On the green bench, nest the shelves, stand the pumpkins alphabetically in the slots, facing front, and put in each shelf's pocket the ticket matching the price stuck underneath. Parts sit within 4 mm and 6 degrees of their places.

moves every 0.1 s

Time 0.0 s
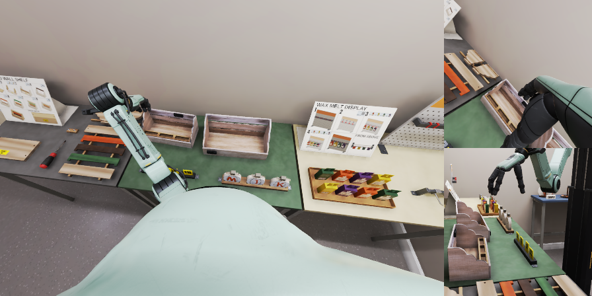C557 R405640379500600500488500599115t519487648i527625649m505626650r484626645e454639299

hold
R504502500t500503501i500496501m500496500r500496500
R509504500t500507501i500493501m500493500r500493500
R518508500t500510501i500490501m500490500r500490500
R529513500500501500500t500511500i500490500m500489500r500489500
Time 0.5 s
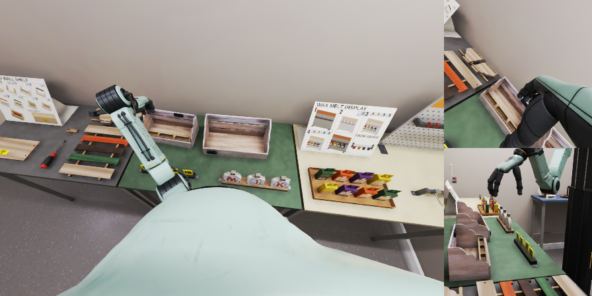C557 R409642379500600500488500599105t520494649i527618650m505619650r484619645e457641298

R539518500500502500500t500511500i500490500m500489500r500489500
R543520500t500511500i500490500m500489500r500489500
R544521500500501500500t500511500i500490500m500489500r500489500
R544520500500502500500t500511500i500490500m500489500r500489500
R544520500t500511500i500490500m500489500r500489500
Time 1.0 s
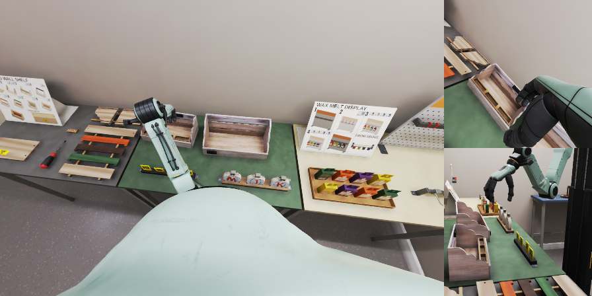C557 R434654379499600500492500600069t520512649i527600650m505600650r484600645e472650291

R543520500t500510500i500490500m500489500r500489500
R543521500499502499500t500510500i500489500m500489500r500489500
R543520501t500509500i500489500m500488500r500489500
R543520500500502500500t500509500i500489500m500488500r500489500
R543520500t500509500i500493500m500495500r500495500
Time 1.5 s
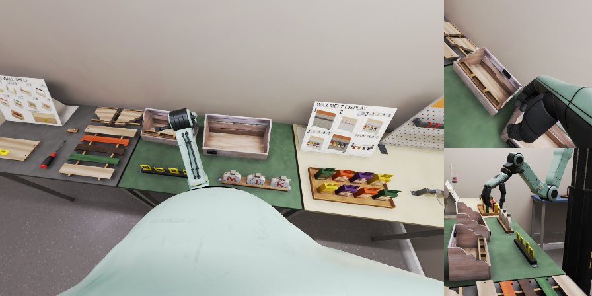C557 R458665379499600500494500600037t520527649i527583650m505582650r484583646e485656283

R543520500t500503500i500495500m500496500r500496500
R543521500500502499500t500504500r500498500
R543521500t500502499i500497499
R543520500t501510498i500494498m500496499
R543520500500502500500t500501500i500499500m500499500
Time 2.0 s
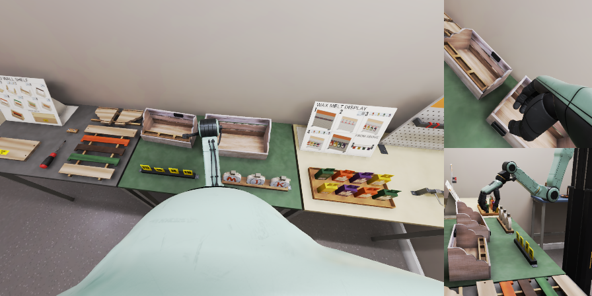C557 R482676379500600500496500600024t520535648i527577649m505579650r484580645e494660275

R543520500t500500501i500502501
R544520500i500503501m500502500
R544521500501502499500m500501500
R542520500
R539518500
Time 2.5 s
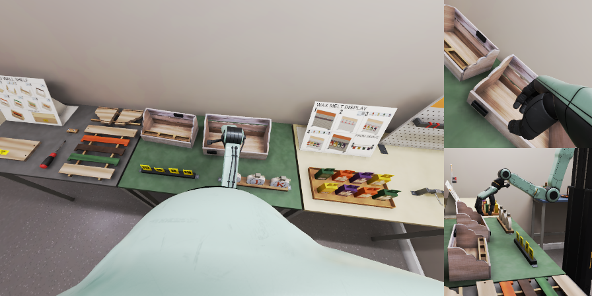C557 R506688380500600500499500600028t520533649i527579650m505580650r484580645e499661270

R530514500500501500500
R520509500
R510504500500501499500
R503502500
hold
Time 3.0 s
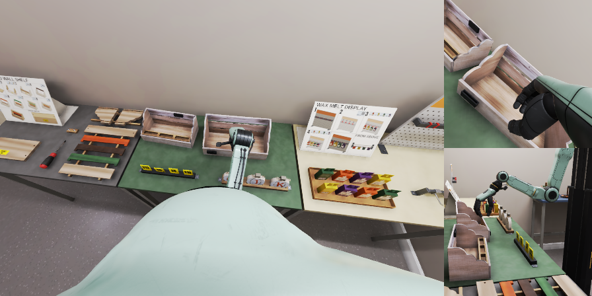C557 R514691380500600500500500600028t520533649i527579650m505580650r484580645e501661270

hold
hold
R500505500
R500511499t500503500i500498500m500498500r500498500
R499519499t500506500i500494500m500495500r500495500
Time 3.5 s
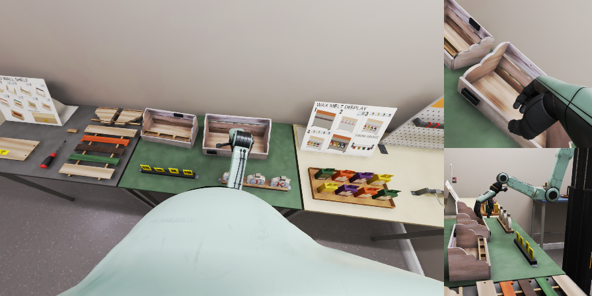C557 R514695380500600500500500600026t520534649i527579650m505579650r484579645e501661269

R499526499t500506500r500495500
R499531499t500506500i500494500m500495500r500495500
R500532500501501500500t500506500i500494500m500495500r500495500
R500529500t500505500i500494500m500495500r500495500
R500525499t500505500i500494500m500495500r500495500
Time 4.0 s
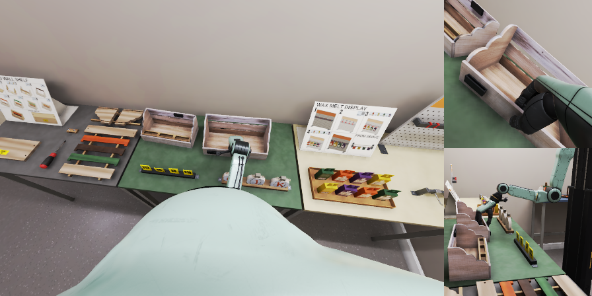C557 R513711379500600500501500600008t520542649i527569650m505571650r484571646e500662266

R500517499t500501500i500494500m500495500r500495500
R500511500i500498499m500495500r500495500
Rm500495500r500495500
Rm500495500r500495500
Rt500510497i500492498m500499499r500494500
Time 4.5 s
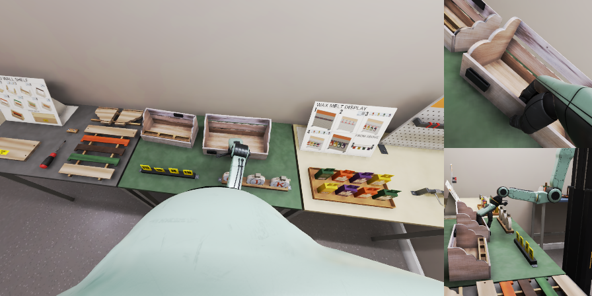C557 R513715379500600500501500600005t520542649i527568650m505565651r484564646e500662265

Rt501518494i500488497m500498498
Rt502524492i499485496m500496497r500497498
Ri499486495r501495498
hold
R500498500t502522492r501496498
R500495501
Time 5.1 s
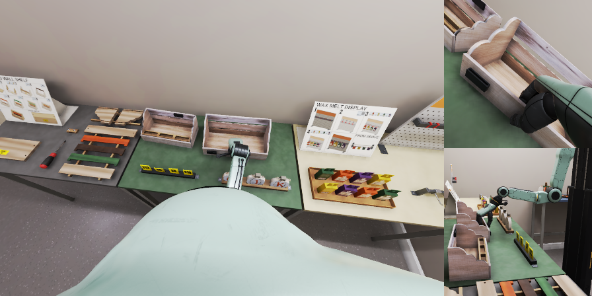C557 R513715379500600500501500600002t520544649i527566651m505565649r484562646e500662265

R500489503
R500483505
R501478506
R501475508
R501471509
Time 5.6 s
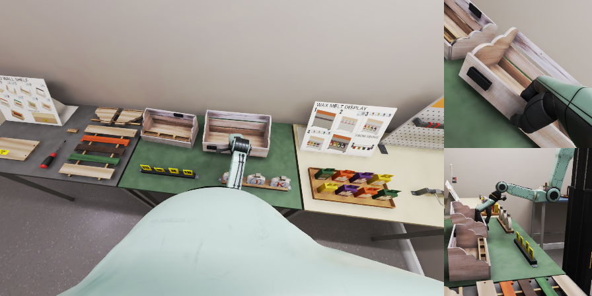C557 R513706382500600500501500600002t520544649i528567651m505565650r484563646e501661268

R501469509
R501471506
R500472504
R500478501
R500485501
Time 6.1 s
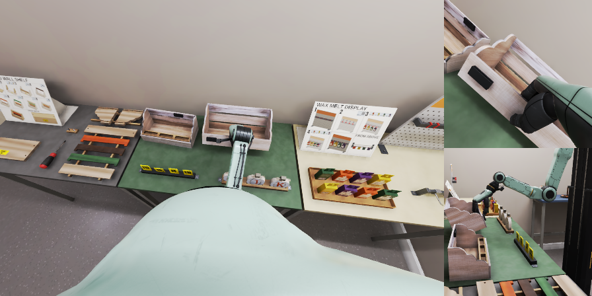C557 R514693384500600499501501600003t520544649i528567651m505566650r484564646e502660274

R500493500
R500497500
hold
hold
R500498499503500499500
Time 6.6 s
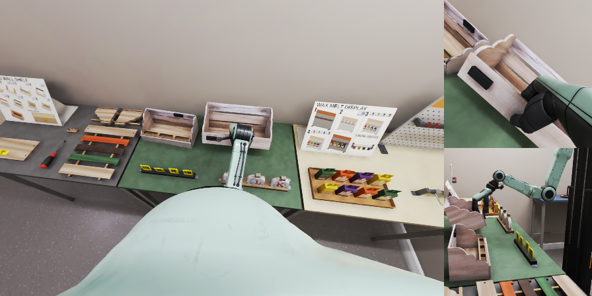C557 R514690385500600499501501600003t520544649i528567651m505566650r484564646e502659275

hold
Rt501521492i499485494m501495497r501494497
hold
hold
R500498502 B498500500
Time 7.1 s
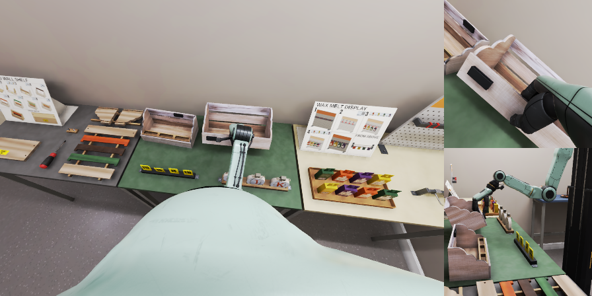C557 R514690385500600500501500600003t520544649i528567651m505566650r484564646e502660274

R499498505 B495500500
R499498507 B493500500
R499497508 B490500500
R499497511 B488500500
R498497513 B487500500
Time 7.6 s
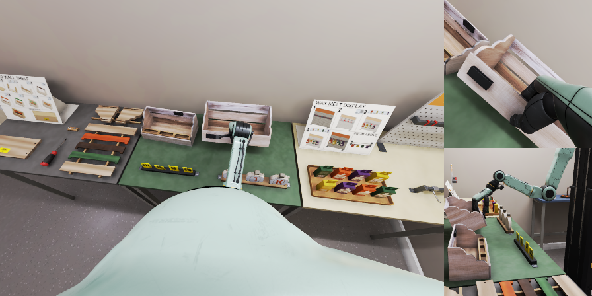C557 R513690388500600499501501600003t520544649i528567651m505566650r484564646e503658278

R498498513503500500500 B486500500
R499498513 B486500500
R499498510 B488500500
R499497509 B490500500
R499497508 B492500500
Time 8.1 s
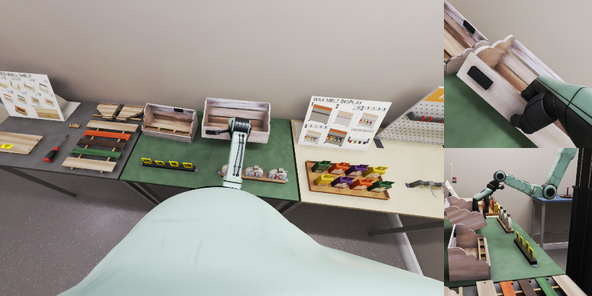C557 R513690395500600500501500600003t520544649i528567651m505566650r484564646e503656284

R499498505 B495500500
hold
hold
hold
R502495500500500498500
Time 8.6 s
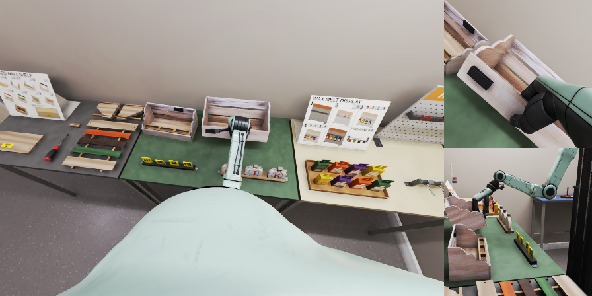C557 R512690397500600500501500600003t520544649i528567651m505566650r484564646e503656285

R505491499498500497500
R508484500496500495500
R512479501493501493500
R514473502490502493500
R514471502487503493500
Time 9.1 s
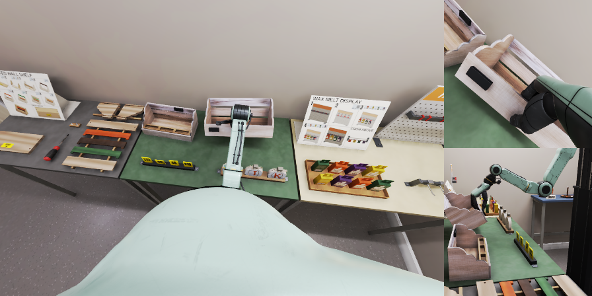C557 R518682397509599486503513599003t520544649i527566650m505566650r484565646e504651295

R511471504486503494500i499487495r501492496
R508472506486504495500
R505475508486504497500
R502478510486504498500
R500482512487504497500
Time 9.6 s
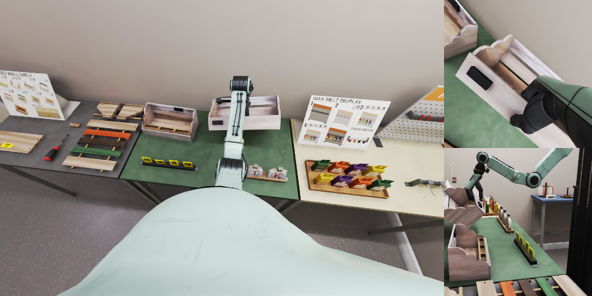C557 R522670399513591460510539592003t520544649i527567651m505566650r484565646e506636317

R500484512487503496500
R500486510488502495500
R501486508489502493500
R502485505489501491500
R504483503489500490500
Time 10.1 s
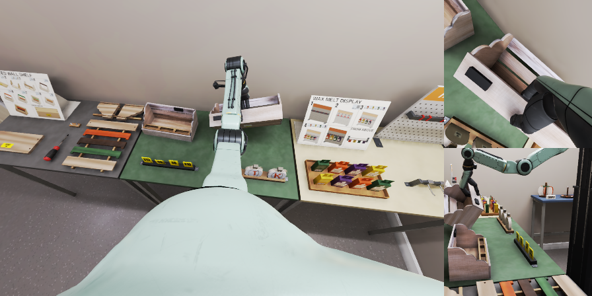C557 R523661403519573435521562576003t520544649i527566650m505566650r484566646e504616333

R504482501491499489500t501520493
R504482499493499489500
R503486499495499491500
R502490499497499494500
hold
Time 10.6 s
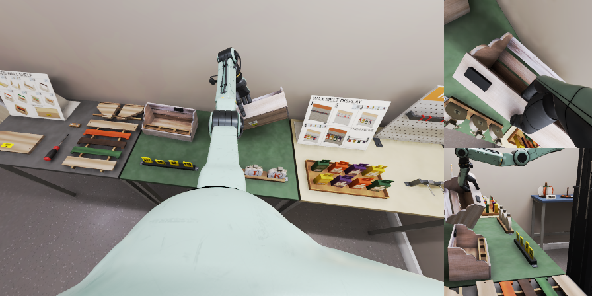C557 R526653402530558425530569566003t520544649i527566650m505566650r484566647e500603340

hold
hold
R500498500501500499500
hold
hold
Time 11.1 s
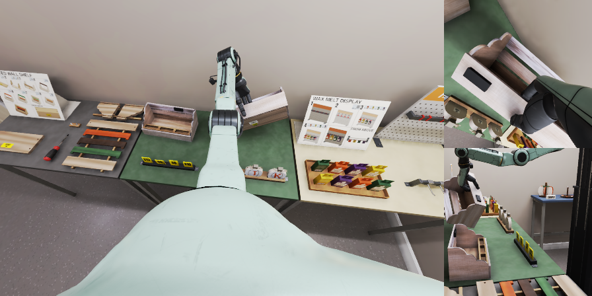C557 R526653402531558425530569566003t519544649i527566650m505567650r484566647e500603340

hold
R499502501502500501500
R498505501504500503500
R497510501507501506500t502520493r501490495
R495514501510501508500
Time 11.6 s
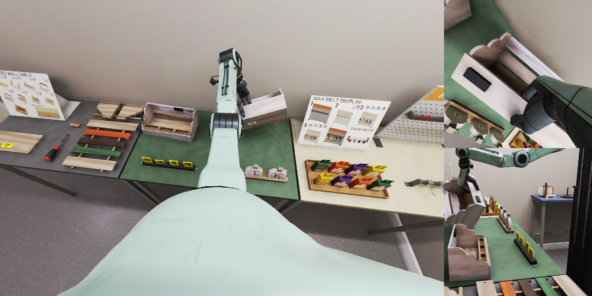C557 R525655403528562426527568568003t519544649i527566650m505567650r484566647e501607338

R495515499512501510500
R496514497514500510500
R497512495515499508500
R499510492515499506500
R500510489516498504500
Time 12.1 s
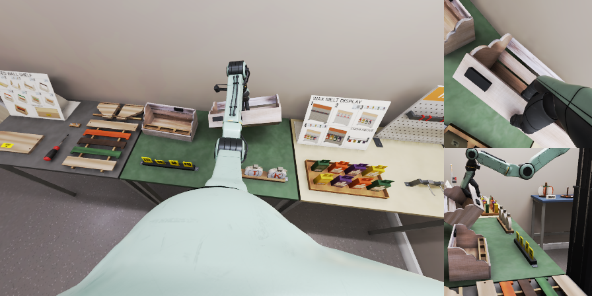C557 R522665402515582445515553584003t519544649i527566650m505566650r483566646e505626326

R500512487516496503500
R499515487516496502500
R497518489516496501500
R494522492517496502500
R490525494517496504500
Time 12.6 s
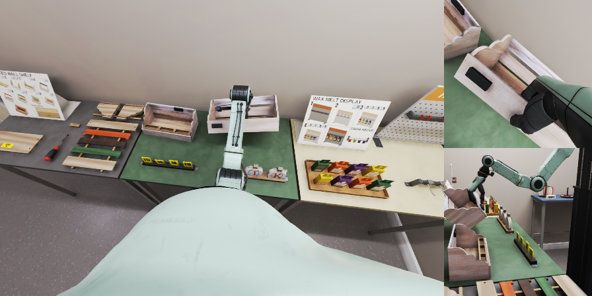C557 R521674397514594470507529595003t520544649i527566650m505566650r483565646e505645305

R487527495516497506500
R486527497516498507500
R487528498514499506500
R489529499511499505500
R492529498507499504500
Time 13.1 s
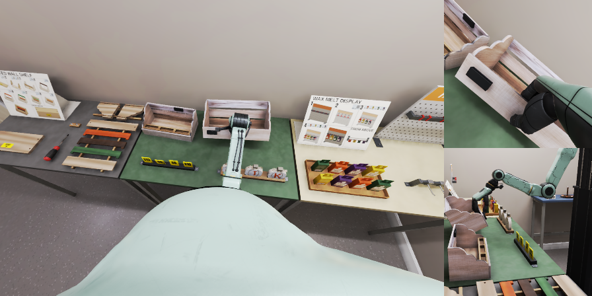C557 R514692397503600497500503600003t520543649i527566650m505566649r483564646e503655286

R496529496505500502500
R498527494
R499526492502500500500
R499525491
R499526491
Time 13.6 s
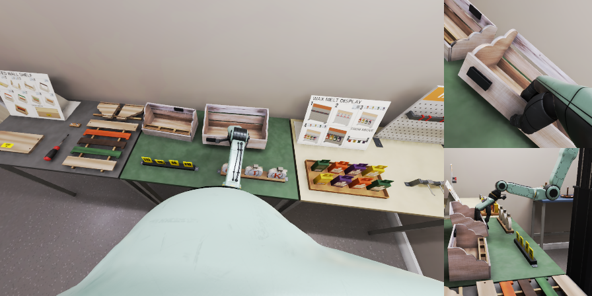C557 R512705394500600500500500600003t520544649i527566650m505565649r484563645e502658279

R499521494
R500515495
R500509497
R500505499
Rt501522492i499489496m500498499r501496498
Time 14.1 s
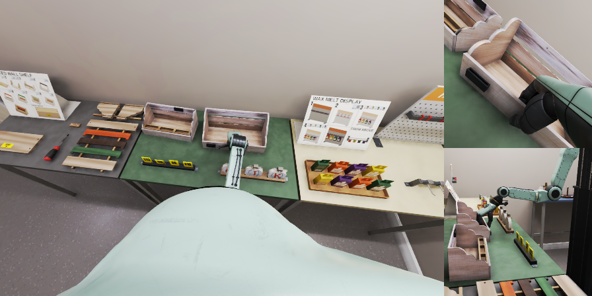C557 R512715392501600501500499600002t520543649i527565650m506564648r484561644e502659276

hold
hold
R500501500499500500500t500511497i500495499m500499500r500498499
Rt500499500i501500500m500499500r499500500
Rm500501500r500501500
Rt500499500i500501500r500501500
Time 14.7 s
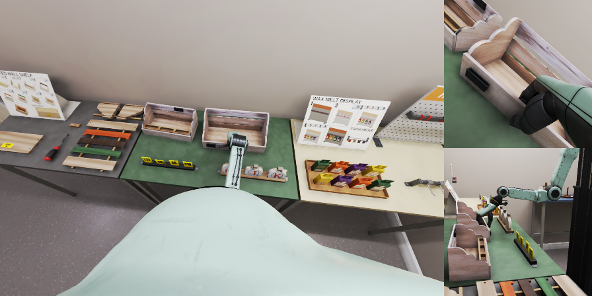C557 R512715392501600500500500600005t520541649i527566651m505564649r484561644e502659277

R500497499m500502500r500501500
R500490499499500501500t500499500i500501500r500502500
R500477500t500496500i500505499m500505500r500506500
R500465501t500500499i500503499m500501500r500504500
R500456500t500498499i500505499m500504500r500507501
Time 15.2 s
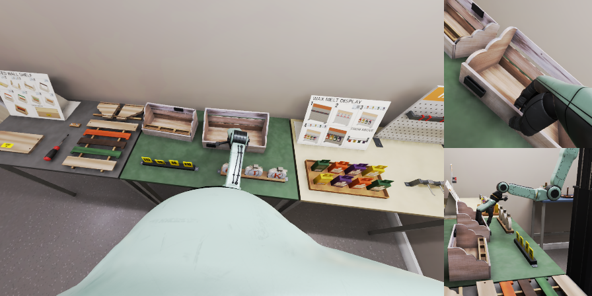C557 R512708391500600500500500600011t520539649i527569650m505568649r484566644e502659278

R500450500t499496500i500506500m500507501r500509501
R500448501t499492500i500509500m500511501r500512501
R500448501t499490500i500510500m500512501r500512500
R500451501t500490499i500511500m500512500r500512500
R500456500t500489500i500511500m500512500r500512500
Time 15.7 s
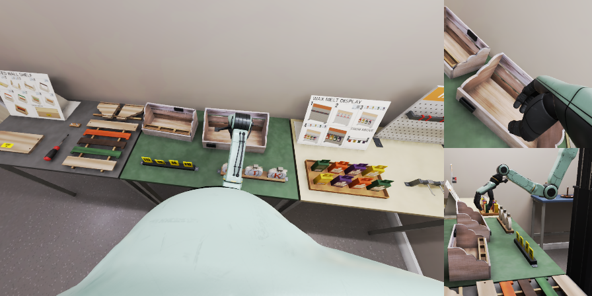C557 R512681392500600500500500600030t519531649i527581650m505580650r484580645e503656284

R500468500t500489500i500511500m500512500r500512500
R500480501t500490500i500510500m500510500r500510500
R500491501
hold
R500499500
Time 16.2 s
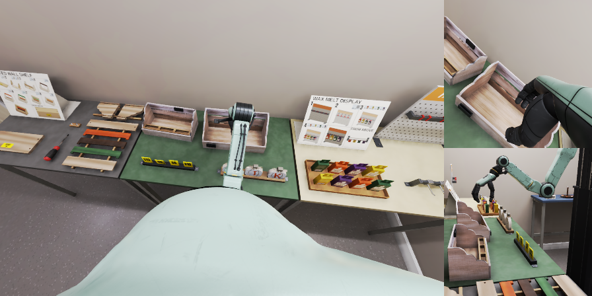C557 R512668392500600499500501600059t519517648i527596650m505596650r484596645e504654289

hold
hold
hold
B502500503
B508500513
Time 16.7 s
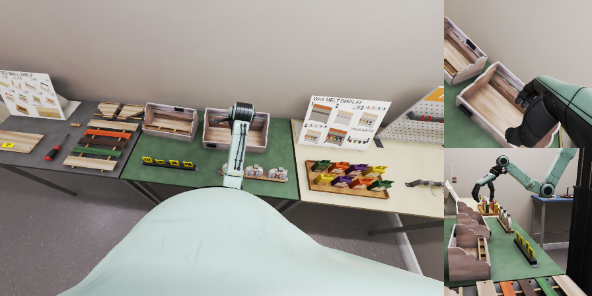C557 R512668392500600499500501600060t519517648i527596650m505596650r484596645e504654289

B516500526
R498502502 B523501538
B529501548
R498501502 B534502553
B536502556
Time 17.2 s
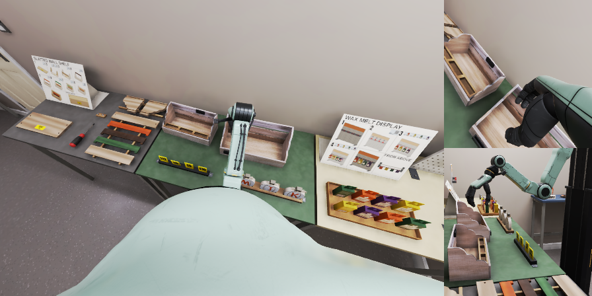C557 R512668392500600499500501600060t519517648i527596650m505596650r484596645e505654287

B535502555
B532502551
B527501543
B521501532
B513500521
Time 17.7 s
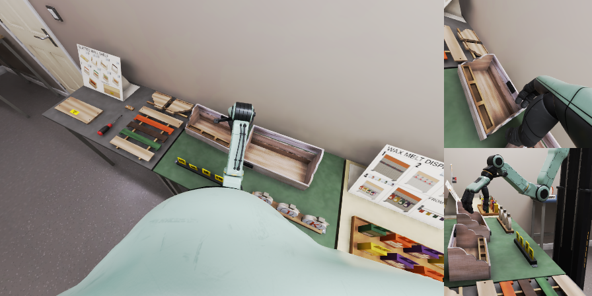C557 R512668392500600499500501600060t519517648i527596650m505596650r484596645e505654288

hold
R502499498
hold
hold
hold
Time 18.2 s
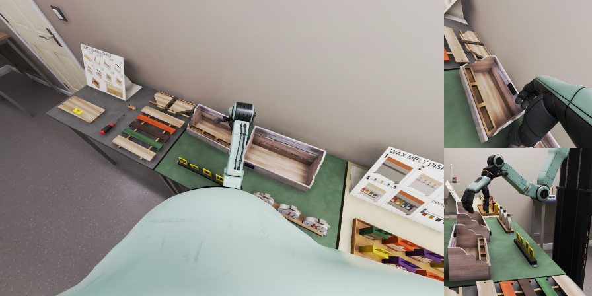C557 R512668392500600499500501600060t519517648i527596650m505596650r484596645e504654290

hold
hold
hold
R498502501499501500500
R494505504498503501500
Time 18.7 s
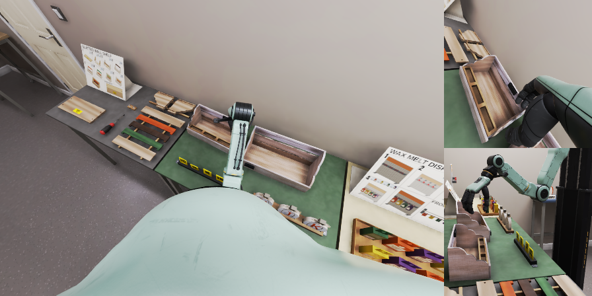C557 R511669393499600498501502600060t519517648i527596650m505596650r484596645e504654290

R488509507496505501500
R483512509494508501500
R479515511492510502500
R477517513491511503500
R476519514491511503500
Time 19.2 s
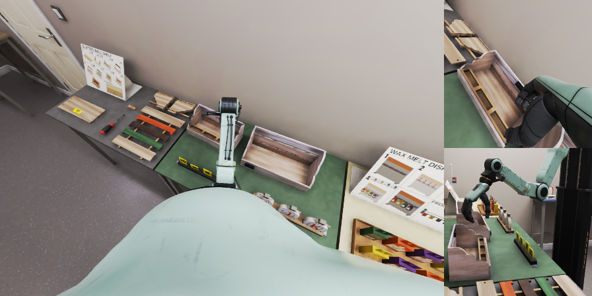C557 R501677398494599484518516597060t519517648i527596650m505596650r484596645e500651297

R476519514491511502500
R476519513491511502500
R476519513491512503500
R476518513491512503500
R477518513492511502500
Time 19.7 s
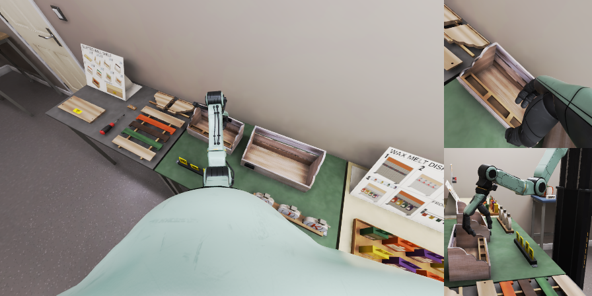C557 R487687404484594469537535586060t519517648i527596650m505596650r484596645e494643309

R480516512493510502500
R482514510494508502500
R487510507496506501500
R492505503498504500500
R497502501
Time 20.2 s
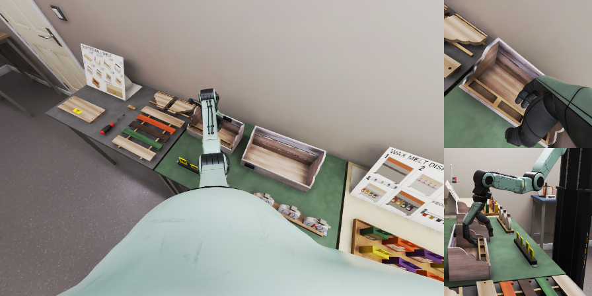C557 R479693408478590462546544577060t519517648i527596650m505596650r484596645e490635318

hold
hold
R500500500500500501500
hold
R500499500500500500500
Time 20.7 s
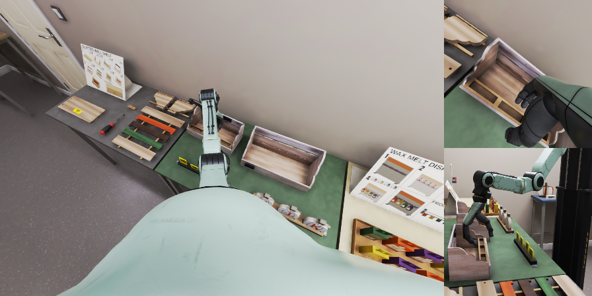C557 R479693408477590462546544577060t519517648i527596650m505596650r484596645e490635318

R500499500
hold
R500501500
R500505501
R501510501
R501517501
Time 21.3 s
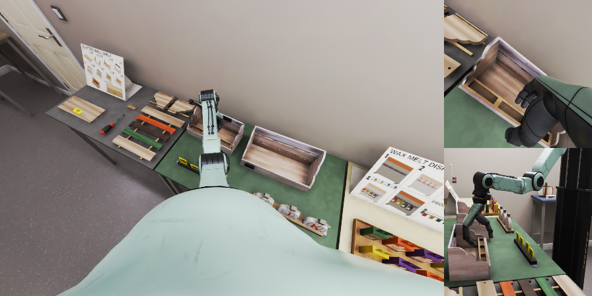C557 R479695408477590462546544577060t519517648i527596650m505596650r484596645e490634319

R500523501
R500526500
R500526500
R500523500
R500517500
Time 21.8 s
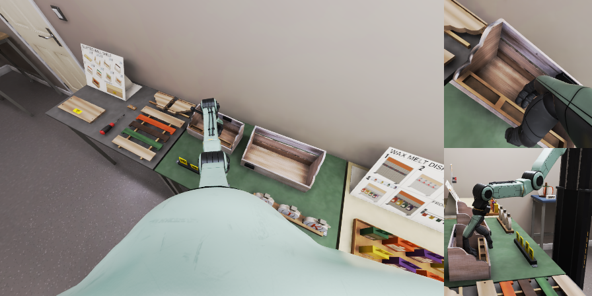C557 R479708408477590462546544577060t519517648i527596650m505596650r484596645e490633320

R500510500
R500505500t500503500i500498500m500499500r500499500
R500503500t500506500i500495500m500495500r500495500
R499501499t500509500i500492500m500492500r500492500
R499500498t500506500i500490500m500489500r500489500
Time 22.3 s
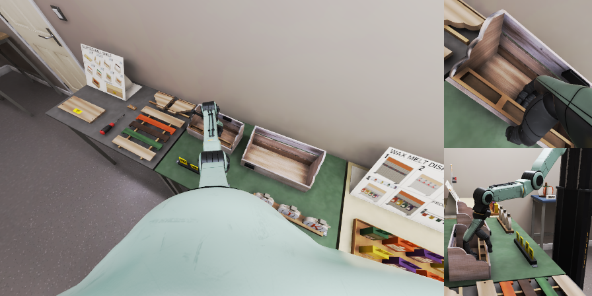C557 R479712408477590462546544577054t519520648i527593650m505593650r484593645e490633320

R498501497t500498500i500489500m500489500r500489500
R498501496i500489500m500489500r500489500
R498501496i500496500m500495500r500496500
R498501496i500496500m500495500r500496500
R498501496i500496500m500495500r500496500
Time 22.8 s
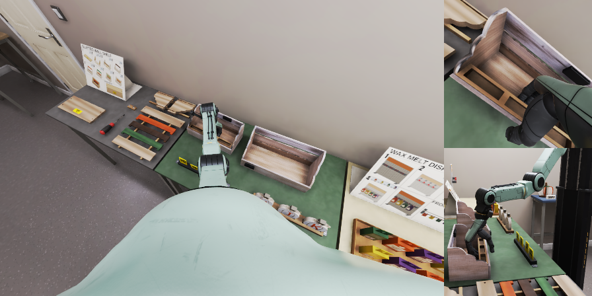C557 R478713406477590463546544577041t519519648i527579650m505579650r484579645e489635317

R498500497
R498500498i500501500m500495500r500496500
Ri500501500m500495500r500496500
R499500499m500495500r500496500
R500500499m500495500r500496500
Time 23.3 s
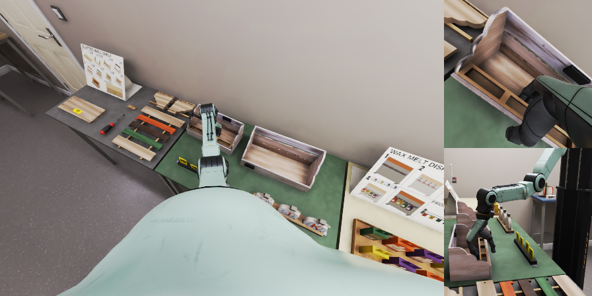C557 R477713405477590463546544577037t519519648i527578650m505570650r484573645e489636316

Rm500495500r500501500
Rm500495500r500501500
Rm500495500
Rt500508500i500498499m500499499
Rt501517498i500493498m500498498r500499500
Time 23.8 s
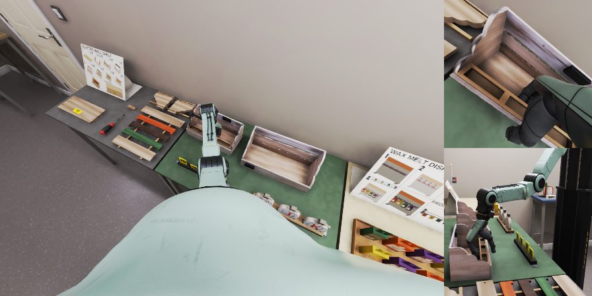C557 R477713405477590462546544577033t519520648i527578650m505565650r484573645e489636316

Rt502526496i500488497m500496497r500497499
Rt502527494i500486496m500494497
R500498500t502520494r500497499
R500495500t502522494i499486496m501491497
R500490500i499485496
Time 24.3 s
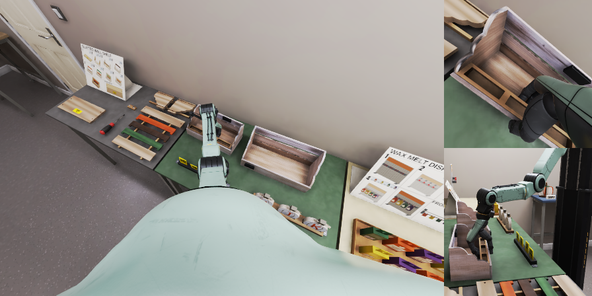C557 R477713405477590462546544577016t520533647i528572648m505564648r484571645e489636316

R500483501t502522494m501491497
R500479501t502523493r500499500
R501476501
R501479500
R500485500
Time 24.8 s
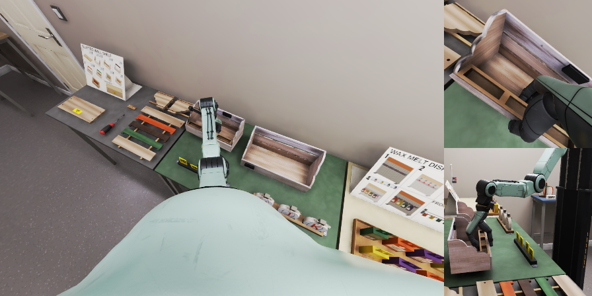C557 R478702405477590462546544577015t520533648i527571649m506562649r484569644e489637315

R500491500r500498500
hold
hold
hold
hold
R500498500501500499500
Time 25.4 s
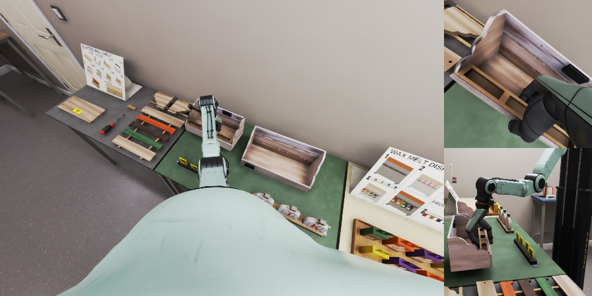C557 R477701405477589462546545577015t520532648i527571649m506562649r484568645e489637316

hold
hold
R501498501504499499500
R503498503507498499500
R506498504511498499500m500494498r501498499
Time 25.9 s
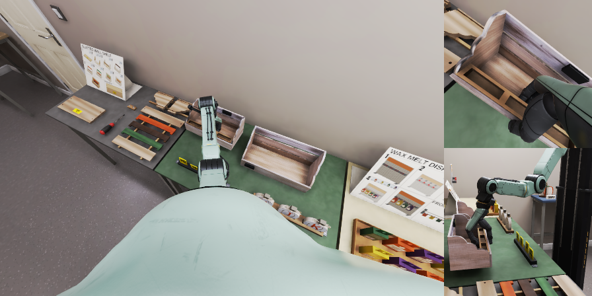C557 R478700406478591466545541579015t520532648i527571649m506562649r484568645e490638314

R508497505514497500500
R508496505517495500500
R508495505518495499500
R507495503518495498500r499500500
R505494501518495498500
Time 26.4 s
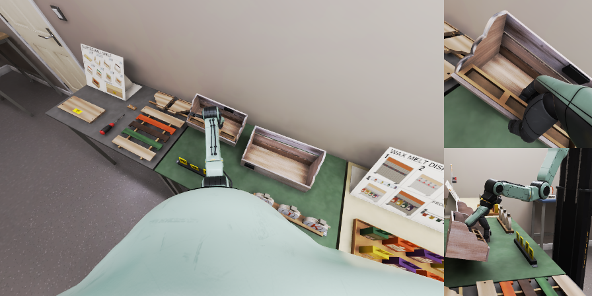C557 R482699410481598492538515591015t520532648i527571649m505562649r484568644e492649300

R503493499517494498500
R502492498517494498500
R501491497518494498500
R500491495518494497500
R499491494517494497500
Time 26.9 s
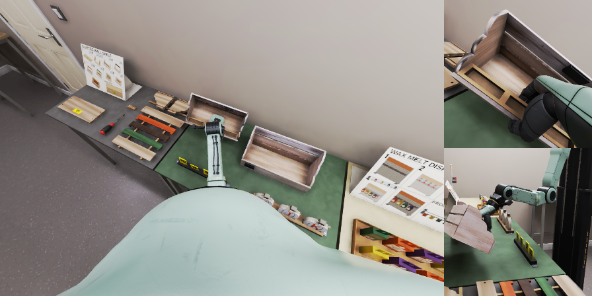C557 R483695410484596521527484595015t520532648i527571649m505562649r483568644e494657283

R498490493517494498500
R497489493517495498500
R496489492517495497500
R495488490518495497500
R495487488519496497500
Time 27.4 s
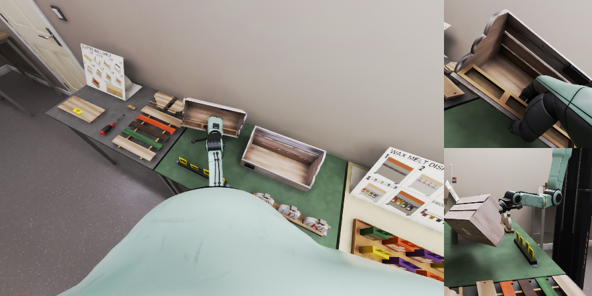C557 R482689407485586549516454587015t520532648i527571649m505561649r483568644e495662267

R495486488519496498500i500487496r501499500
R495485488518496498500
R496485487518497498500
R496485486518498499500
R496484485518499499500
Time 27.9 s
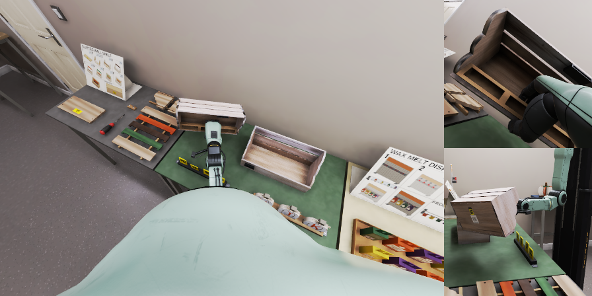C557 R479681401485566574509427567014t520532648i528570649m505561649r484567644e496663253

R496482484518499499500
R497482483518499500500
R498482482518500500500
R498481481518500500500
R499481480518500501500
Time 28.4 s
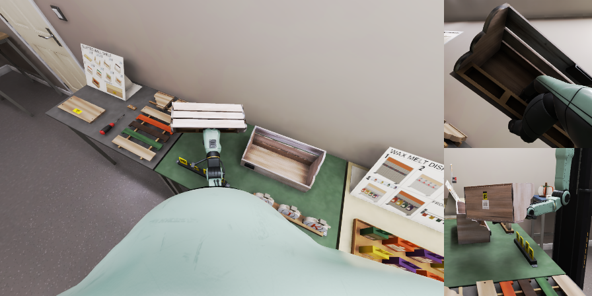C557 R478670393485537591508408539013t520533647i528569649m505560649r484567644e497664245

R500479478519500501500
R500479476518500501500
R500480475518500502500
R500479475518500502500
R500480473518500502500
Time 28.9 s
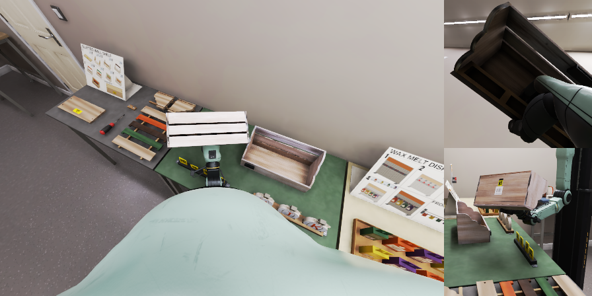C557 R478659381485506599510401508013t520533647i528569648m505560649r484567644e497663240

R500480472518500502500
R500481471518499502500
R500482470518499502500
R500484472516499502500
R500486475514498502500
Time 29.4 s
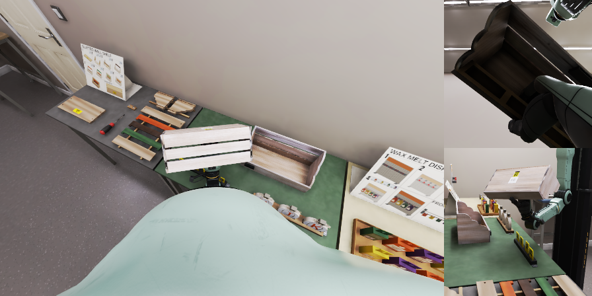C557 R479646362485469594514405471013t520533647i527568648m505561649r484567644e497663239

R500489482510498501500
R500493490507499500500
R500496496
hold
hold
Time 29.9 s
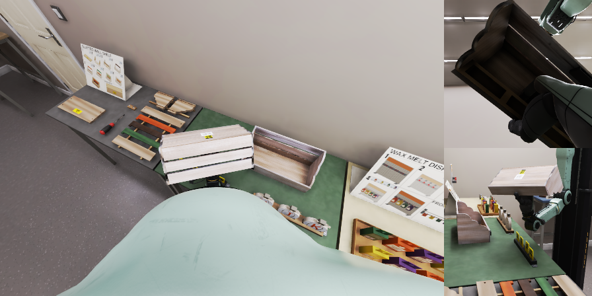C557 R479642356484457589516410460012t520533647i527568648m505561649r484567644e497663240

R499499500498500500500
hold
R500499500
R500499501499500500500
hold
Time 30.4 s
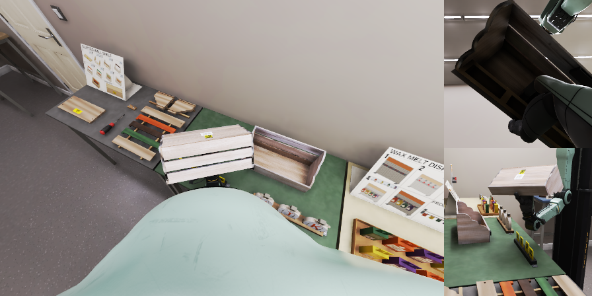C557 R478642357485458590516410461012t520533647i527568648m505561649r484567644e497663239

R501499501498500500500
R503500505496500500500
R506500511494501499500
R511500520490503499500
R516502529486503499500t501523493i499491497r500499500
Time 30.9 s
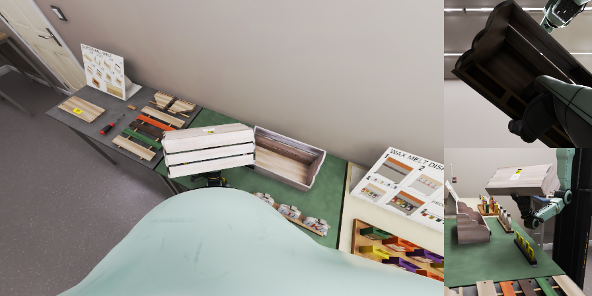C557 R481643362486466593515406468012t520533647i527568648m505561649r484567644e497663239

R521503533484504499500
R524503533482505499500
R525503530481505500500
R526503526482505501500
R528503522482506501500
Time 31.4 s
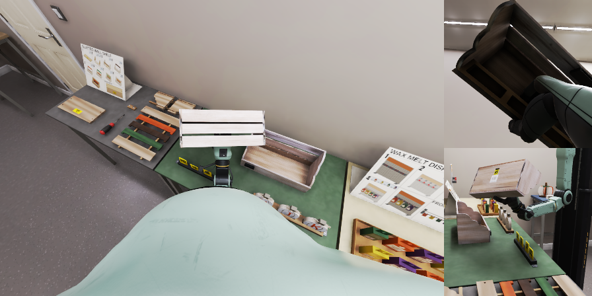C557 R494647380493497600514401498012t520533647i527568648m505561649r484566644e496663240

R528504519481506501500
R528504514482506502500
R529503510483506502500
R528502506483506502500
R527501503483506502500
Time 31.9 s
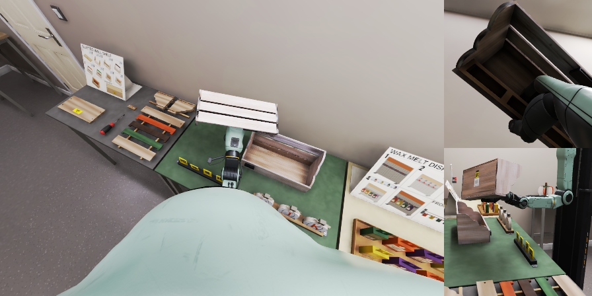C557 R509651388502527596518405526012t520533647i527568648m505561649r484566644e495663239

R527502499483506502500
R527502494483506501500
R527502490484506501500
R526502487484506502500
R525503484483506501500
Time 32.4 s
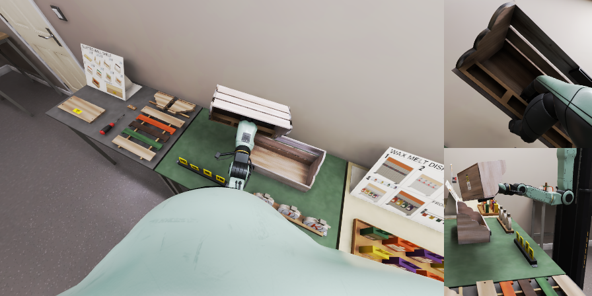C557 R524654384510558581526420554012t520533647i527569648m505560649r484566644e494663239

R525504482483505501500
R524506480483505501500
R524508478483505500500
R524511476483505500500r500498499
R524513475483504501500
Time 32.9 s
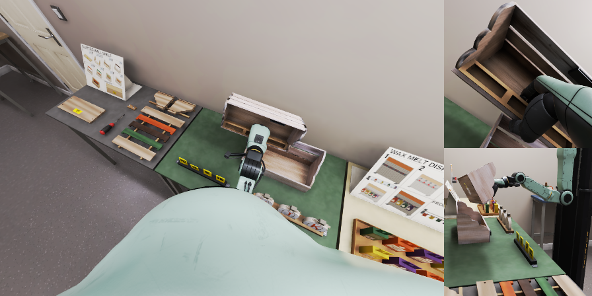C557 R538660372515581556534442574012t520534647i527569648m505560649r484566644e494663241

R525514473483503501500
R525515471483503501500
R526517470483503502500
R526518468482502503500
R525518466482502504500
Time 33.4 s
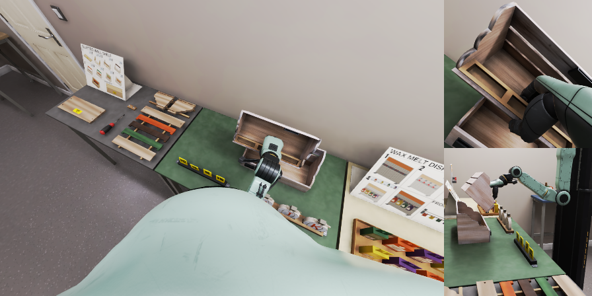C557 R552671354512596526540471587012t520534647i527569648m505560649r484566644e496664246

R524517466483502504500
R523517467484501505500
R521516472484500506500
R517515485483500507500
R514513499483501507500
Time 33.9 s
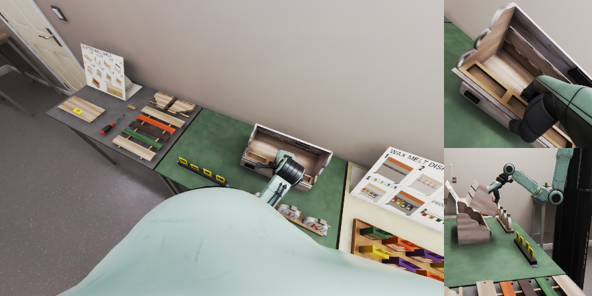C557 R563681338501600495542504591012t520534647i527569649m505560649r484566644e504663255

R512512511483501507500
R510512517483500507500
R509511518485500507500
R507509516487500506500
R505505511491500504500
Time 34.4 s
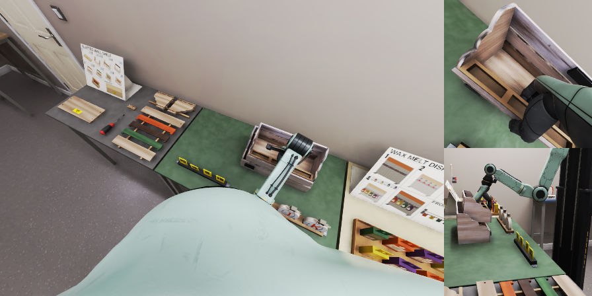C557 R568688343486592464539538584012t520534647i527570649m505560649r484566644e519657275

R503502507495500502500
hold
hold
hold
R500499500502500499500
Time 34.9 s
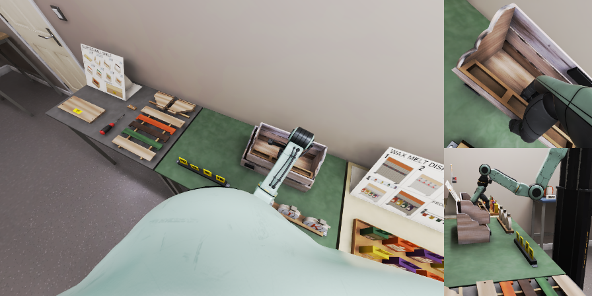C557 R568688345484590459538544581011t520534647i527570649m505560649r484566644e521655279

hold
R500499500502500499500
hold
R500498500502500500500
hold
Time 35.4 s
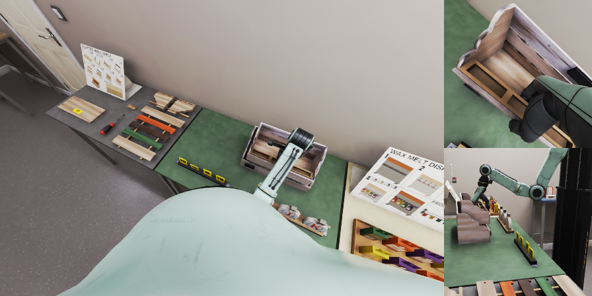C557 R568689345484591461539542582011t520534647i527570649m505560649r484566644e521656278

hold
R500501502
R500503504501499499500
R501505507500499498500i500488496r500499500
R502507509
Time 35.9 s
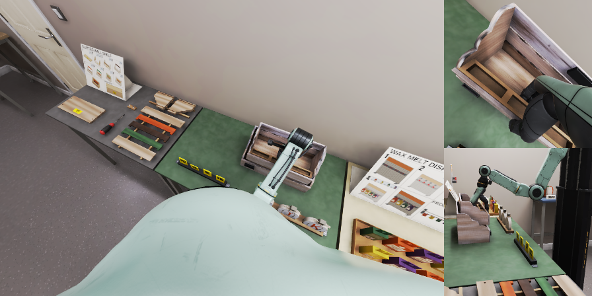C557 R569690347485590460538542582011t520534647i527570649m505560649r484566644e521655279

R503509508501499499500
R502510505
R501511503
R501513501
R500515500
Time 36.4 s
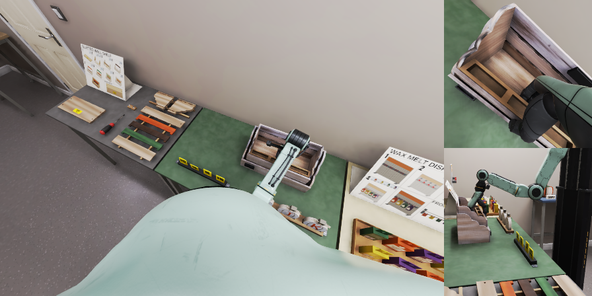C557 R570697350486590460538543582011t520534647i527569649m505560649r484566644e521655280

R500514500
R500510500
R500507500500500500500t501516496i500491497m500497499r500498499
R500503500500500502500t500505499i500497499m500499500r500499500
R500500500500500504500t500499500i500501500m500501500r500501500
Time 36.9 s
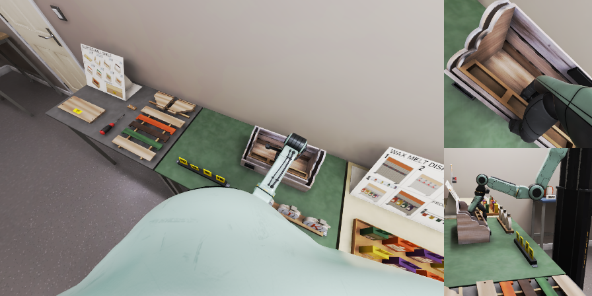C557 R570703350484590459537544582012t520533647i527570649m505560649r484566644e521655279

R501500500499501506500
R502501500498502509500t500501500i500499500
R503501500497501509500i500499500
R502502500497501508500t500499500i500501500m500502500r500503500
R501503500498501505500t500495500i500506500m500509500r500508500
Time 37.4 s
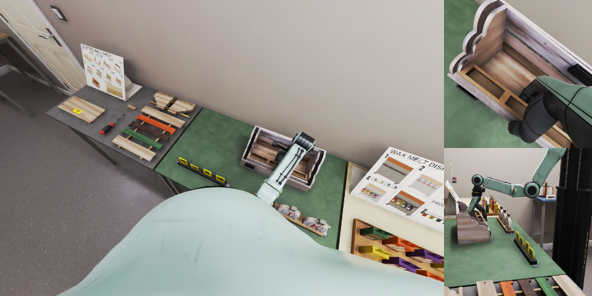C557 R570704349471584455532553579017t520531648i527573649m505562649r484568644e527652284

R500503500498500502500t500491500i500512500m500516500r500515501
R499503499t500487501i500516500m500525500r500515501
R499504499500500500500t500497501i500507500m500518500r500506501
R500503500502500499500t500500501i500505500r500504500
R500502500504500498500t499500500i500503499r500506500
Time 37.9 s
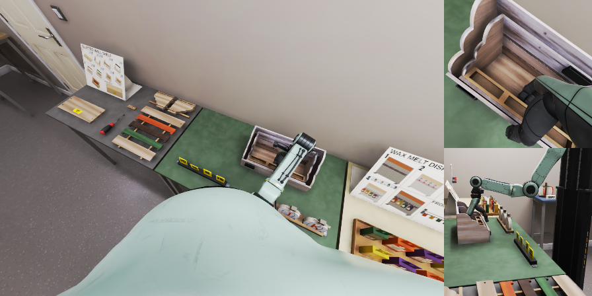C557 R570707349469583454531554578048t520522649i527590650m505588649r484583646e528651284

R500501500505500497500t500495500i500507499m500504501r500509499
R500501501506500497500t500491500i500510499m500507501r500511499
R500501501505500498500t500489500i500509500m500509501r500511499
R500501500503500499500t500493500i500503501m500507500r500507500
Rt500497500i500498501
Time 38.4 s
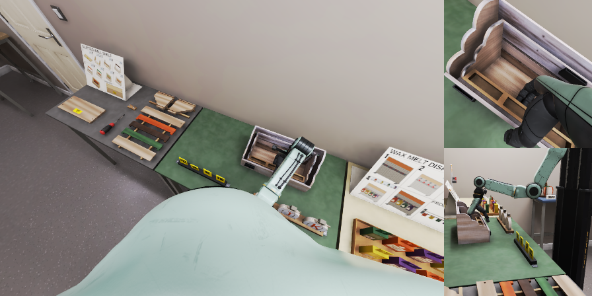C557 R570707350472588462533546582068t519511649i527601649m505597650r484599645e525654281

Rt500501500r500500501
Rt500502500
Rt500503500
hold
Rt500502500
hold
R500499501
R500498502
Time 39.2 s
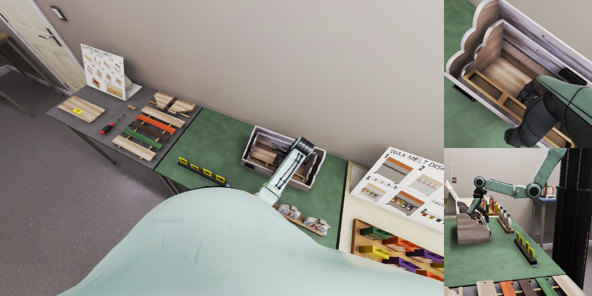C557 R570707350472588462533546582065t520514649i527598650m505598650r484599646e525654280

R501494502
R502489503
R502483503
R502479502501500499500t500502500i500498500m500498500r500498500
R502478497503500498500t500505500i500495500m500495500r500495500
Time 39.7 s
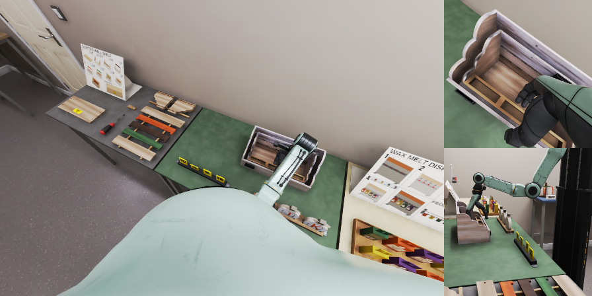C557 R571700351473589462533545583064t520514649i527598650m505598650r484598646e526653282

R501479491505499496500t500508500i500491500m500491500r500492500
R501479483508499495500t500511500i500489500m500490500r500490500
R501480477510498494500t500501500i500498500m500498500r500494500
R500481474511498493500t500507499i500497499m500499499r500494500
R500482472511498492500t500499500i500499500m500499500r500498500
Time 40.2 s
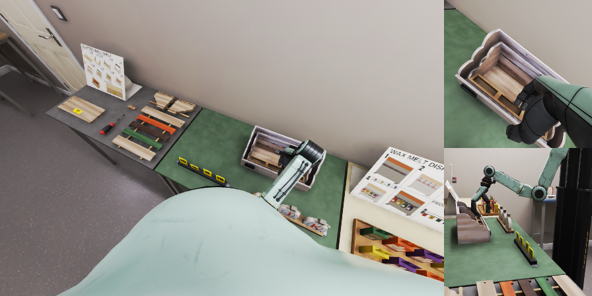C557 R572689343484596477535527590047t520523649i527589650m505590650r484588646e519658270

R500482472511498492500t500504500i500496500m500495500r500497500
R501483473511498493500t500503501
R501485476510498494500t500503500i500499500m500499500
R501488480508498495500t501513497i500493499m500497499
R500492486506499496500t500501500i500499500m500499500
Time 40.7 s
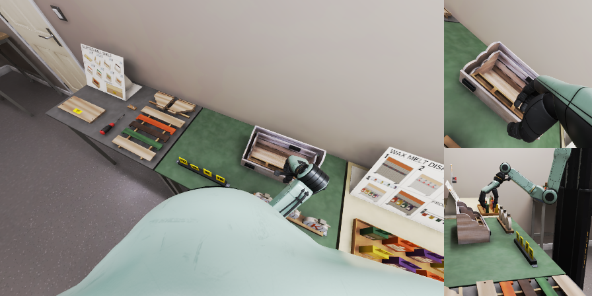C557 R573681331497600495534505594039t520528649i527585650m505585650r484585646e509662256

R500495492503499498500t500505499i500498500
R500498496501500499500t499495502i500502501
R500500499
hold
Rt500499500
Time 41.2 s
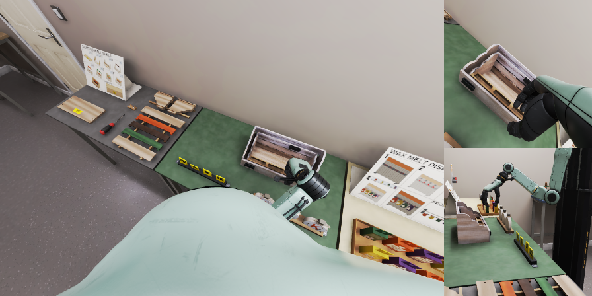C557 R573679328500600500534500594035t520529649i527583650m505584650r484585646e506663254

R500500500 B499500500
B492500500
B480500500
B466500497
B457500495
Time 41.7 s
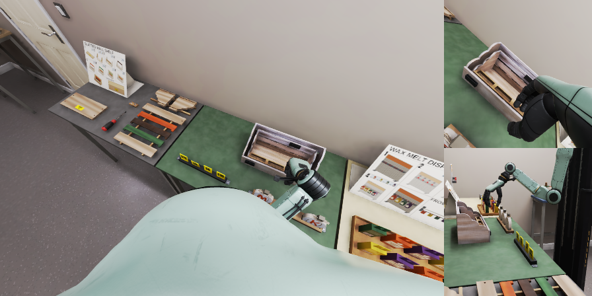C557 R574679327500600499534501594036t520529649i527583650m505584650r484585646e507663250

B453501495
B454501496
B460501498
B472501500
B486501500
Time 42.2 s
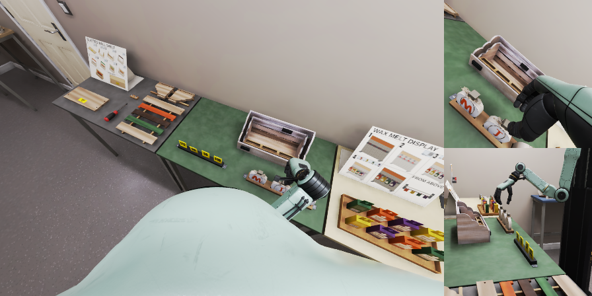C557 R573679328500600500534500594036t520529649i527583650m505584650r484585646e506663255

hold
hold
hold
hold
hold
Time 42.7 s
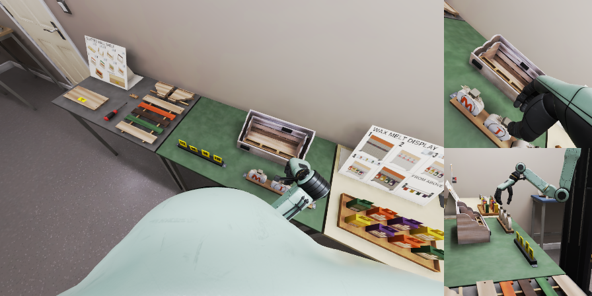C557 R573679328500600500534500594036t520529649i527583650m505584650r484585646e506663254

hold
hold
R500502501 B500500500
R500503501
R500505500
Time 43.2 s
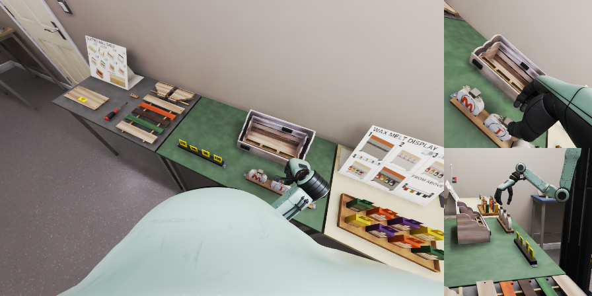C557 R574679328500600500534500594036t520529649i527583650m505584650r484585646e506663254

R499507501
R499508502
R500508502
R500506501
R500503500
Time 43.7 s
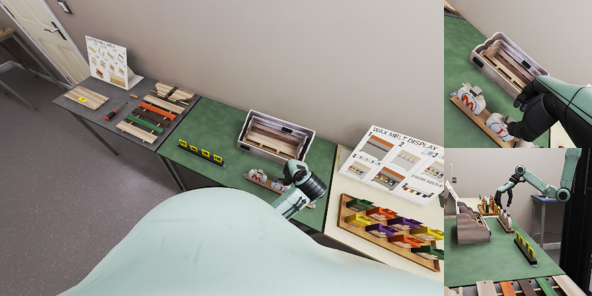C557 R573683329500600500534500594036t520529649i527583650m505584650r484585646e505663253

R500501500
hold
hold
hold
hold
R500504499
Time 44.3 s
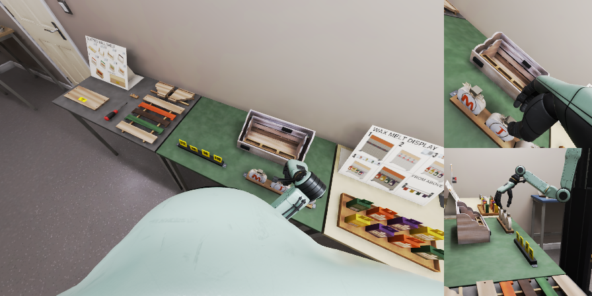C557 R573684329500600500534500594036t520529649i527583650m505584650r484585646e505663253

R500509499
R499515499
R499520499t500503500i500497500m500499500r500498500
R499524499t500506500i500494500m500495500r500494500
R500524500i500494500
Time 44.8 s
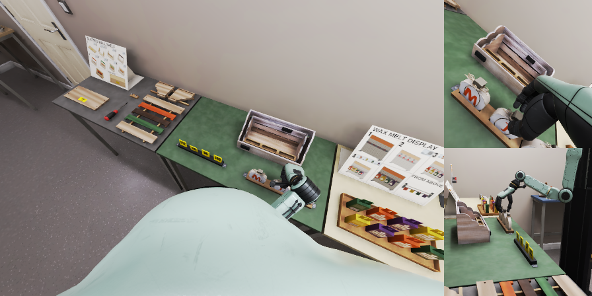C557 R573694328500600500534500594029t520532649i527580650m505582650r484581646e502663251

R500521500t500505500i500494500m500495500r500494500
R500515500t500505500i500494500m500495500r500494500
R500509500i500494500m500495500r500494500
R500506500t500505499i500494499m500495500r500494500
Rt500500499i500499499m500495500r500494500
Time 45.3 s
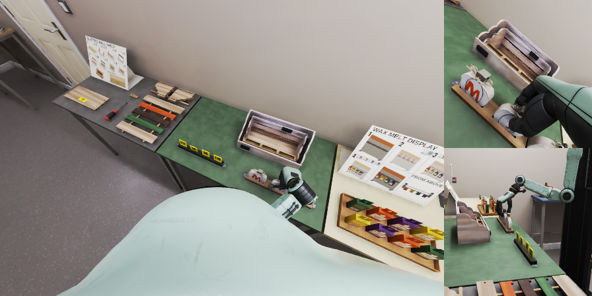C557 R573701328500600500534500594018t520537649i527573650m505574650r484572646e500663250

Rm500495500r500494500
Rm500495500r500494500
Rm500498500r500494499
Rt500510498i500495499m500499499r500499499
Rt501520495i500490497m500497498r500502500
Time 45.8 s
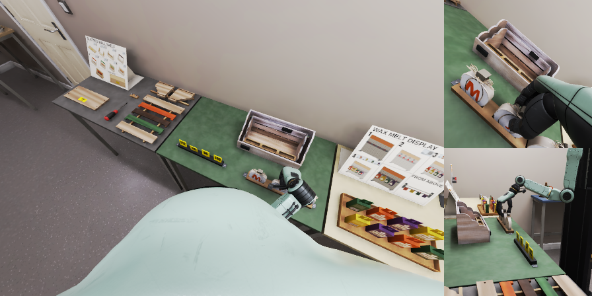C557 R573701328500600500534500594016t520536648i527573650m505570650r484567646e500663250

Rt502527491i499486495m500495497
R500496500t502525492m500494497r500497499
R499491501i499485495m501492497r500495498
R499484505501500500500
R498479511
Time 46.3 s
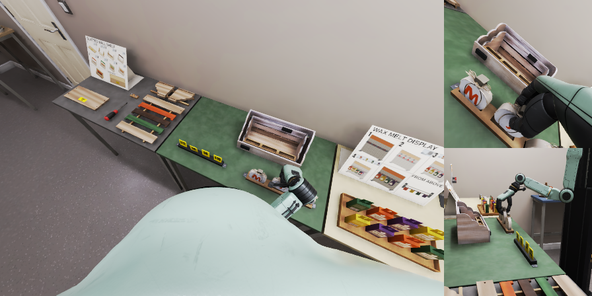C557 R573696330500600501534499594014t520538648i527573650m505570650r483567645e500663250

R496475521503499499500
R493475531504499498500
R490476538505500497500
R488477542506500497500
R486478543506499497500
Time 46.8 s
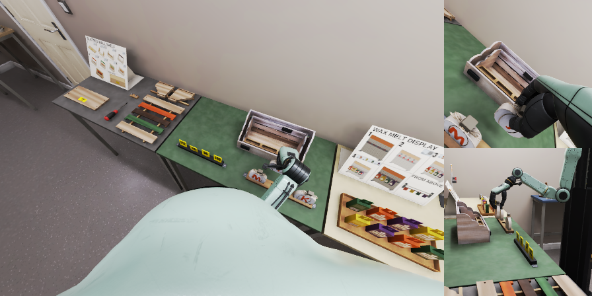C557 R569684347504600508533491594014t520538648i527573650m506570650r483567645e505663256

R484479542506499497500
R481481541507499497500
R478483540507499498500
R475485538506500498500
R472488536506500497500
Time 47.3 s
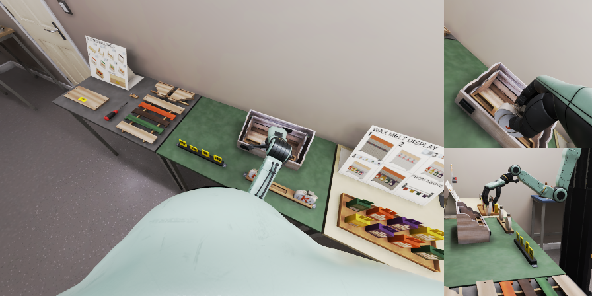C557 R558674370509598518531480593014t520538648i527573650m506570650r483567645e507662264

R469494532506499497500
R467499528506499497500t500524492m500493497
R469507522506499498500
R475513518505499498500
R485518515503500499500
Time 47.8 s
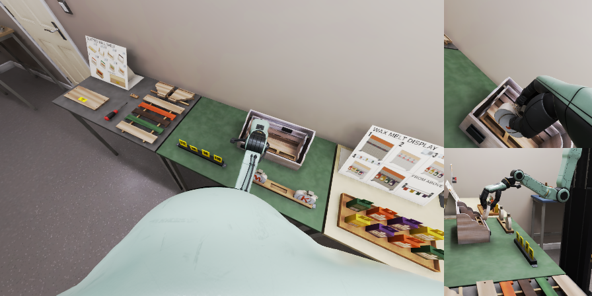C557 R541676386514595528528469591014t520538648i527573650m505570650r483567645e503662265

R494519513
R500516509501500500500
R503510505
R502505502
hold
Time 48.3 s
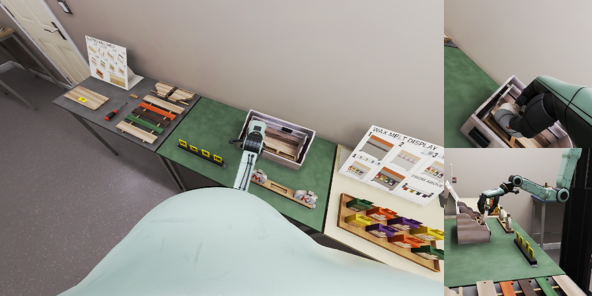C557 R541682390514595529529468590014t520538648i527573650m505570650r483567645e503662266

hold
hold
hold
R500501499
R500503499500499500500
R499505500
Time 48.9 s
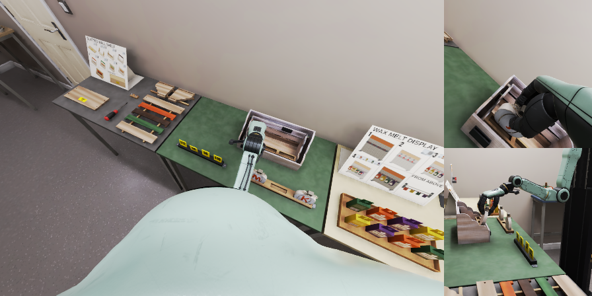C557 R541683390514595529528468590014t520538648i527573650m505570650r483567645e503662266

R499506500501499499500
R499506500501499499500
R499506499
R499504499
R499502498
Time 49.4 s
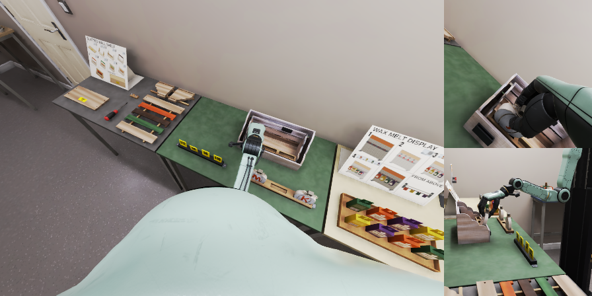C557 R540686389515594530527467590014t520538648i527573650m505570650r483567645e502662264

R499500499498499501500
R500500501496499502500
R503499505493500504500
R504500507490500505500t499524491i500484494r501498499
R504500509489500505500
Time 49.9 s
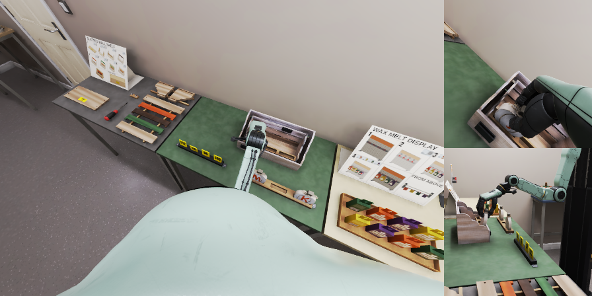C557 R541686391509597521528478593014t520538648i527573650m505570650r484567645e505660271

R504501509489500505500
R504501509490500505500
R504502507492500504500
R503503506494500502500
R502503505496500502500
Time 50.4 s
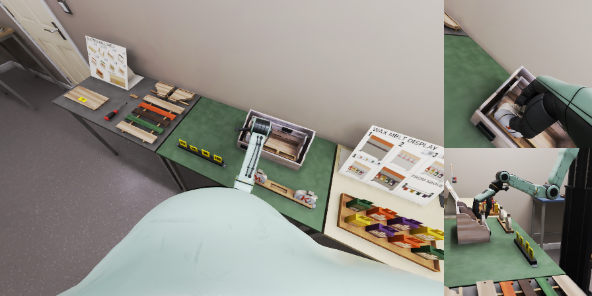C557 R543688394502600504529496596014t520538648i527572650m505570650r484567645e510656284

R501502503497500501500
R501501502
R501500501500500500500
hold
hold
hold
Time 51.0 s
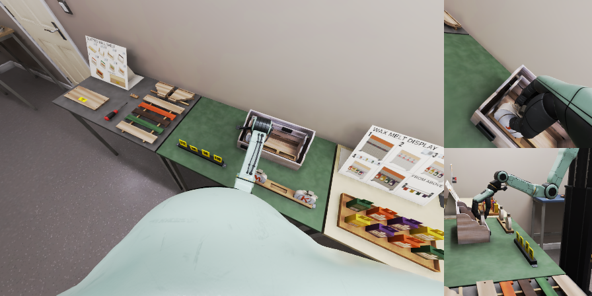C557 R543689395500600501529499596014t520538648i527572650m505570650r484567645e511655286

R500500500t499512497i500492498m500497499r500499500
R500501500t499500500i500499500m500499500r500500501
Rt500499500i500501500m500501500r500501500
R500500500
R500497501t500500499i500501500m500502500r500502499
R500492501i500501500
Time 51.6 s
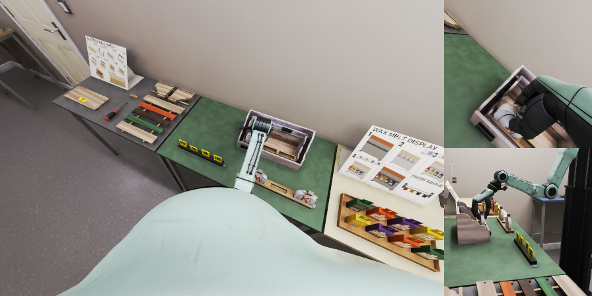C557 R543688395500600501529499596019t520535648i527574650m505572650r484569645e511655286

R500483500t500496500i500505500m500505500r500505500
R500474498t500498500i500503499
R504470493t500496501i500505500m500507500r500508500
R510471486t500494500i500506500m500508500r500512500
R517477476t500496500m500507500
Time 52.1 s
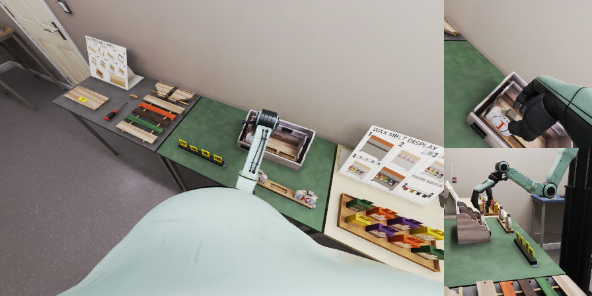C557 R546674391501600502529498596032t520530649i527581650m505581650r484580645e512654288

R524484467499501501500
R527490461
R529494459
R530499458
R530501459499501500500
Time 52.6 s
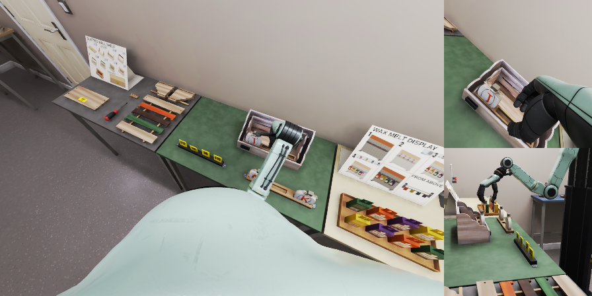C557 R560670372500600502530498595036t520529648i527583650m505584650r484584645e516657278

R529504460
R528505461
R527507462499501500500
R527508462
R526509462499501500500
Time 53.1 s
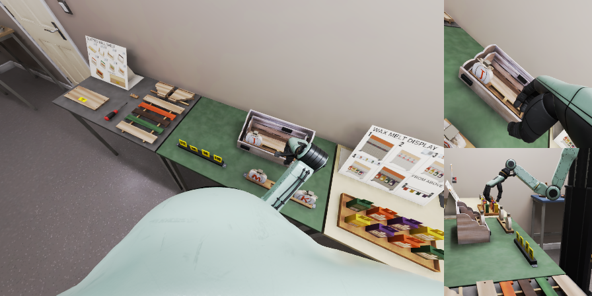C557 R577673348500600502531498595036t520529648i527583650m505584650r484584645e517659267

R526510463
R526511463
R527511463499501500500
R527512462
R527513462
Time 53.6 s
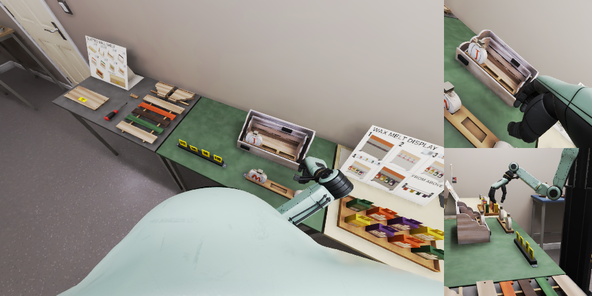C557 R591679327500600501533499595036t520529648i527583650m505584650r484584645e519660260

R526512464499501500500
R523510468
R516508476
R510505486
R505502494
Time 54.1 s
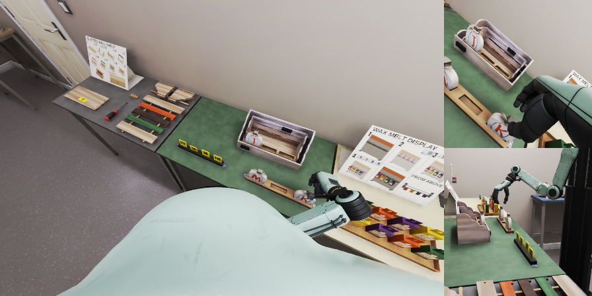C557 R601684314499600501533499594036t520529648i527583650m505584650r484584645e521660256

hold
hold
hold
hold
R500504500
R500509500
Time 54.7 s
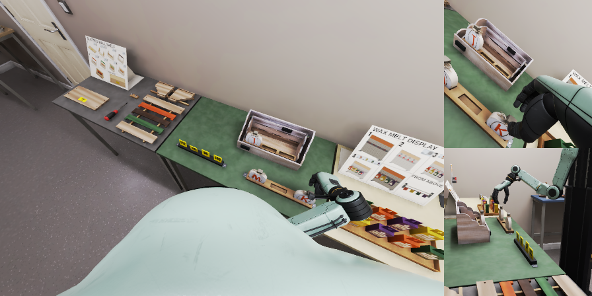C557 R601684314500600500533500594036t520529648i527583650m505584650r484584645e521660256

R500515500
R500520500t500501500i500499500m500498500r500499500
R500524500499500499500t500504500i500495500m500495500r500495500
R500525500m500495500
R500520500t500504500i500495500m500495500r500495500
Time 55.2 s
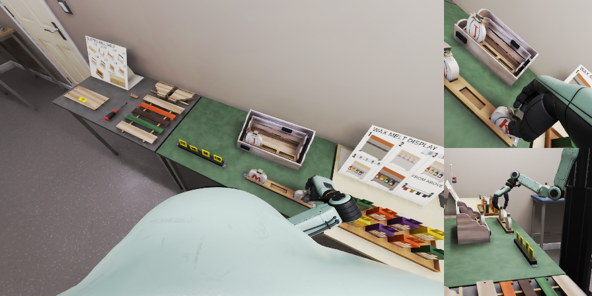C557 R601696314500600499533501594029t520532648i527580650m505580650r484581645e518661255

R499515500t500503500i500495500m500495500r500495500
R499510500t500503500i500495500m500495500r500495500
R500505500t500503500i500495500m500495500r500495500
R500502500t500503500i500495500m500495500r500495500
Rt500503500i500495500m500495500r500495500
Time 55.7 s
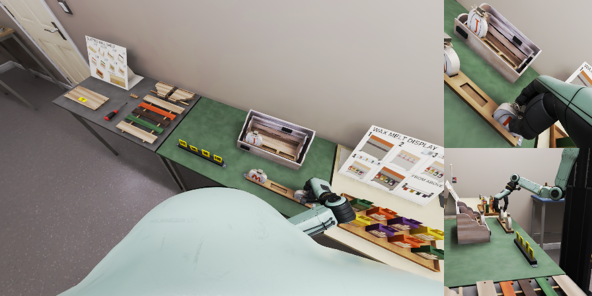C557 R601700314500600500533500594019t520535648i527574650m505573650r484574645e517661255

Rt500499500i499500500m500495500r500495500
Ri500501500m500494500r500495500
Rt500509498i500494498m500498499r500495500
Rt501521494i500488496m501497497
Rt502528491i499484495m501495496
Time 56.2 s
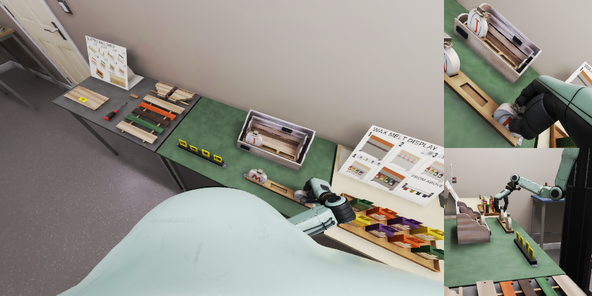C557 R601701314500600499533500594015t520536648i527572650m505569650r484566646e517661255

R500496500r500496498
R499491501m500493497
R498484504501500500500t502524492i500484494
R495479508
R488477517503500499500
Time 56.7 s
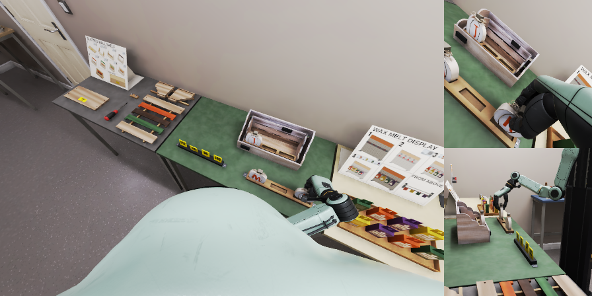C557 R600694316500600500533500594014t520537648i527571650m505569649r484566645e517661255

R482478526504499498500
R478481532505499497500
R476482536506500497500
R474484538506500498500
R474485539506499498500
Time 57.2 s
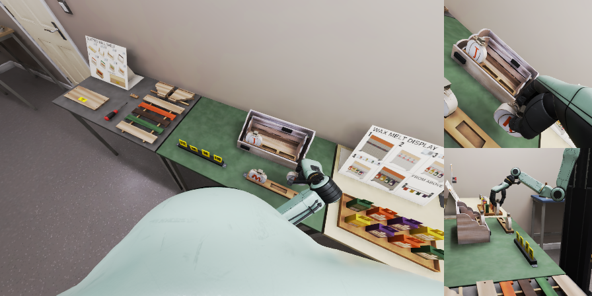C557 R588684334505599509533489594014t520537648i528571650m505569649r484566645e512662257

R474487539506499497500
R473488539506499497500
R473489539507499497500
R474490539507499497500
R474492538506499498500
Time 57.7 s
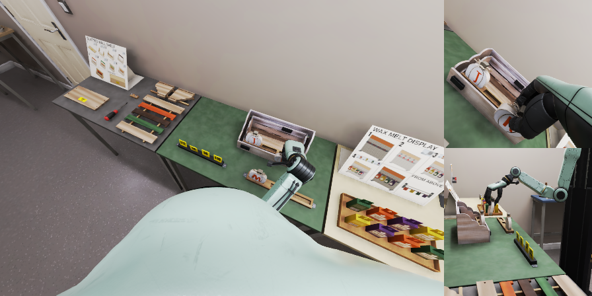C557 R574677356511597520530478593014t520537648i528571650m505569649r484566645e508662259

R475494537506499498500
R478499536506499497500
R482504533505500498500
R490510527503500499500
R498514520502499499500
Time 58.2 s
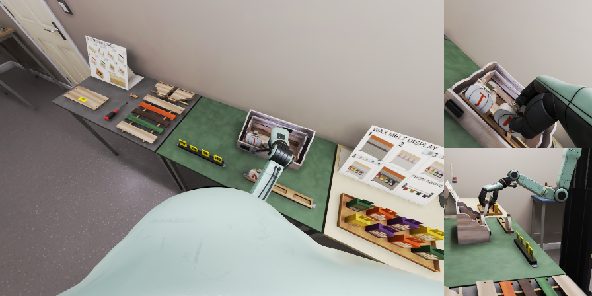C557 R564678375514595528528469591014t520537648i528571650m505569649r484566645e507662263

R502513512
R503510506501500500500
R502505502
R501501500
hold
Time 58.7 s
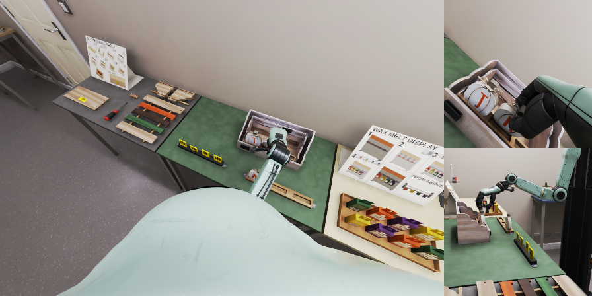C557 R564683379514595529528468591014t520537648i528571650m505569649r484566645e507662264

hold
hold
R500501500
R500503500
R500504500
R500505500
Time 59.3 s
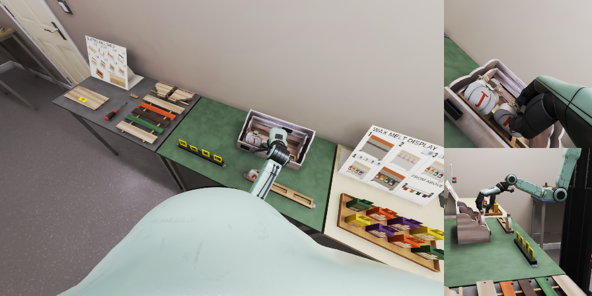C557 R564684379514595529528468591014t520537648i528571650m505569649r484566645e507662264

R500506499
R500506498
R499504498
R499502498499500501500
R500500499497500502500
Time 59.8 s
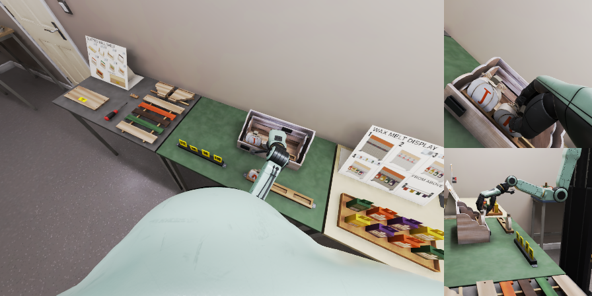C557 R564686378514595528528469591014t520537648i528571650m505569649r484566645e507662263

R501499502495500502500
R502499506492500503500t501525492m500495498r501497499
R504499508490500505500
R505500509489500506500
R505501509489500505500
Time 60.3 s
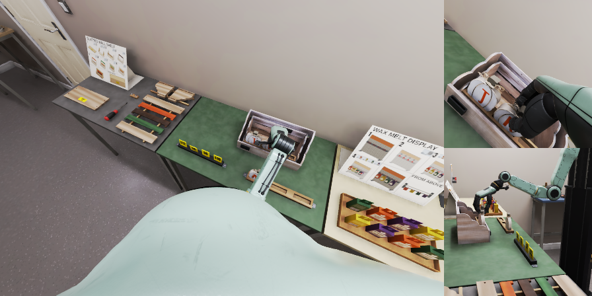C557 R566687381505599512530487595014t520537648i528571650m505569650r484566645e513659273

R504502508491500504500
R503502507493500503500
R502502506495500503500
R502503505496500502500
R502503503497500501500
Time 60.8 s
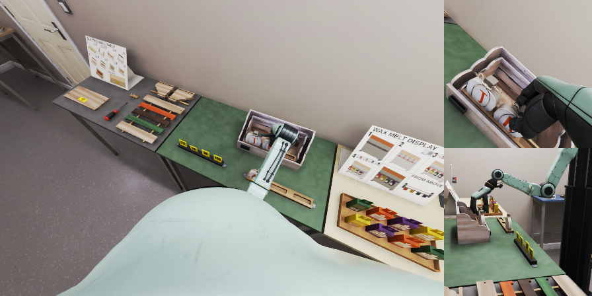C557 R567689384500600500530500595014t520537648i528571650m505569650r484566645e519654283

R501501502
hold
hold
hold
R500501501t500513496i499492497m500497499r500498499
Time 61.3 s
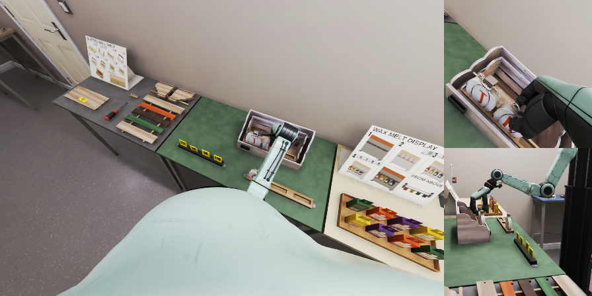C557 R567689384500600499530501595014t520537648i528571650m505569650r484566645e519654284

Rt501500500i500499500m500499500r500499500
Rt500499500i500501500m500501500r500501500
hold
R500498500t500500499i500501500m500502500r500502500
R500493500i500501500m500502500r500502500
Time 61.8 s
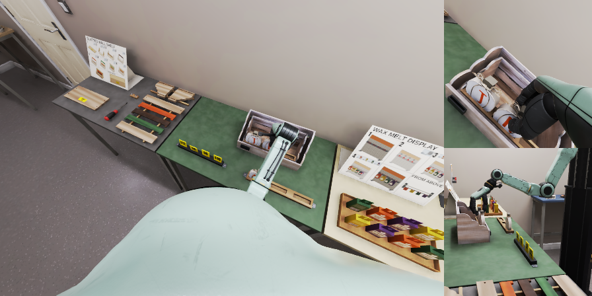C557 R567688384500600499530501595019t520534648i528573650m505571650r484568645e519654284

R500483500t500496500i500505500m500505500r500505500
R499475499t499498500
R497471496t499496501i500506500m500507500r500509500
R495472492t499495500i500507500m500509500r500511500
R490478484r500511500
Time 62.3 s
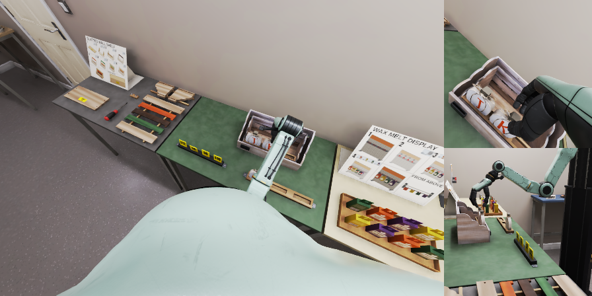C557 R565675382500600500530500595033t519529649i528582650m505580650r484579645e520653285

R485486476499501501500t500498500
R482495468m501502500
R481501463500501500500
R480507461500501500500r500501500
R481510461
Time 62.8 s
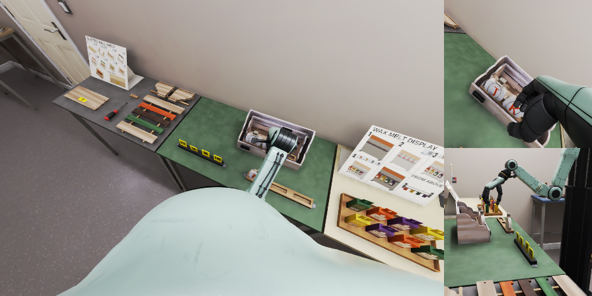C557 R556673365500600501532499595036t519528649i528584650m505584650r484584645e512659272

R481514461499501500500
R482517462
R484518465499501500500
R486517470
R489513478
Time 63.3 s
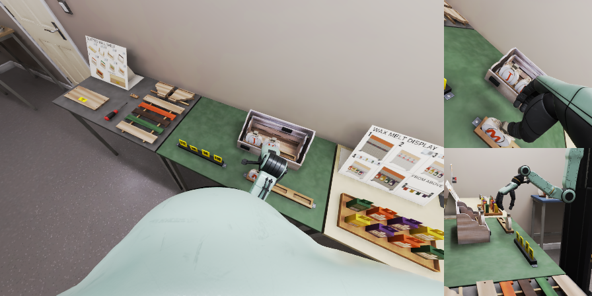C557 R546682345500600500534500594036t519528649i528584650m506584650r484584645e499663252

R493508487
R497504494500501501500
hold
hold
hold
hold
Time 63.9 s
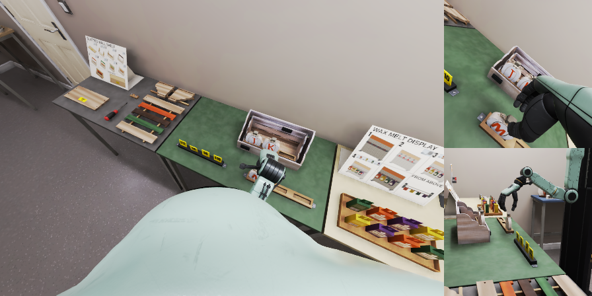C557 R545684342500600500534500594036t519528649i528584650m506584650r484584645e496664247

R500504500
R500509500500499500500
R500516500
R500521501t500502500i500497500m500498500r500498500
R500523500t500505500i500493500m500495500r500495500
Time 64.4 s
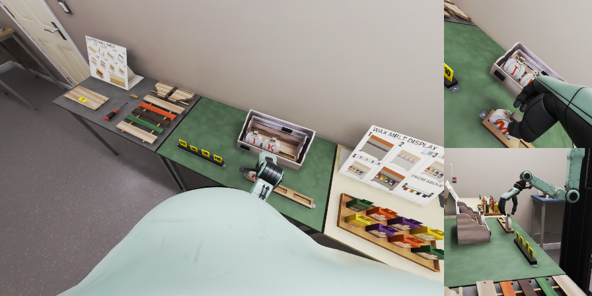C557 R545692342500600500534500594034t519529649i528582650m506583650r484584645e495664245

R500524500500500499500t500505500
R500521500t500505500i500493500m500495500r500495500
R500515500t500504500i500493500m500495500r500495500
R500509500t500504500i500493500m500495500r500495500
R500506500t500504500i500493499m500495500r500495500
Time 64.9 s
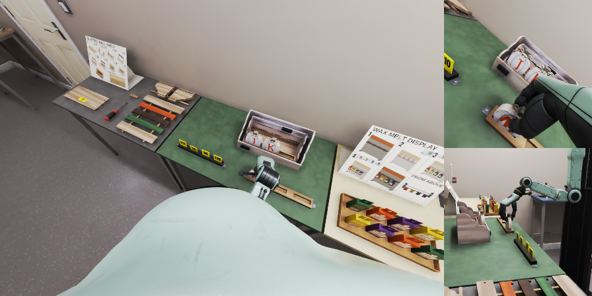C557 R545700342500600500534500594019t520535649i528573651m506575650r484575645e493663243

Rt500499500i499498499m500495500r500495500
Rm500495500r500495500
Rm500495500r500495500
Rm500495500r500495500
Rt500502500m499500500r500495500
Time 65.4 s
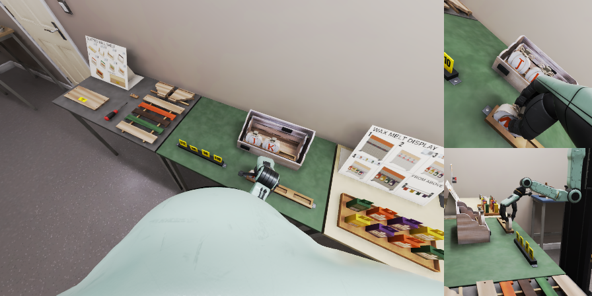C557 R545701342500600500534500594018t520533649i527572650m506568650r484568646e493663242

Rt501512497i500495498m500498498
Rt502522494i500490496m500496497
R500497500t502527491i500486495m501493497
R500491500r500495498
R503484502501500500500i500485495m500493497
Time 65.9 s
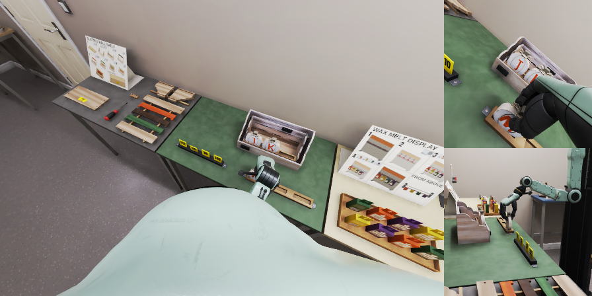C557 R545698342500600500534500594014t520537648i527571650m506569650r484566646e493663243

R508480504502500499500i499485495
R517478509503499498500
R525477513505499498500m501493497
R531478516507499497500
R534480517507499496500
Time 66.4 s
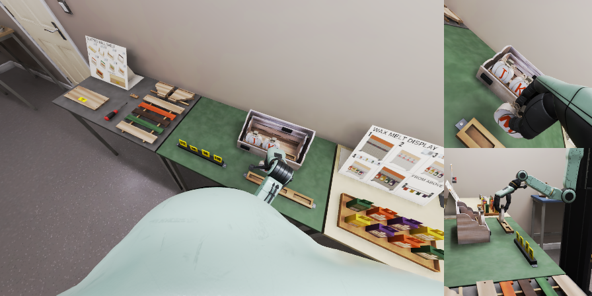C557 R558686349505599510532489594014t521537648i527571650m505568650r483565645e499663250

R535480517508499496500
R535481517508499496500
R536482518508500495500
R536485519508500495500t500524492i500484494
R534492519507499496500
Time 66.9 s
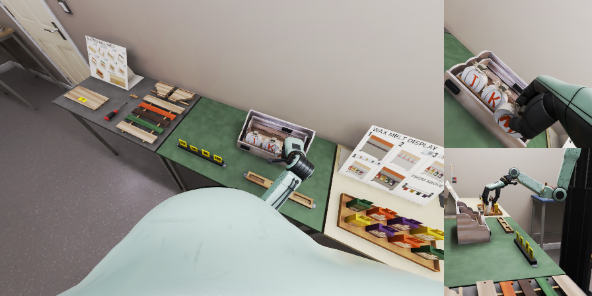C557 R578677360512596524529474592014t521537648i527571650m506568650r483565645e509662260

R530499518506499497500
R521507516505500498500
R513513513
R507513509
R502509506
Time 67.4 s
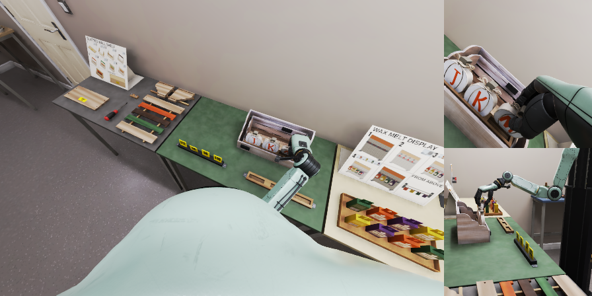C557 R587682367514595529528468591014t521537648i527571650m506568650r483565645e515660265

R500505503
hold
R500500500500500499500
Rt499524492
hold
hold
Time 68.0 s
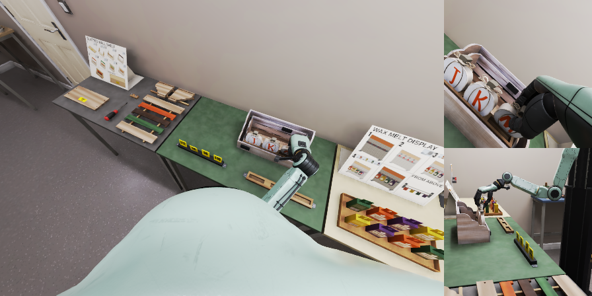C557 R587683368514595529528468591014t520537648i527571650m506568650r483565645e515660265

R499501499
R499502499
R500504499501499500500
R500506499500498500500
R499506499
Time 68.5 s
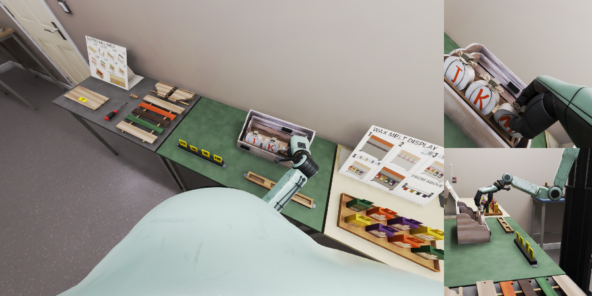C557 R587684368514594530527467591014t520537648i527571650m506568650r483565645e515660265

R499505499
R499504498
R499502497
R500500499498500501500
R501499502496500502500t498524492r501496498
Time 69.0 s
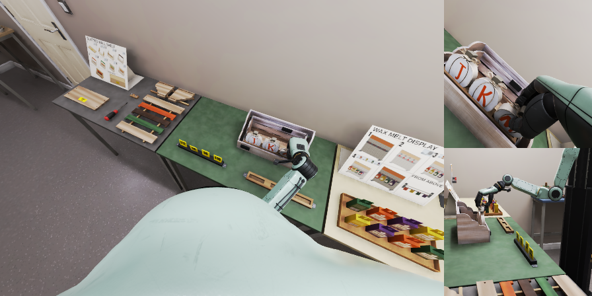C557 R587686367513595528526469591014t520537648i527571650m506568650r483565645e515660264

R502499505492500504500
R504500508489500505500
R505500509489500505500
R504500509489500505500
R503501508491500504500
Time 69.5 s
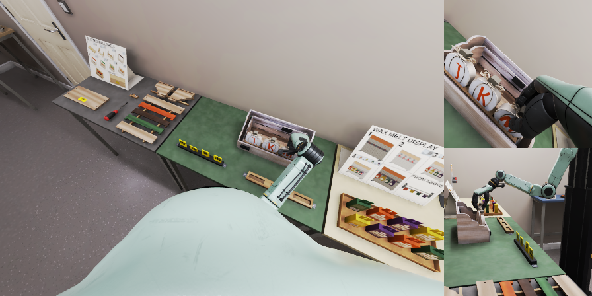C557 R588687370505599511528488595014t520536648i527571650m506568650r484565645e523656275

R503503507493499503500
R503503506494499503500
R502502505496500502500
R501502503498500501500
R501502502499500500500
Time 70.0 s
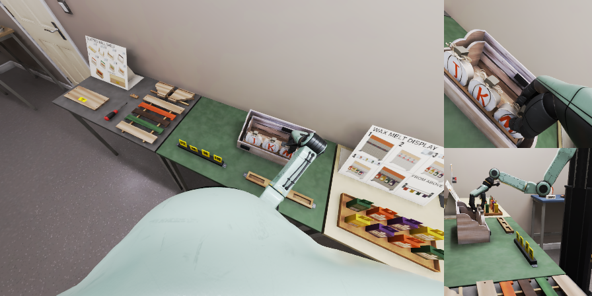C557 R589688373500600501528499596014t520536648i527571650m506568650r484565645e528652281

hold
R500499500500500500500
hold
hold
R500501501t498518495i500488496m500495498r500498499
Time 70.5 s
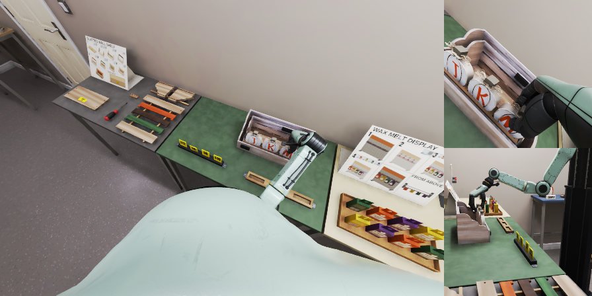C557 R590689373500600500528500596014t520536648i527571650m506568650r484565645e529652281

Rt499506499i500496499m500498500r500499500
Rt500499500i500501500m500501500r500501500
R501500500
R501496500i500501500m500501500r500501500
R500491500t500500499i500501500m500501500r500502500
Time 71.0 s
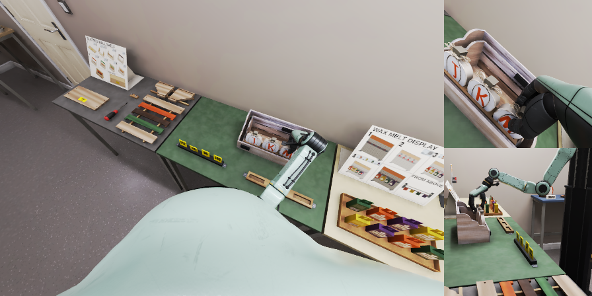C557 R590688373500600500528500596018t521534649i527573650m505570650r484566645e529652282

R499481500t500498500i500503500m500503500r500503500
R497473500t499499500i500502500m500502500r500502500
R490470499
R481472499499501500500m500501500r500501500
R468479499499502501500t500502500m500504500r500505500
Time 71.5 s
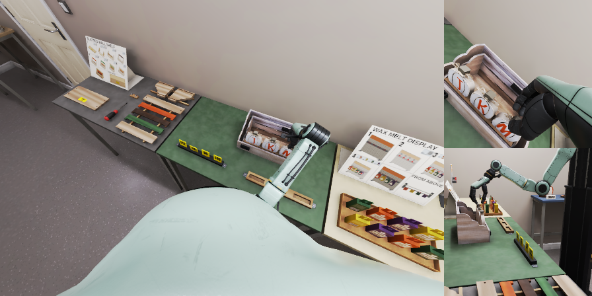C557 R584674373501600501529499596022t520533649i527575650m505572650r484569645e528651283

R458487499500502501500t500503500r500508500
R452494499500502500500t500503500
R449500498499503500500
R450505498
R451508498500502501500
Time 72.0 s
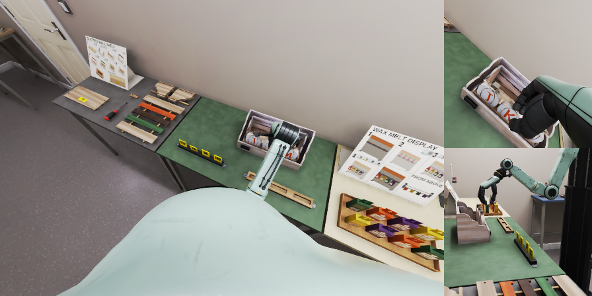C557 R560672372501600500533499594020t520536649i527575650m505576650r484576645e515657278

R452511499500502501500
R453513499500502501500
R453515498500502500500
R453516498499503500500
R453518498
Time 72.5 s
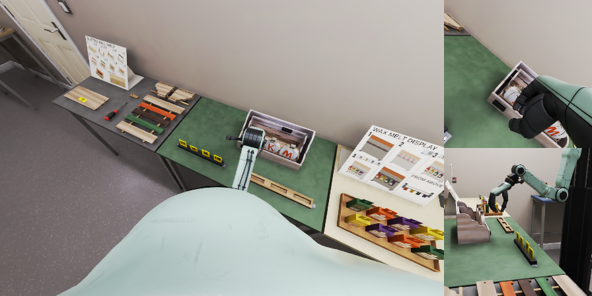C557 R531680371501600500538500592020t520536649i527575650m505576650r484576645e503661268

R454519499500502501500
R455520499500503501500
R455520498
R455520498500502501500
R456520499
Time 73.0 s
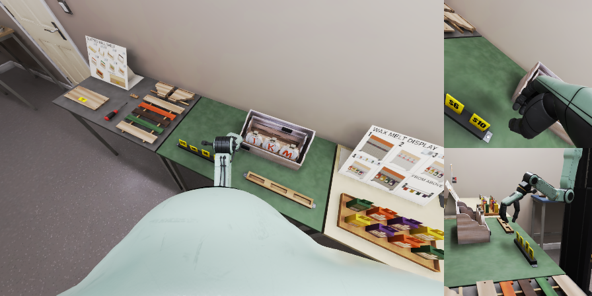C557 R506691370500600500543500590020t520536649i527575650m505576650r484576645e497663260

R458519499500502500500
R463517498500502500500
R473511499
R483507500500501501500
R492503500
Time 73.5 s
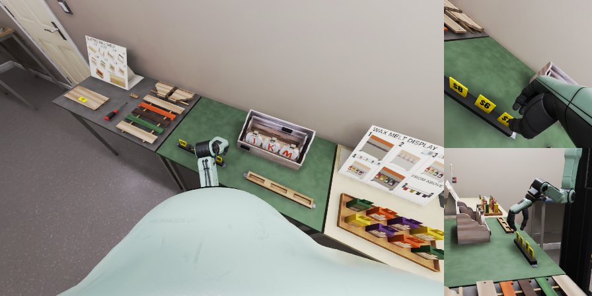C557 R491698370501600500545500589020t520536649i527575650m505576650r484576645e495663259

hold
hold
R500500500
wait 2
R501502501
R501505502499500501500t500502500i500498500m500498500r500499500
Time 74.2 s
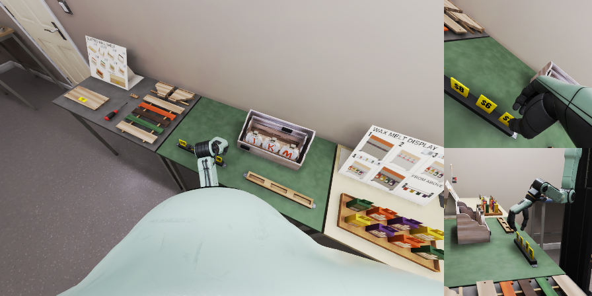C557 R490698370500600500545500589020t520536649i527575650m505576650r484576645e495663259

R501510502497500502500t500505500i500494500m500495500r500495500
R502513502497500502500t500505500m500495500
R502514501498500501500t499505500i500494500m500495500r500495500
R501513500t499505500i500494500m500495500r500495500
R500509500499500500500t500504500i500494500m500495500r500495500
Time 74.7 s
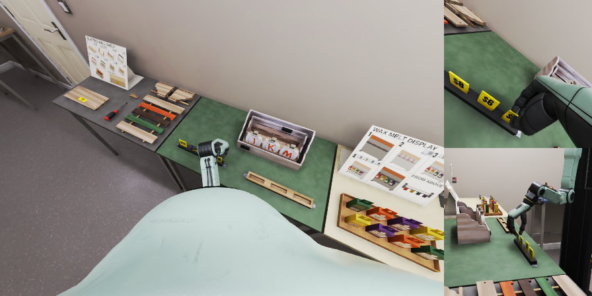C557 R491704370498600496545505589009t520542649i527569650m505570650r484571645e495663260

R499506500t500505500i500494500m500494500r500495500
Rt500505500m500494500r500495500
Rt500501499i500497499m500500499r500494500
R500500499t501505498i500496498m500500499r500494500
Rt501508497i500495498
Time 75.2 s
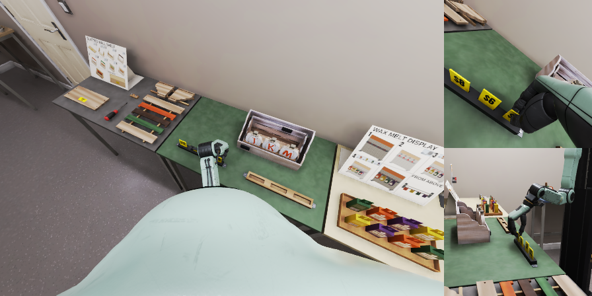C557 R491707370498600495545506589001t519544649i527563650m505565650r484562646e495663260

Rm500499499
Ri499495498m500498499
Ri499494498
hold
Rm500499500r500498499
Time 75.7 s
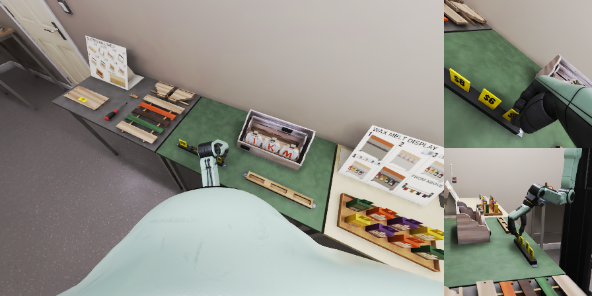C557 R491707370498600495545506589000t520545649i527563650m505564649r484560646e495663260

R500497500
R501493501
R503488501501500500500
R505485501502500499500
R511484502505500496500
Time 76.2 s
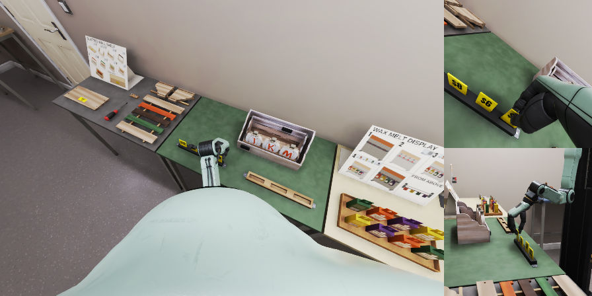C557 R492703371498600496545504589000t520545649i527563651m505564649r483560645e495663260

R519485502508500494500
R526488502511500492500
R530490503513500490500
R532490504514500489500
R534491504514501489500
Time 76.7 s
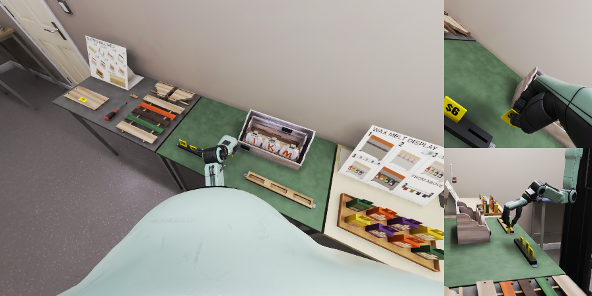C557 R507695373514598517544478587000t520545649i527563651m505564649r483560645e496663251

R533492504514501490500
R532493504514500490500
R528495506512500491500
R523499509510500493500
R517504511506500496500
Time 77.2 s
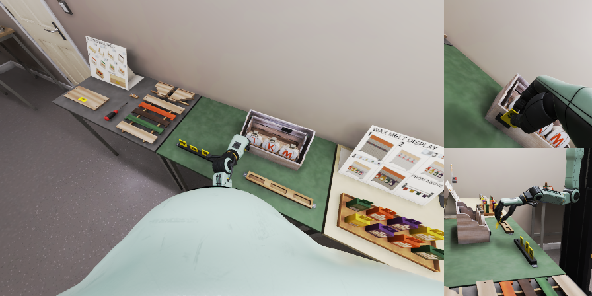C557 R524691378529588538538453579000t520545649i527563651m505564649r483560645e496664244

R511507512503500498500
R506506510
R504505507
hold
hold
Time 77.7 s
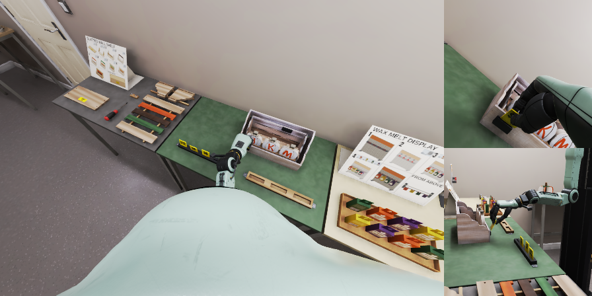C557 R528694382531586541537450578000t520545649i527563651m505564649r483560645e496664247

hold
hold
hold
R500501501501500499500
R500501501501500498500
R499502501502500498500
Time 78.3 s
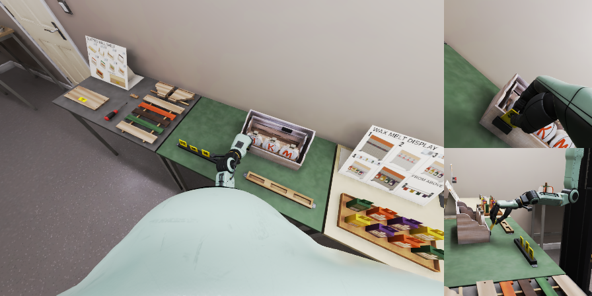C557 R528694382532585541537449578000t520545649i527563651m505564649r483560645e496664247

R499504501502499498500
R500504501501499498500
R500503501t499507498
R500503501
R500502501499500502500
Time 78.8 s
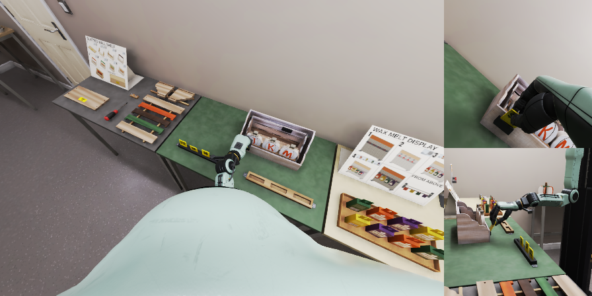C557 R527696383534584543535446577000t519545649i527563650m505564649r483560645e496664247

R501501503497499503500
R502500505496499504500
R504500506497499505500
R505499506498498505500
R506500506499498505500
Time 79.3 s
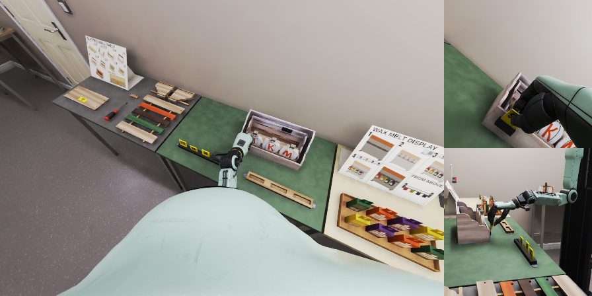C557 R529696385526588540537453580000t519545649i527563650m505564649r483560645e497663251

R506502506500498504500t500505499i500496499
R505503506501499503500
R504505505501499502500t500505498i500495498r501498499
R503506504t500506498
R502505503t500507497i500494497
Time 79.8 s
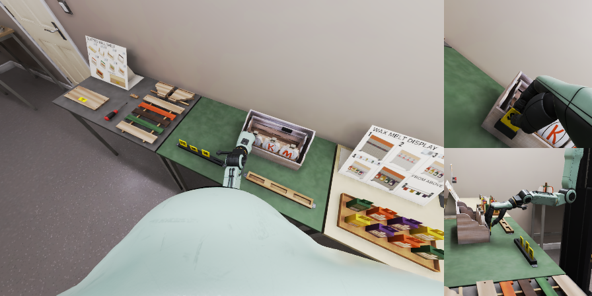C557 R531698388520589541537455581000t519545648i527563651m505564650r484561646e498663254

R502504502t500506498i500495498
Rt500505499
hold
R500500501
hold
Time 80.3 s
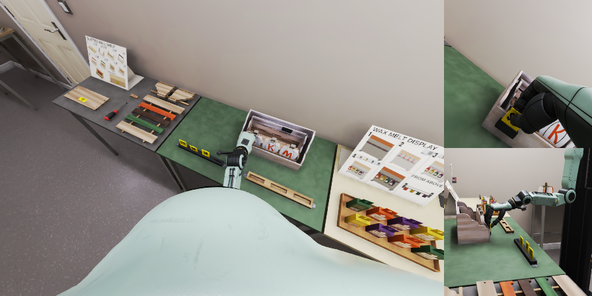C557 R531699389520589541537455581000t519545649i528564650m505564650r484561646e498663254

hold
R500500500t500504499i499497499m500499500r500499499
R500500499t500501500i500499500m500499500r500499500
Rt500499500i500501500m500501500r500501500
hold
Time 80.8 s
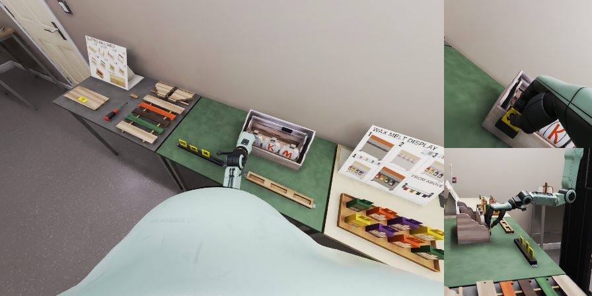C557 R531699388520589541537454581002t519544649i528564651m505565650r483561646e498663254

R500500500t500499500m500502500r500501500
R499499499t500499500i500501500r500501500
R499495498t500497500i500503500m500503500r500503500
R499491498t500495500i500509500m500506500r500507500
R496484496t500497500i500508499r500509499
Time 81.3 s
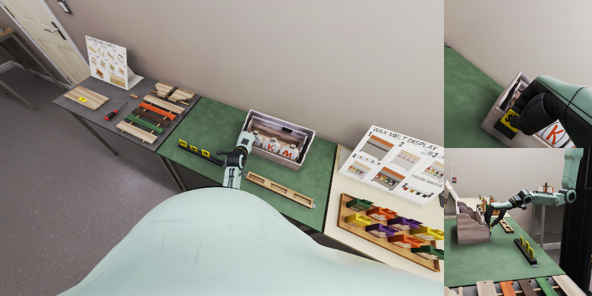C557 R531697388521589541537454581008t519541649i528568650m505568650r483565646e498663253

R492480495499500501500t500501500i500502500m500501500r500505500
R483481496497500501500t500499500i500501500m500502500r500506500
R473486497495501502500t500497500i500503500m500504500r500506500
R461494500494501503500m500505500
R453500502493500504500
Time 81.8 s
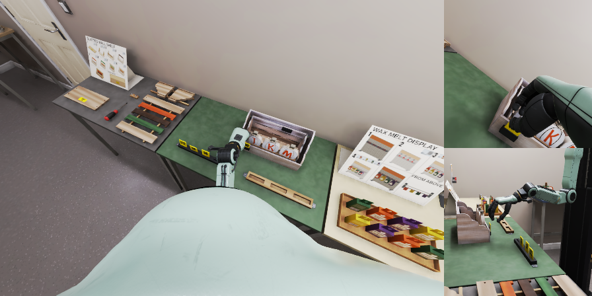C557 R521689386519591536539459583017t519538649i528574650m505574650r483575645e497663254

R450503503492500504500
R449504503491500505500
R448505503491500505500
R448505504491501505500
R448505504491501505500
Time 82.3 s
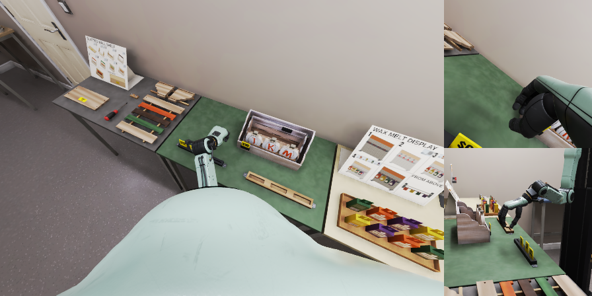C557 R490691387511597520543477587020t519536649i528576650m505576650r483576645e493662265

R448506503491500505500
R450507503491500505500
R452507503492500505500
R457508503493500505500
R463509502493500504500
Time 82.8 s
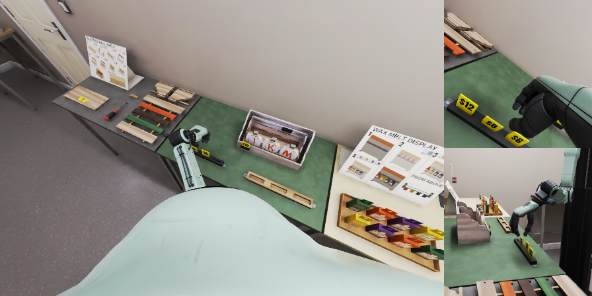C557 R463696388503600505545494589020t519536649i528576650m505576650r483576645e484658278

R474508501495500503500
R485505501497500502500
R494502500
hold
hold
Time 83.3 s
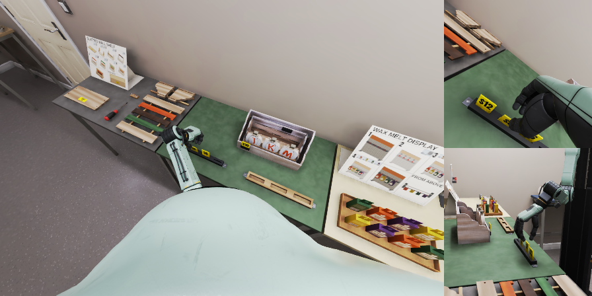C557 R455698388500600500545500589020t519536649i528576650m505576650r483576645e481656282

hold
hold
R499503499501500499500
R499506498502500499500t500504500i499498500m500498500r500498500
R499510497503500499500t500507500i499495500m500495500r500495500
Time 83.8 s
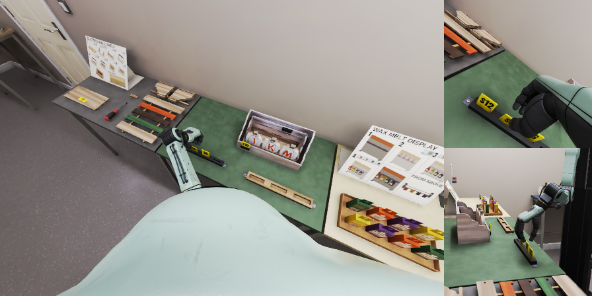C557 R455700387501600502545498589018t519538649i527575650m505575650r483575645e481657281

R500513497504500499500i500495500m500495500
R500514498503500499500t500506500i500494500m500495500r500495500
R499513499502500499500t500505500i500494500m500495500r500495500
R500509500t500505500i500494500m500495500r500495500
R500506500t500506500i500494500m500494500r500495500
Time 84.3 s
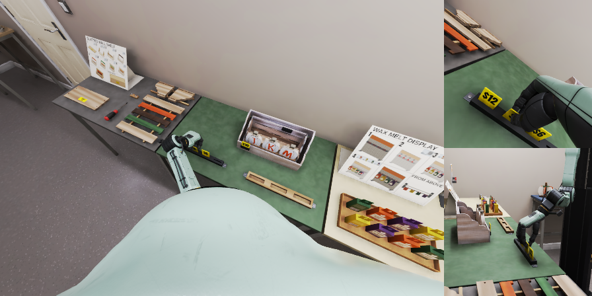C557 R455706387503600506545494589001t519546649i527566650m505567650r483567645e481658277

Rt500503500i500495500m500494500r500495500
R500501500t501504498i500498499m500499499r500494500
Rt501509496i500496497
Rt501510496i500497498m500500498
Rt501510497i500495498m500498499r500498500
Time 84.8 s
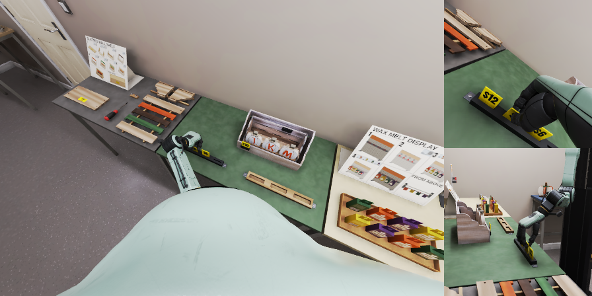C557 R455707387503600506545494589000t520548648i527566650m505566650r483561646e481658277

Rt501508498m500497499
Ri499494498
hold
R500499500
R500496500
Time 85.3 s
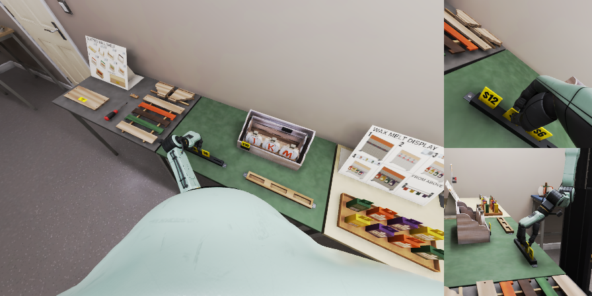C557 R455706387503600506545494589000t520548649i527566650m505566650r483561646e481658277

R500492500
R503486500
R509481502500500499500
R519477506502500498500
R530475510503500498500
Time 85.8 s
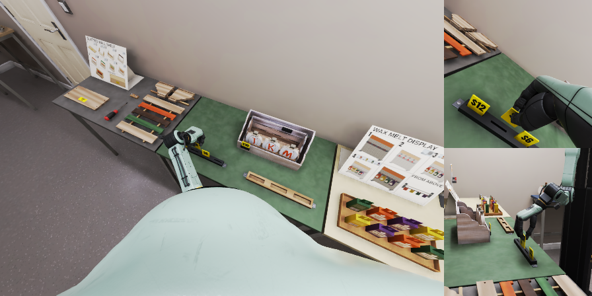C557 R459698388504600507545492589000t520548649i527566650m505566650r483560646e483658278

R539475512503500498500
R544475513504501497500
R546475513504501496500
R546475511504500496500
R546474510505500496500
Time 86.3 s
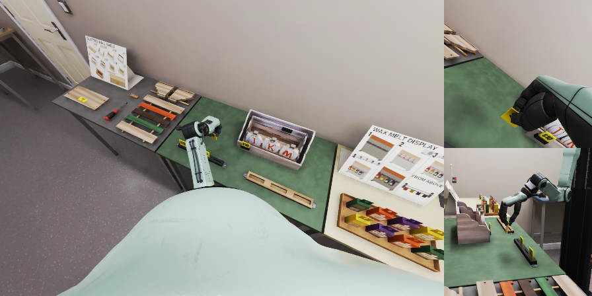C557 R485683396510598515544482588000t520548649i527566650m505566650r483560646e488658279

R547475509505501496500
R548475507504501496500
R548476506504500496500
R548477505505500496500
R548478504504501496500t500508497r501499499
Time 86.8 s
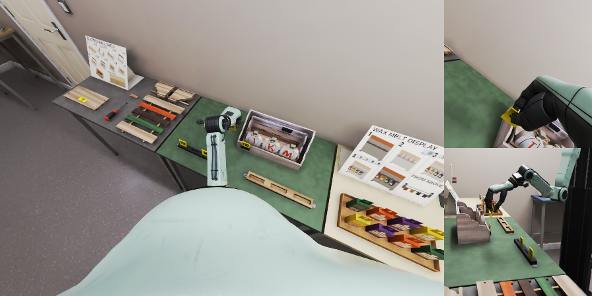C557 R509671399516596522543473586000t520548649i527566650m505566650r483560646e495658280

R548479502504501496500
R547481501505500497500
R548483500505500497500
R548484499504501496500
R549486497504501496500
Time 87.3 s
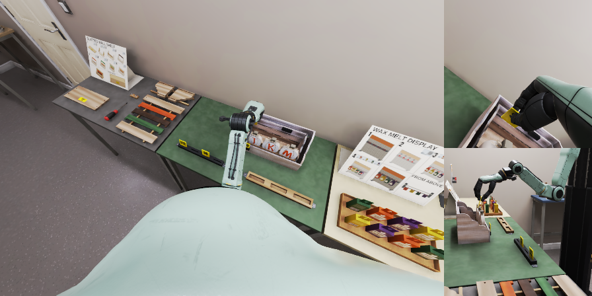C557 R539659400522593530542463583000t519548648i527566650m505565650r484560645e502658281

R549490495504500496500
R550494494504500497500
R551496492504501497500
R550500490504501496500
R548505490504500496500
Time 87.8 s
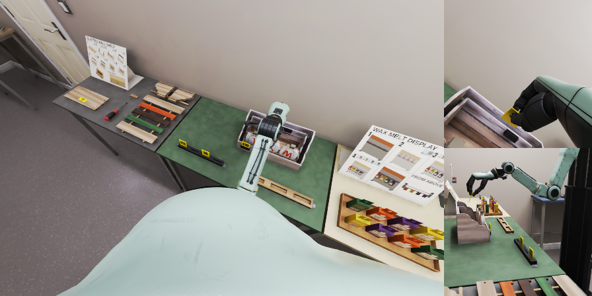C557 R567657396528589536539455580000t519548648i527566650m505565650r484560645e510657279

R544510490504500497500
R540513491504501497500
R530517495503501497500
R521520501
R512520507
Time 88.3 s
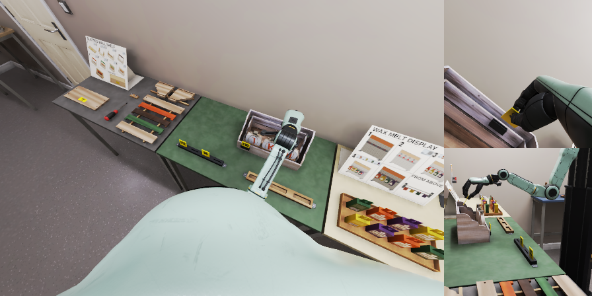C557 R585666394531586540538450578000t519548648i527566650m505565650r484560645e515658276

R507518510
R503513508
R501508505501500500500
Rt499507499m500499500
Rt499505499i500495499
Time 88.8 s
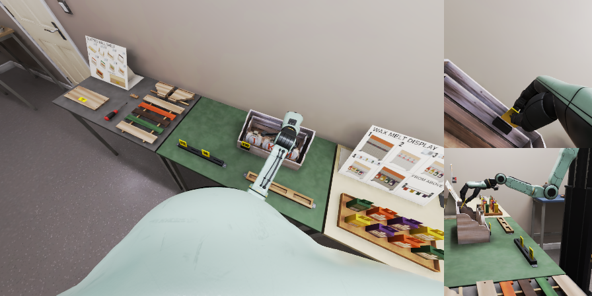C557 R586671397531586541538449577000t519547649i527566650m505565650r484560645e516657278

R500500500
Rt500506498r500499500
hold
hold
R500500500
R501501501500499499500
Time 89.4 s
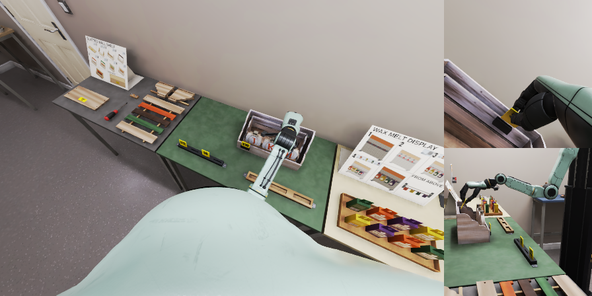C557 R586671397531586541538449577000t519547649i527565651m505566650r484560646e516657278

R502503502500498499500
R502504502501497500500
R502504501501497500500
R502505501
R501504501500499500500
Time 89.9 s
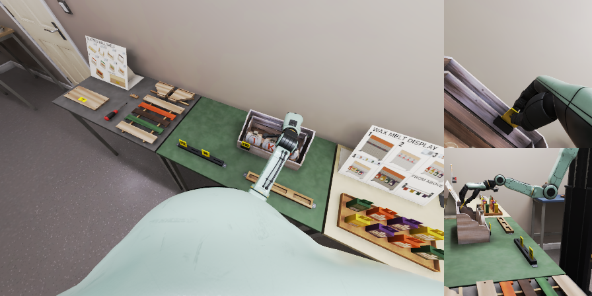C557 R587673398531585543534448578000t519547649i527565651m505566650r484560646e517657278

R500503500500499500500
R500503500499499501500
R500503502497500502500
R501501504495500504500
R502500505493499505500
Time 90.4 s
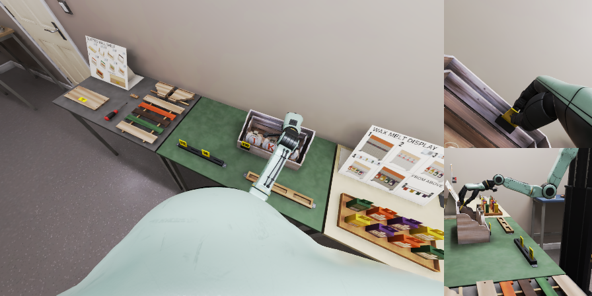C557 R587674399527588540535452581000t519547649i527565651m505565650r484560646e519656280

R504500507492498507500
R505501508491498508500
R506502508493499508500t500507498i500495498
R506502507495499507500t500508498i500494498
R505503506497499505500t500508497m501498499
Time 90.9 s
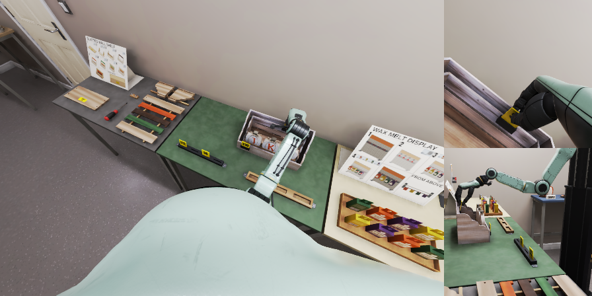C557 R589674402515594529538467587000t519547649i527565650m505566650r484560646e526649290

R504503506
R504502505501500501500t500505498i500495498
R504500504m500499499
R503500503
hold
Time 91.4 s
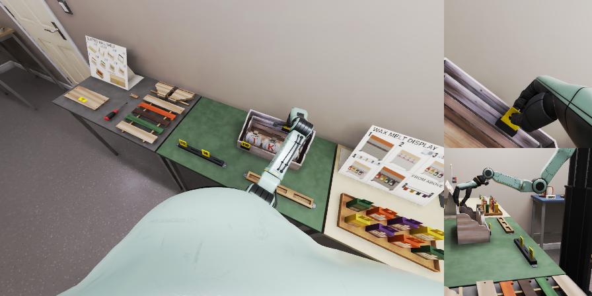C557 R592676405511595528538470587000t519547649i528565650m506566650r484560646e529647292

hold
Rt500508498
Ri499495498
Rt500509498
hold
Ri500494498
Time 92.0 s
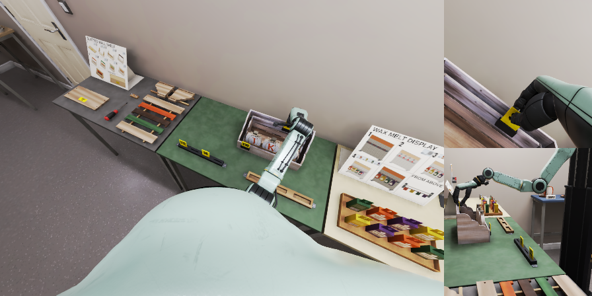C557 R592676405511595528538470587000t519547649i527565650m505566650r484561646e529647292

Rt500506498i500495499
Rt500502500i500498500m500499500r500499500
R500499501t500499500i499500500m500501500r500501500
Ri500501500
R501498501t500500499i500502500m500502500r500502500
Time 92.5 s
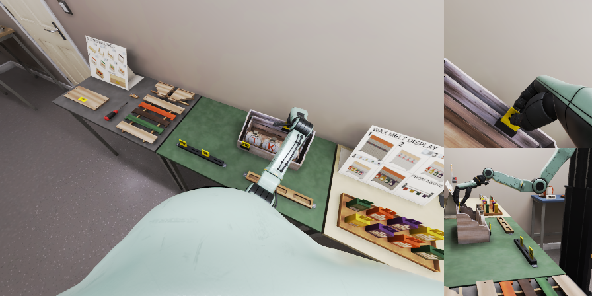C557 R592675405511595528538469587002t520545650i527566651m505566650r484561646e529647292

R500495500t500499500
R499490498t500497500i500503499m500503500r500504500
R497483495t500493500i500506499m500505500r500508500
R495476490t500499500i500501500m500500499r500504500
R491472481t500498499i500502500m500502500r500506500
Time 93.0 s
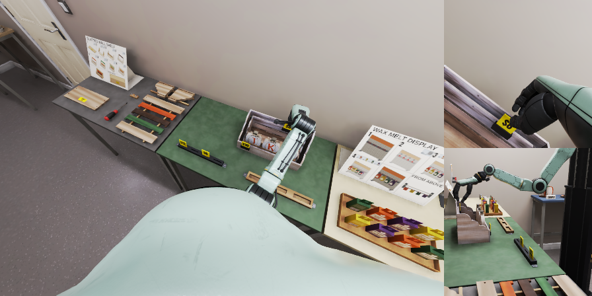C557 R591669403511595529538469587010t520541649i527571650m505571650r484567646e528648291

R487470474t500497499i500503500m500504500r500507499
R485470469t500492499i500508499m500509500r500510499
R485474469499499500500t500490500i500511500m500511500r500511500
R488481476t500489500i500511500m500511500r500512500
R492488485t500489500i500511500m500511500r500512500
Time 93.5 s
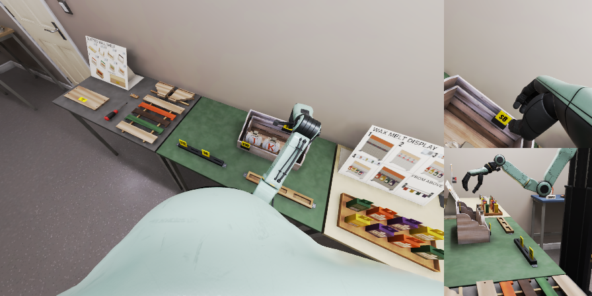C557 R583653388512595529537468587030t520532648i527581650m505582650r484581645e525652284

R497495493t500490500i500510500m500509500r500510500
Rt500493500
hold
hold
hold
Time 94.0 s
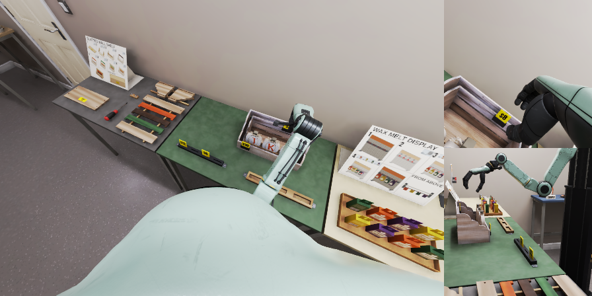C557 R582652386512595528537469588049t519522648i527591650m505590650r484591645e525653284

hold
hold
hold
hold
hold
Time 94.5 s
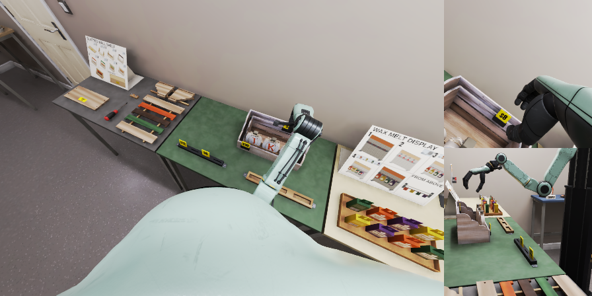C557 R582652386511595528537469588050t519522648i527591650m505590650r484591645e525653284

done
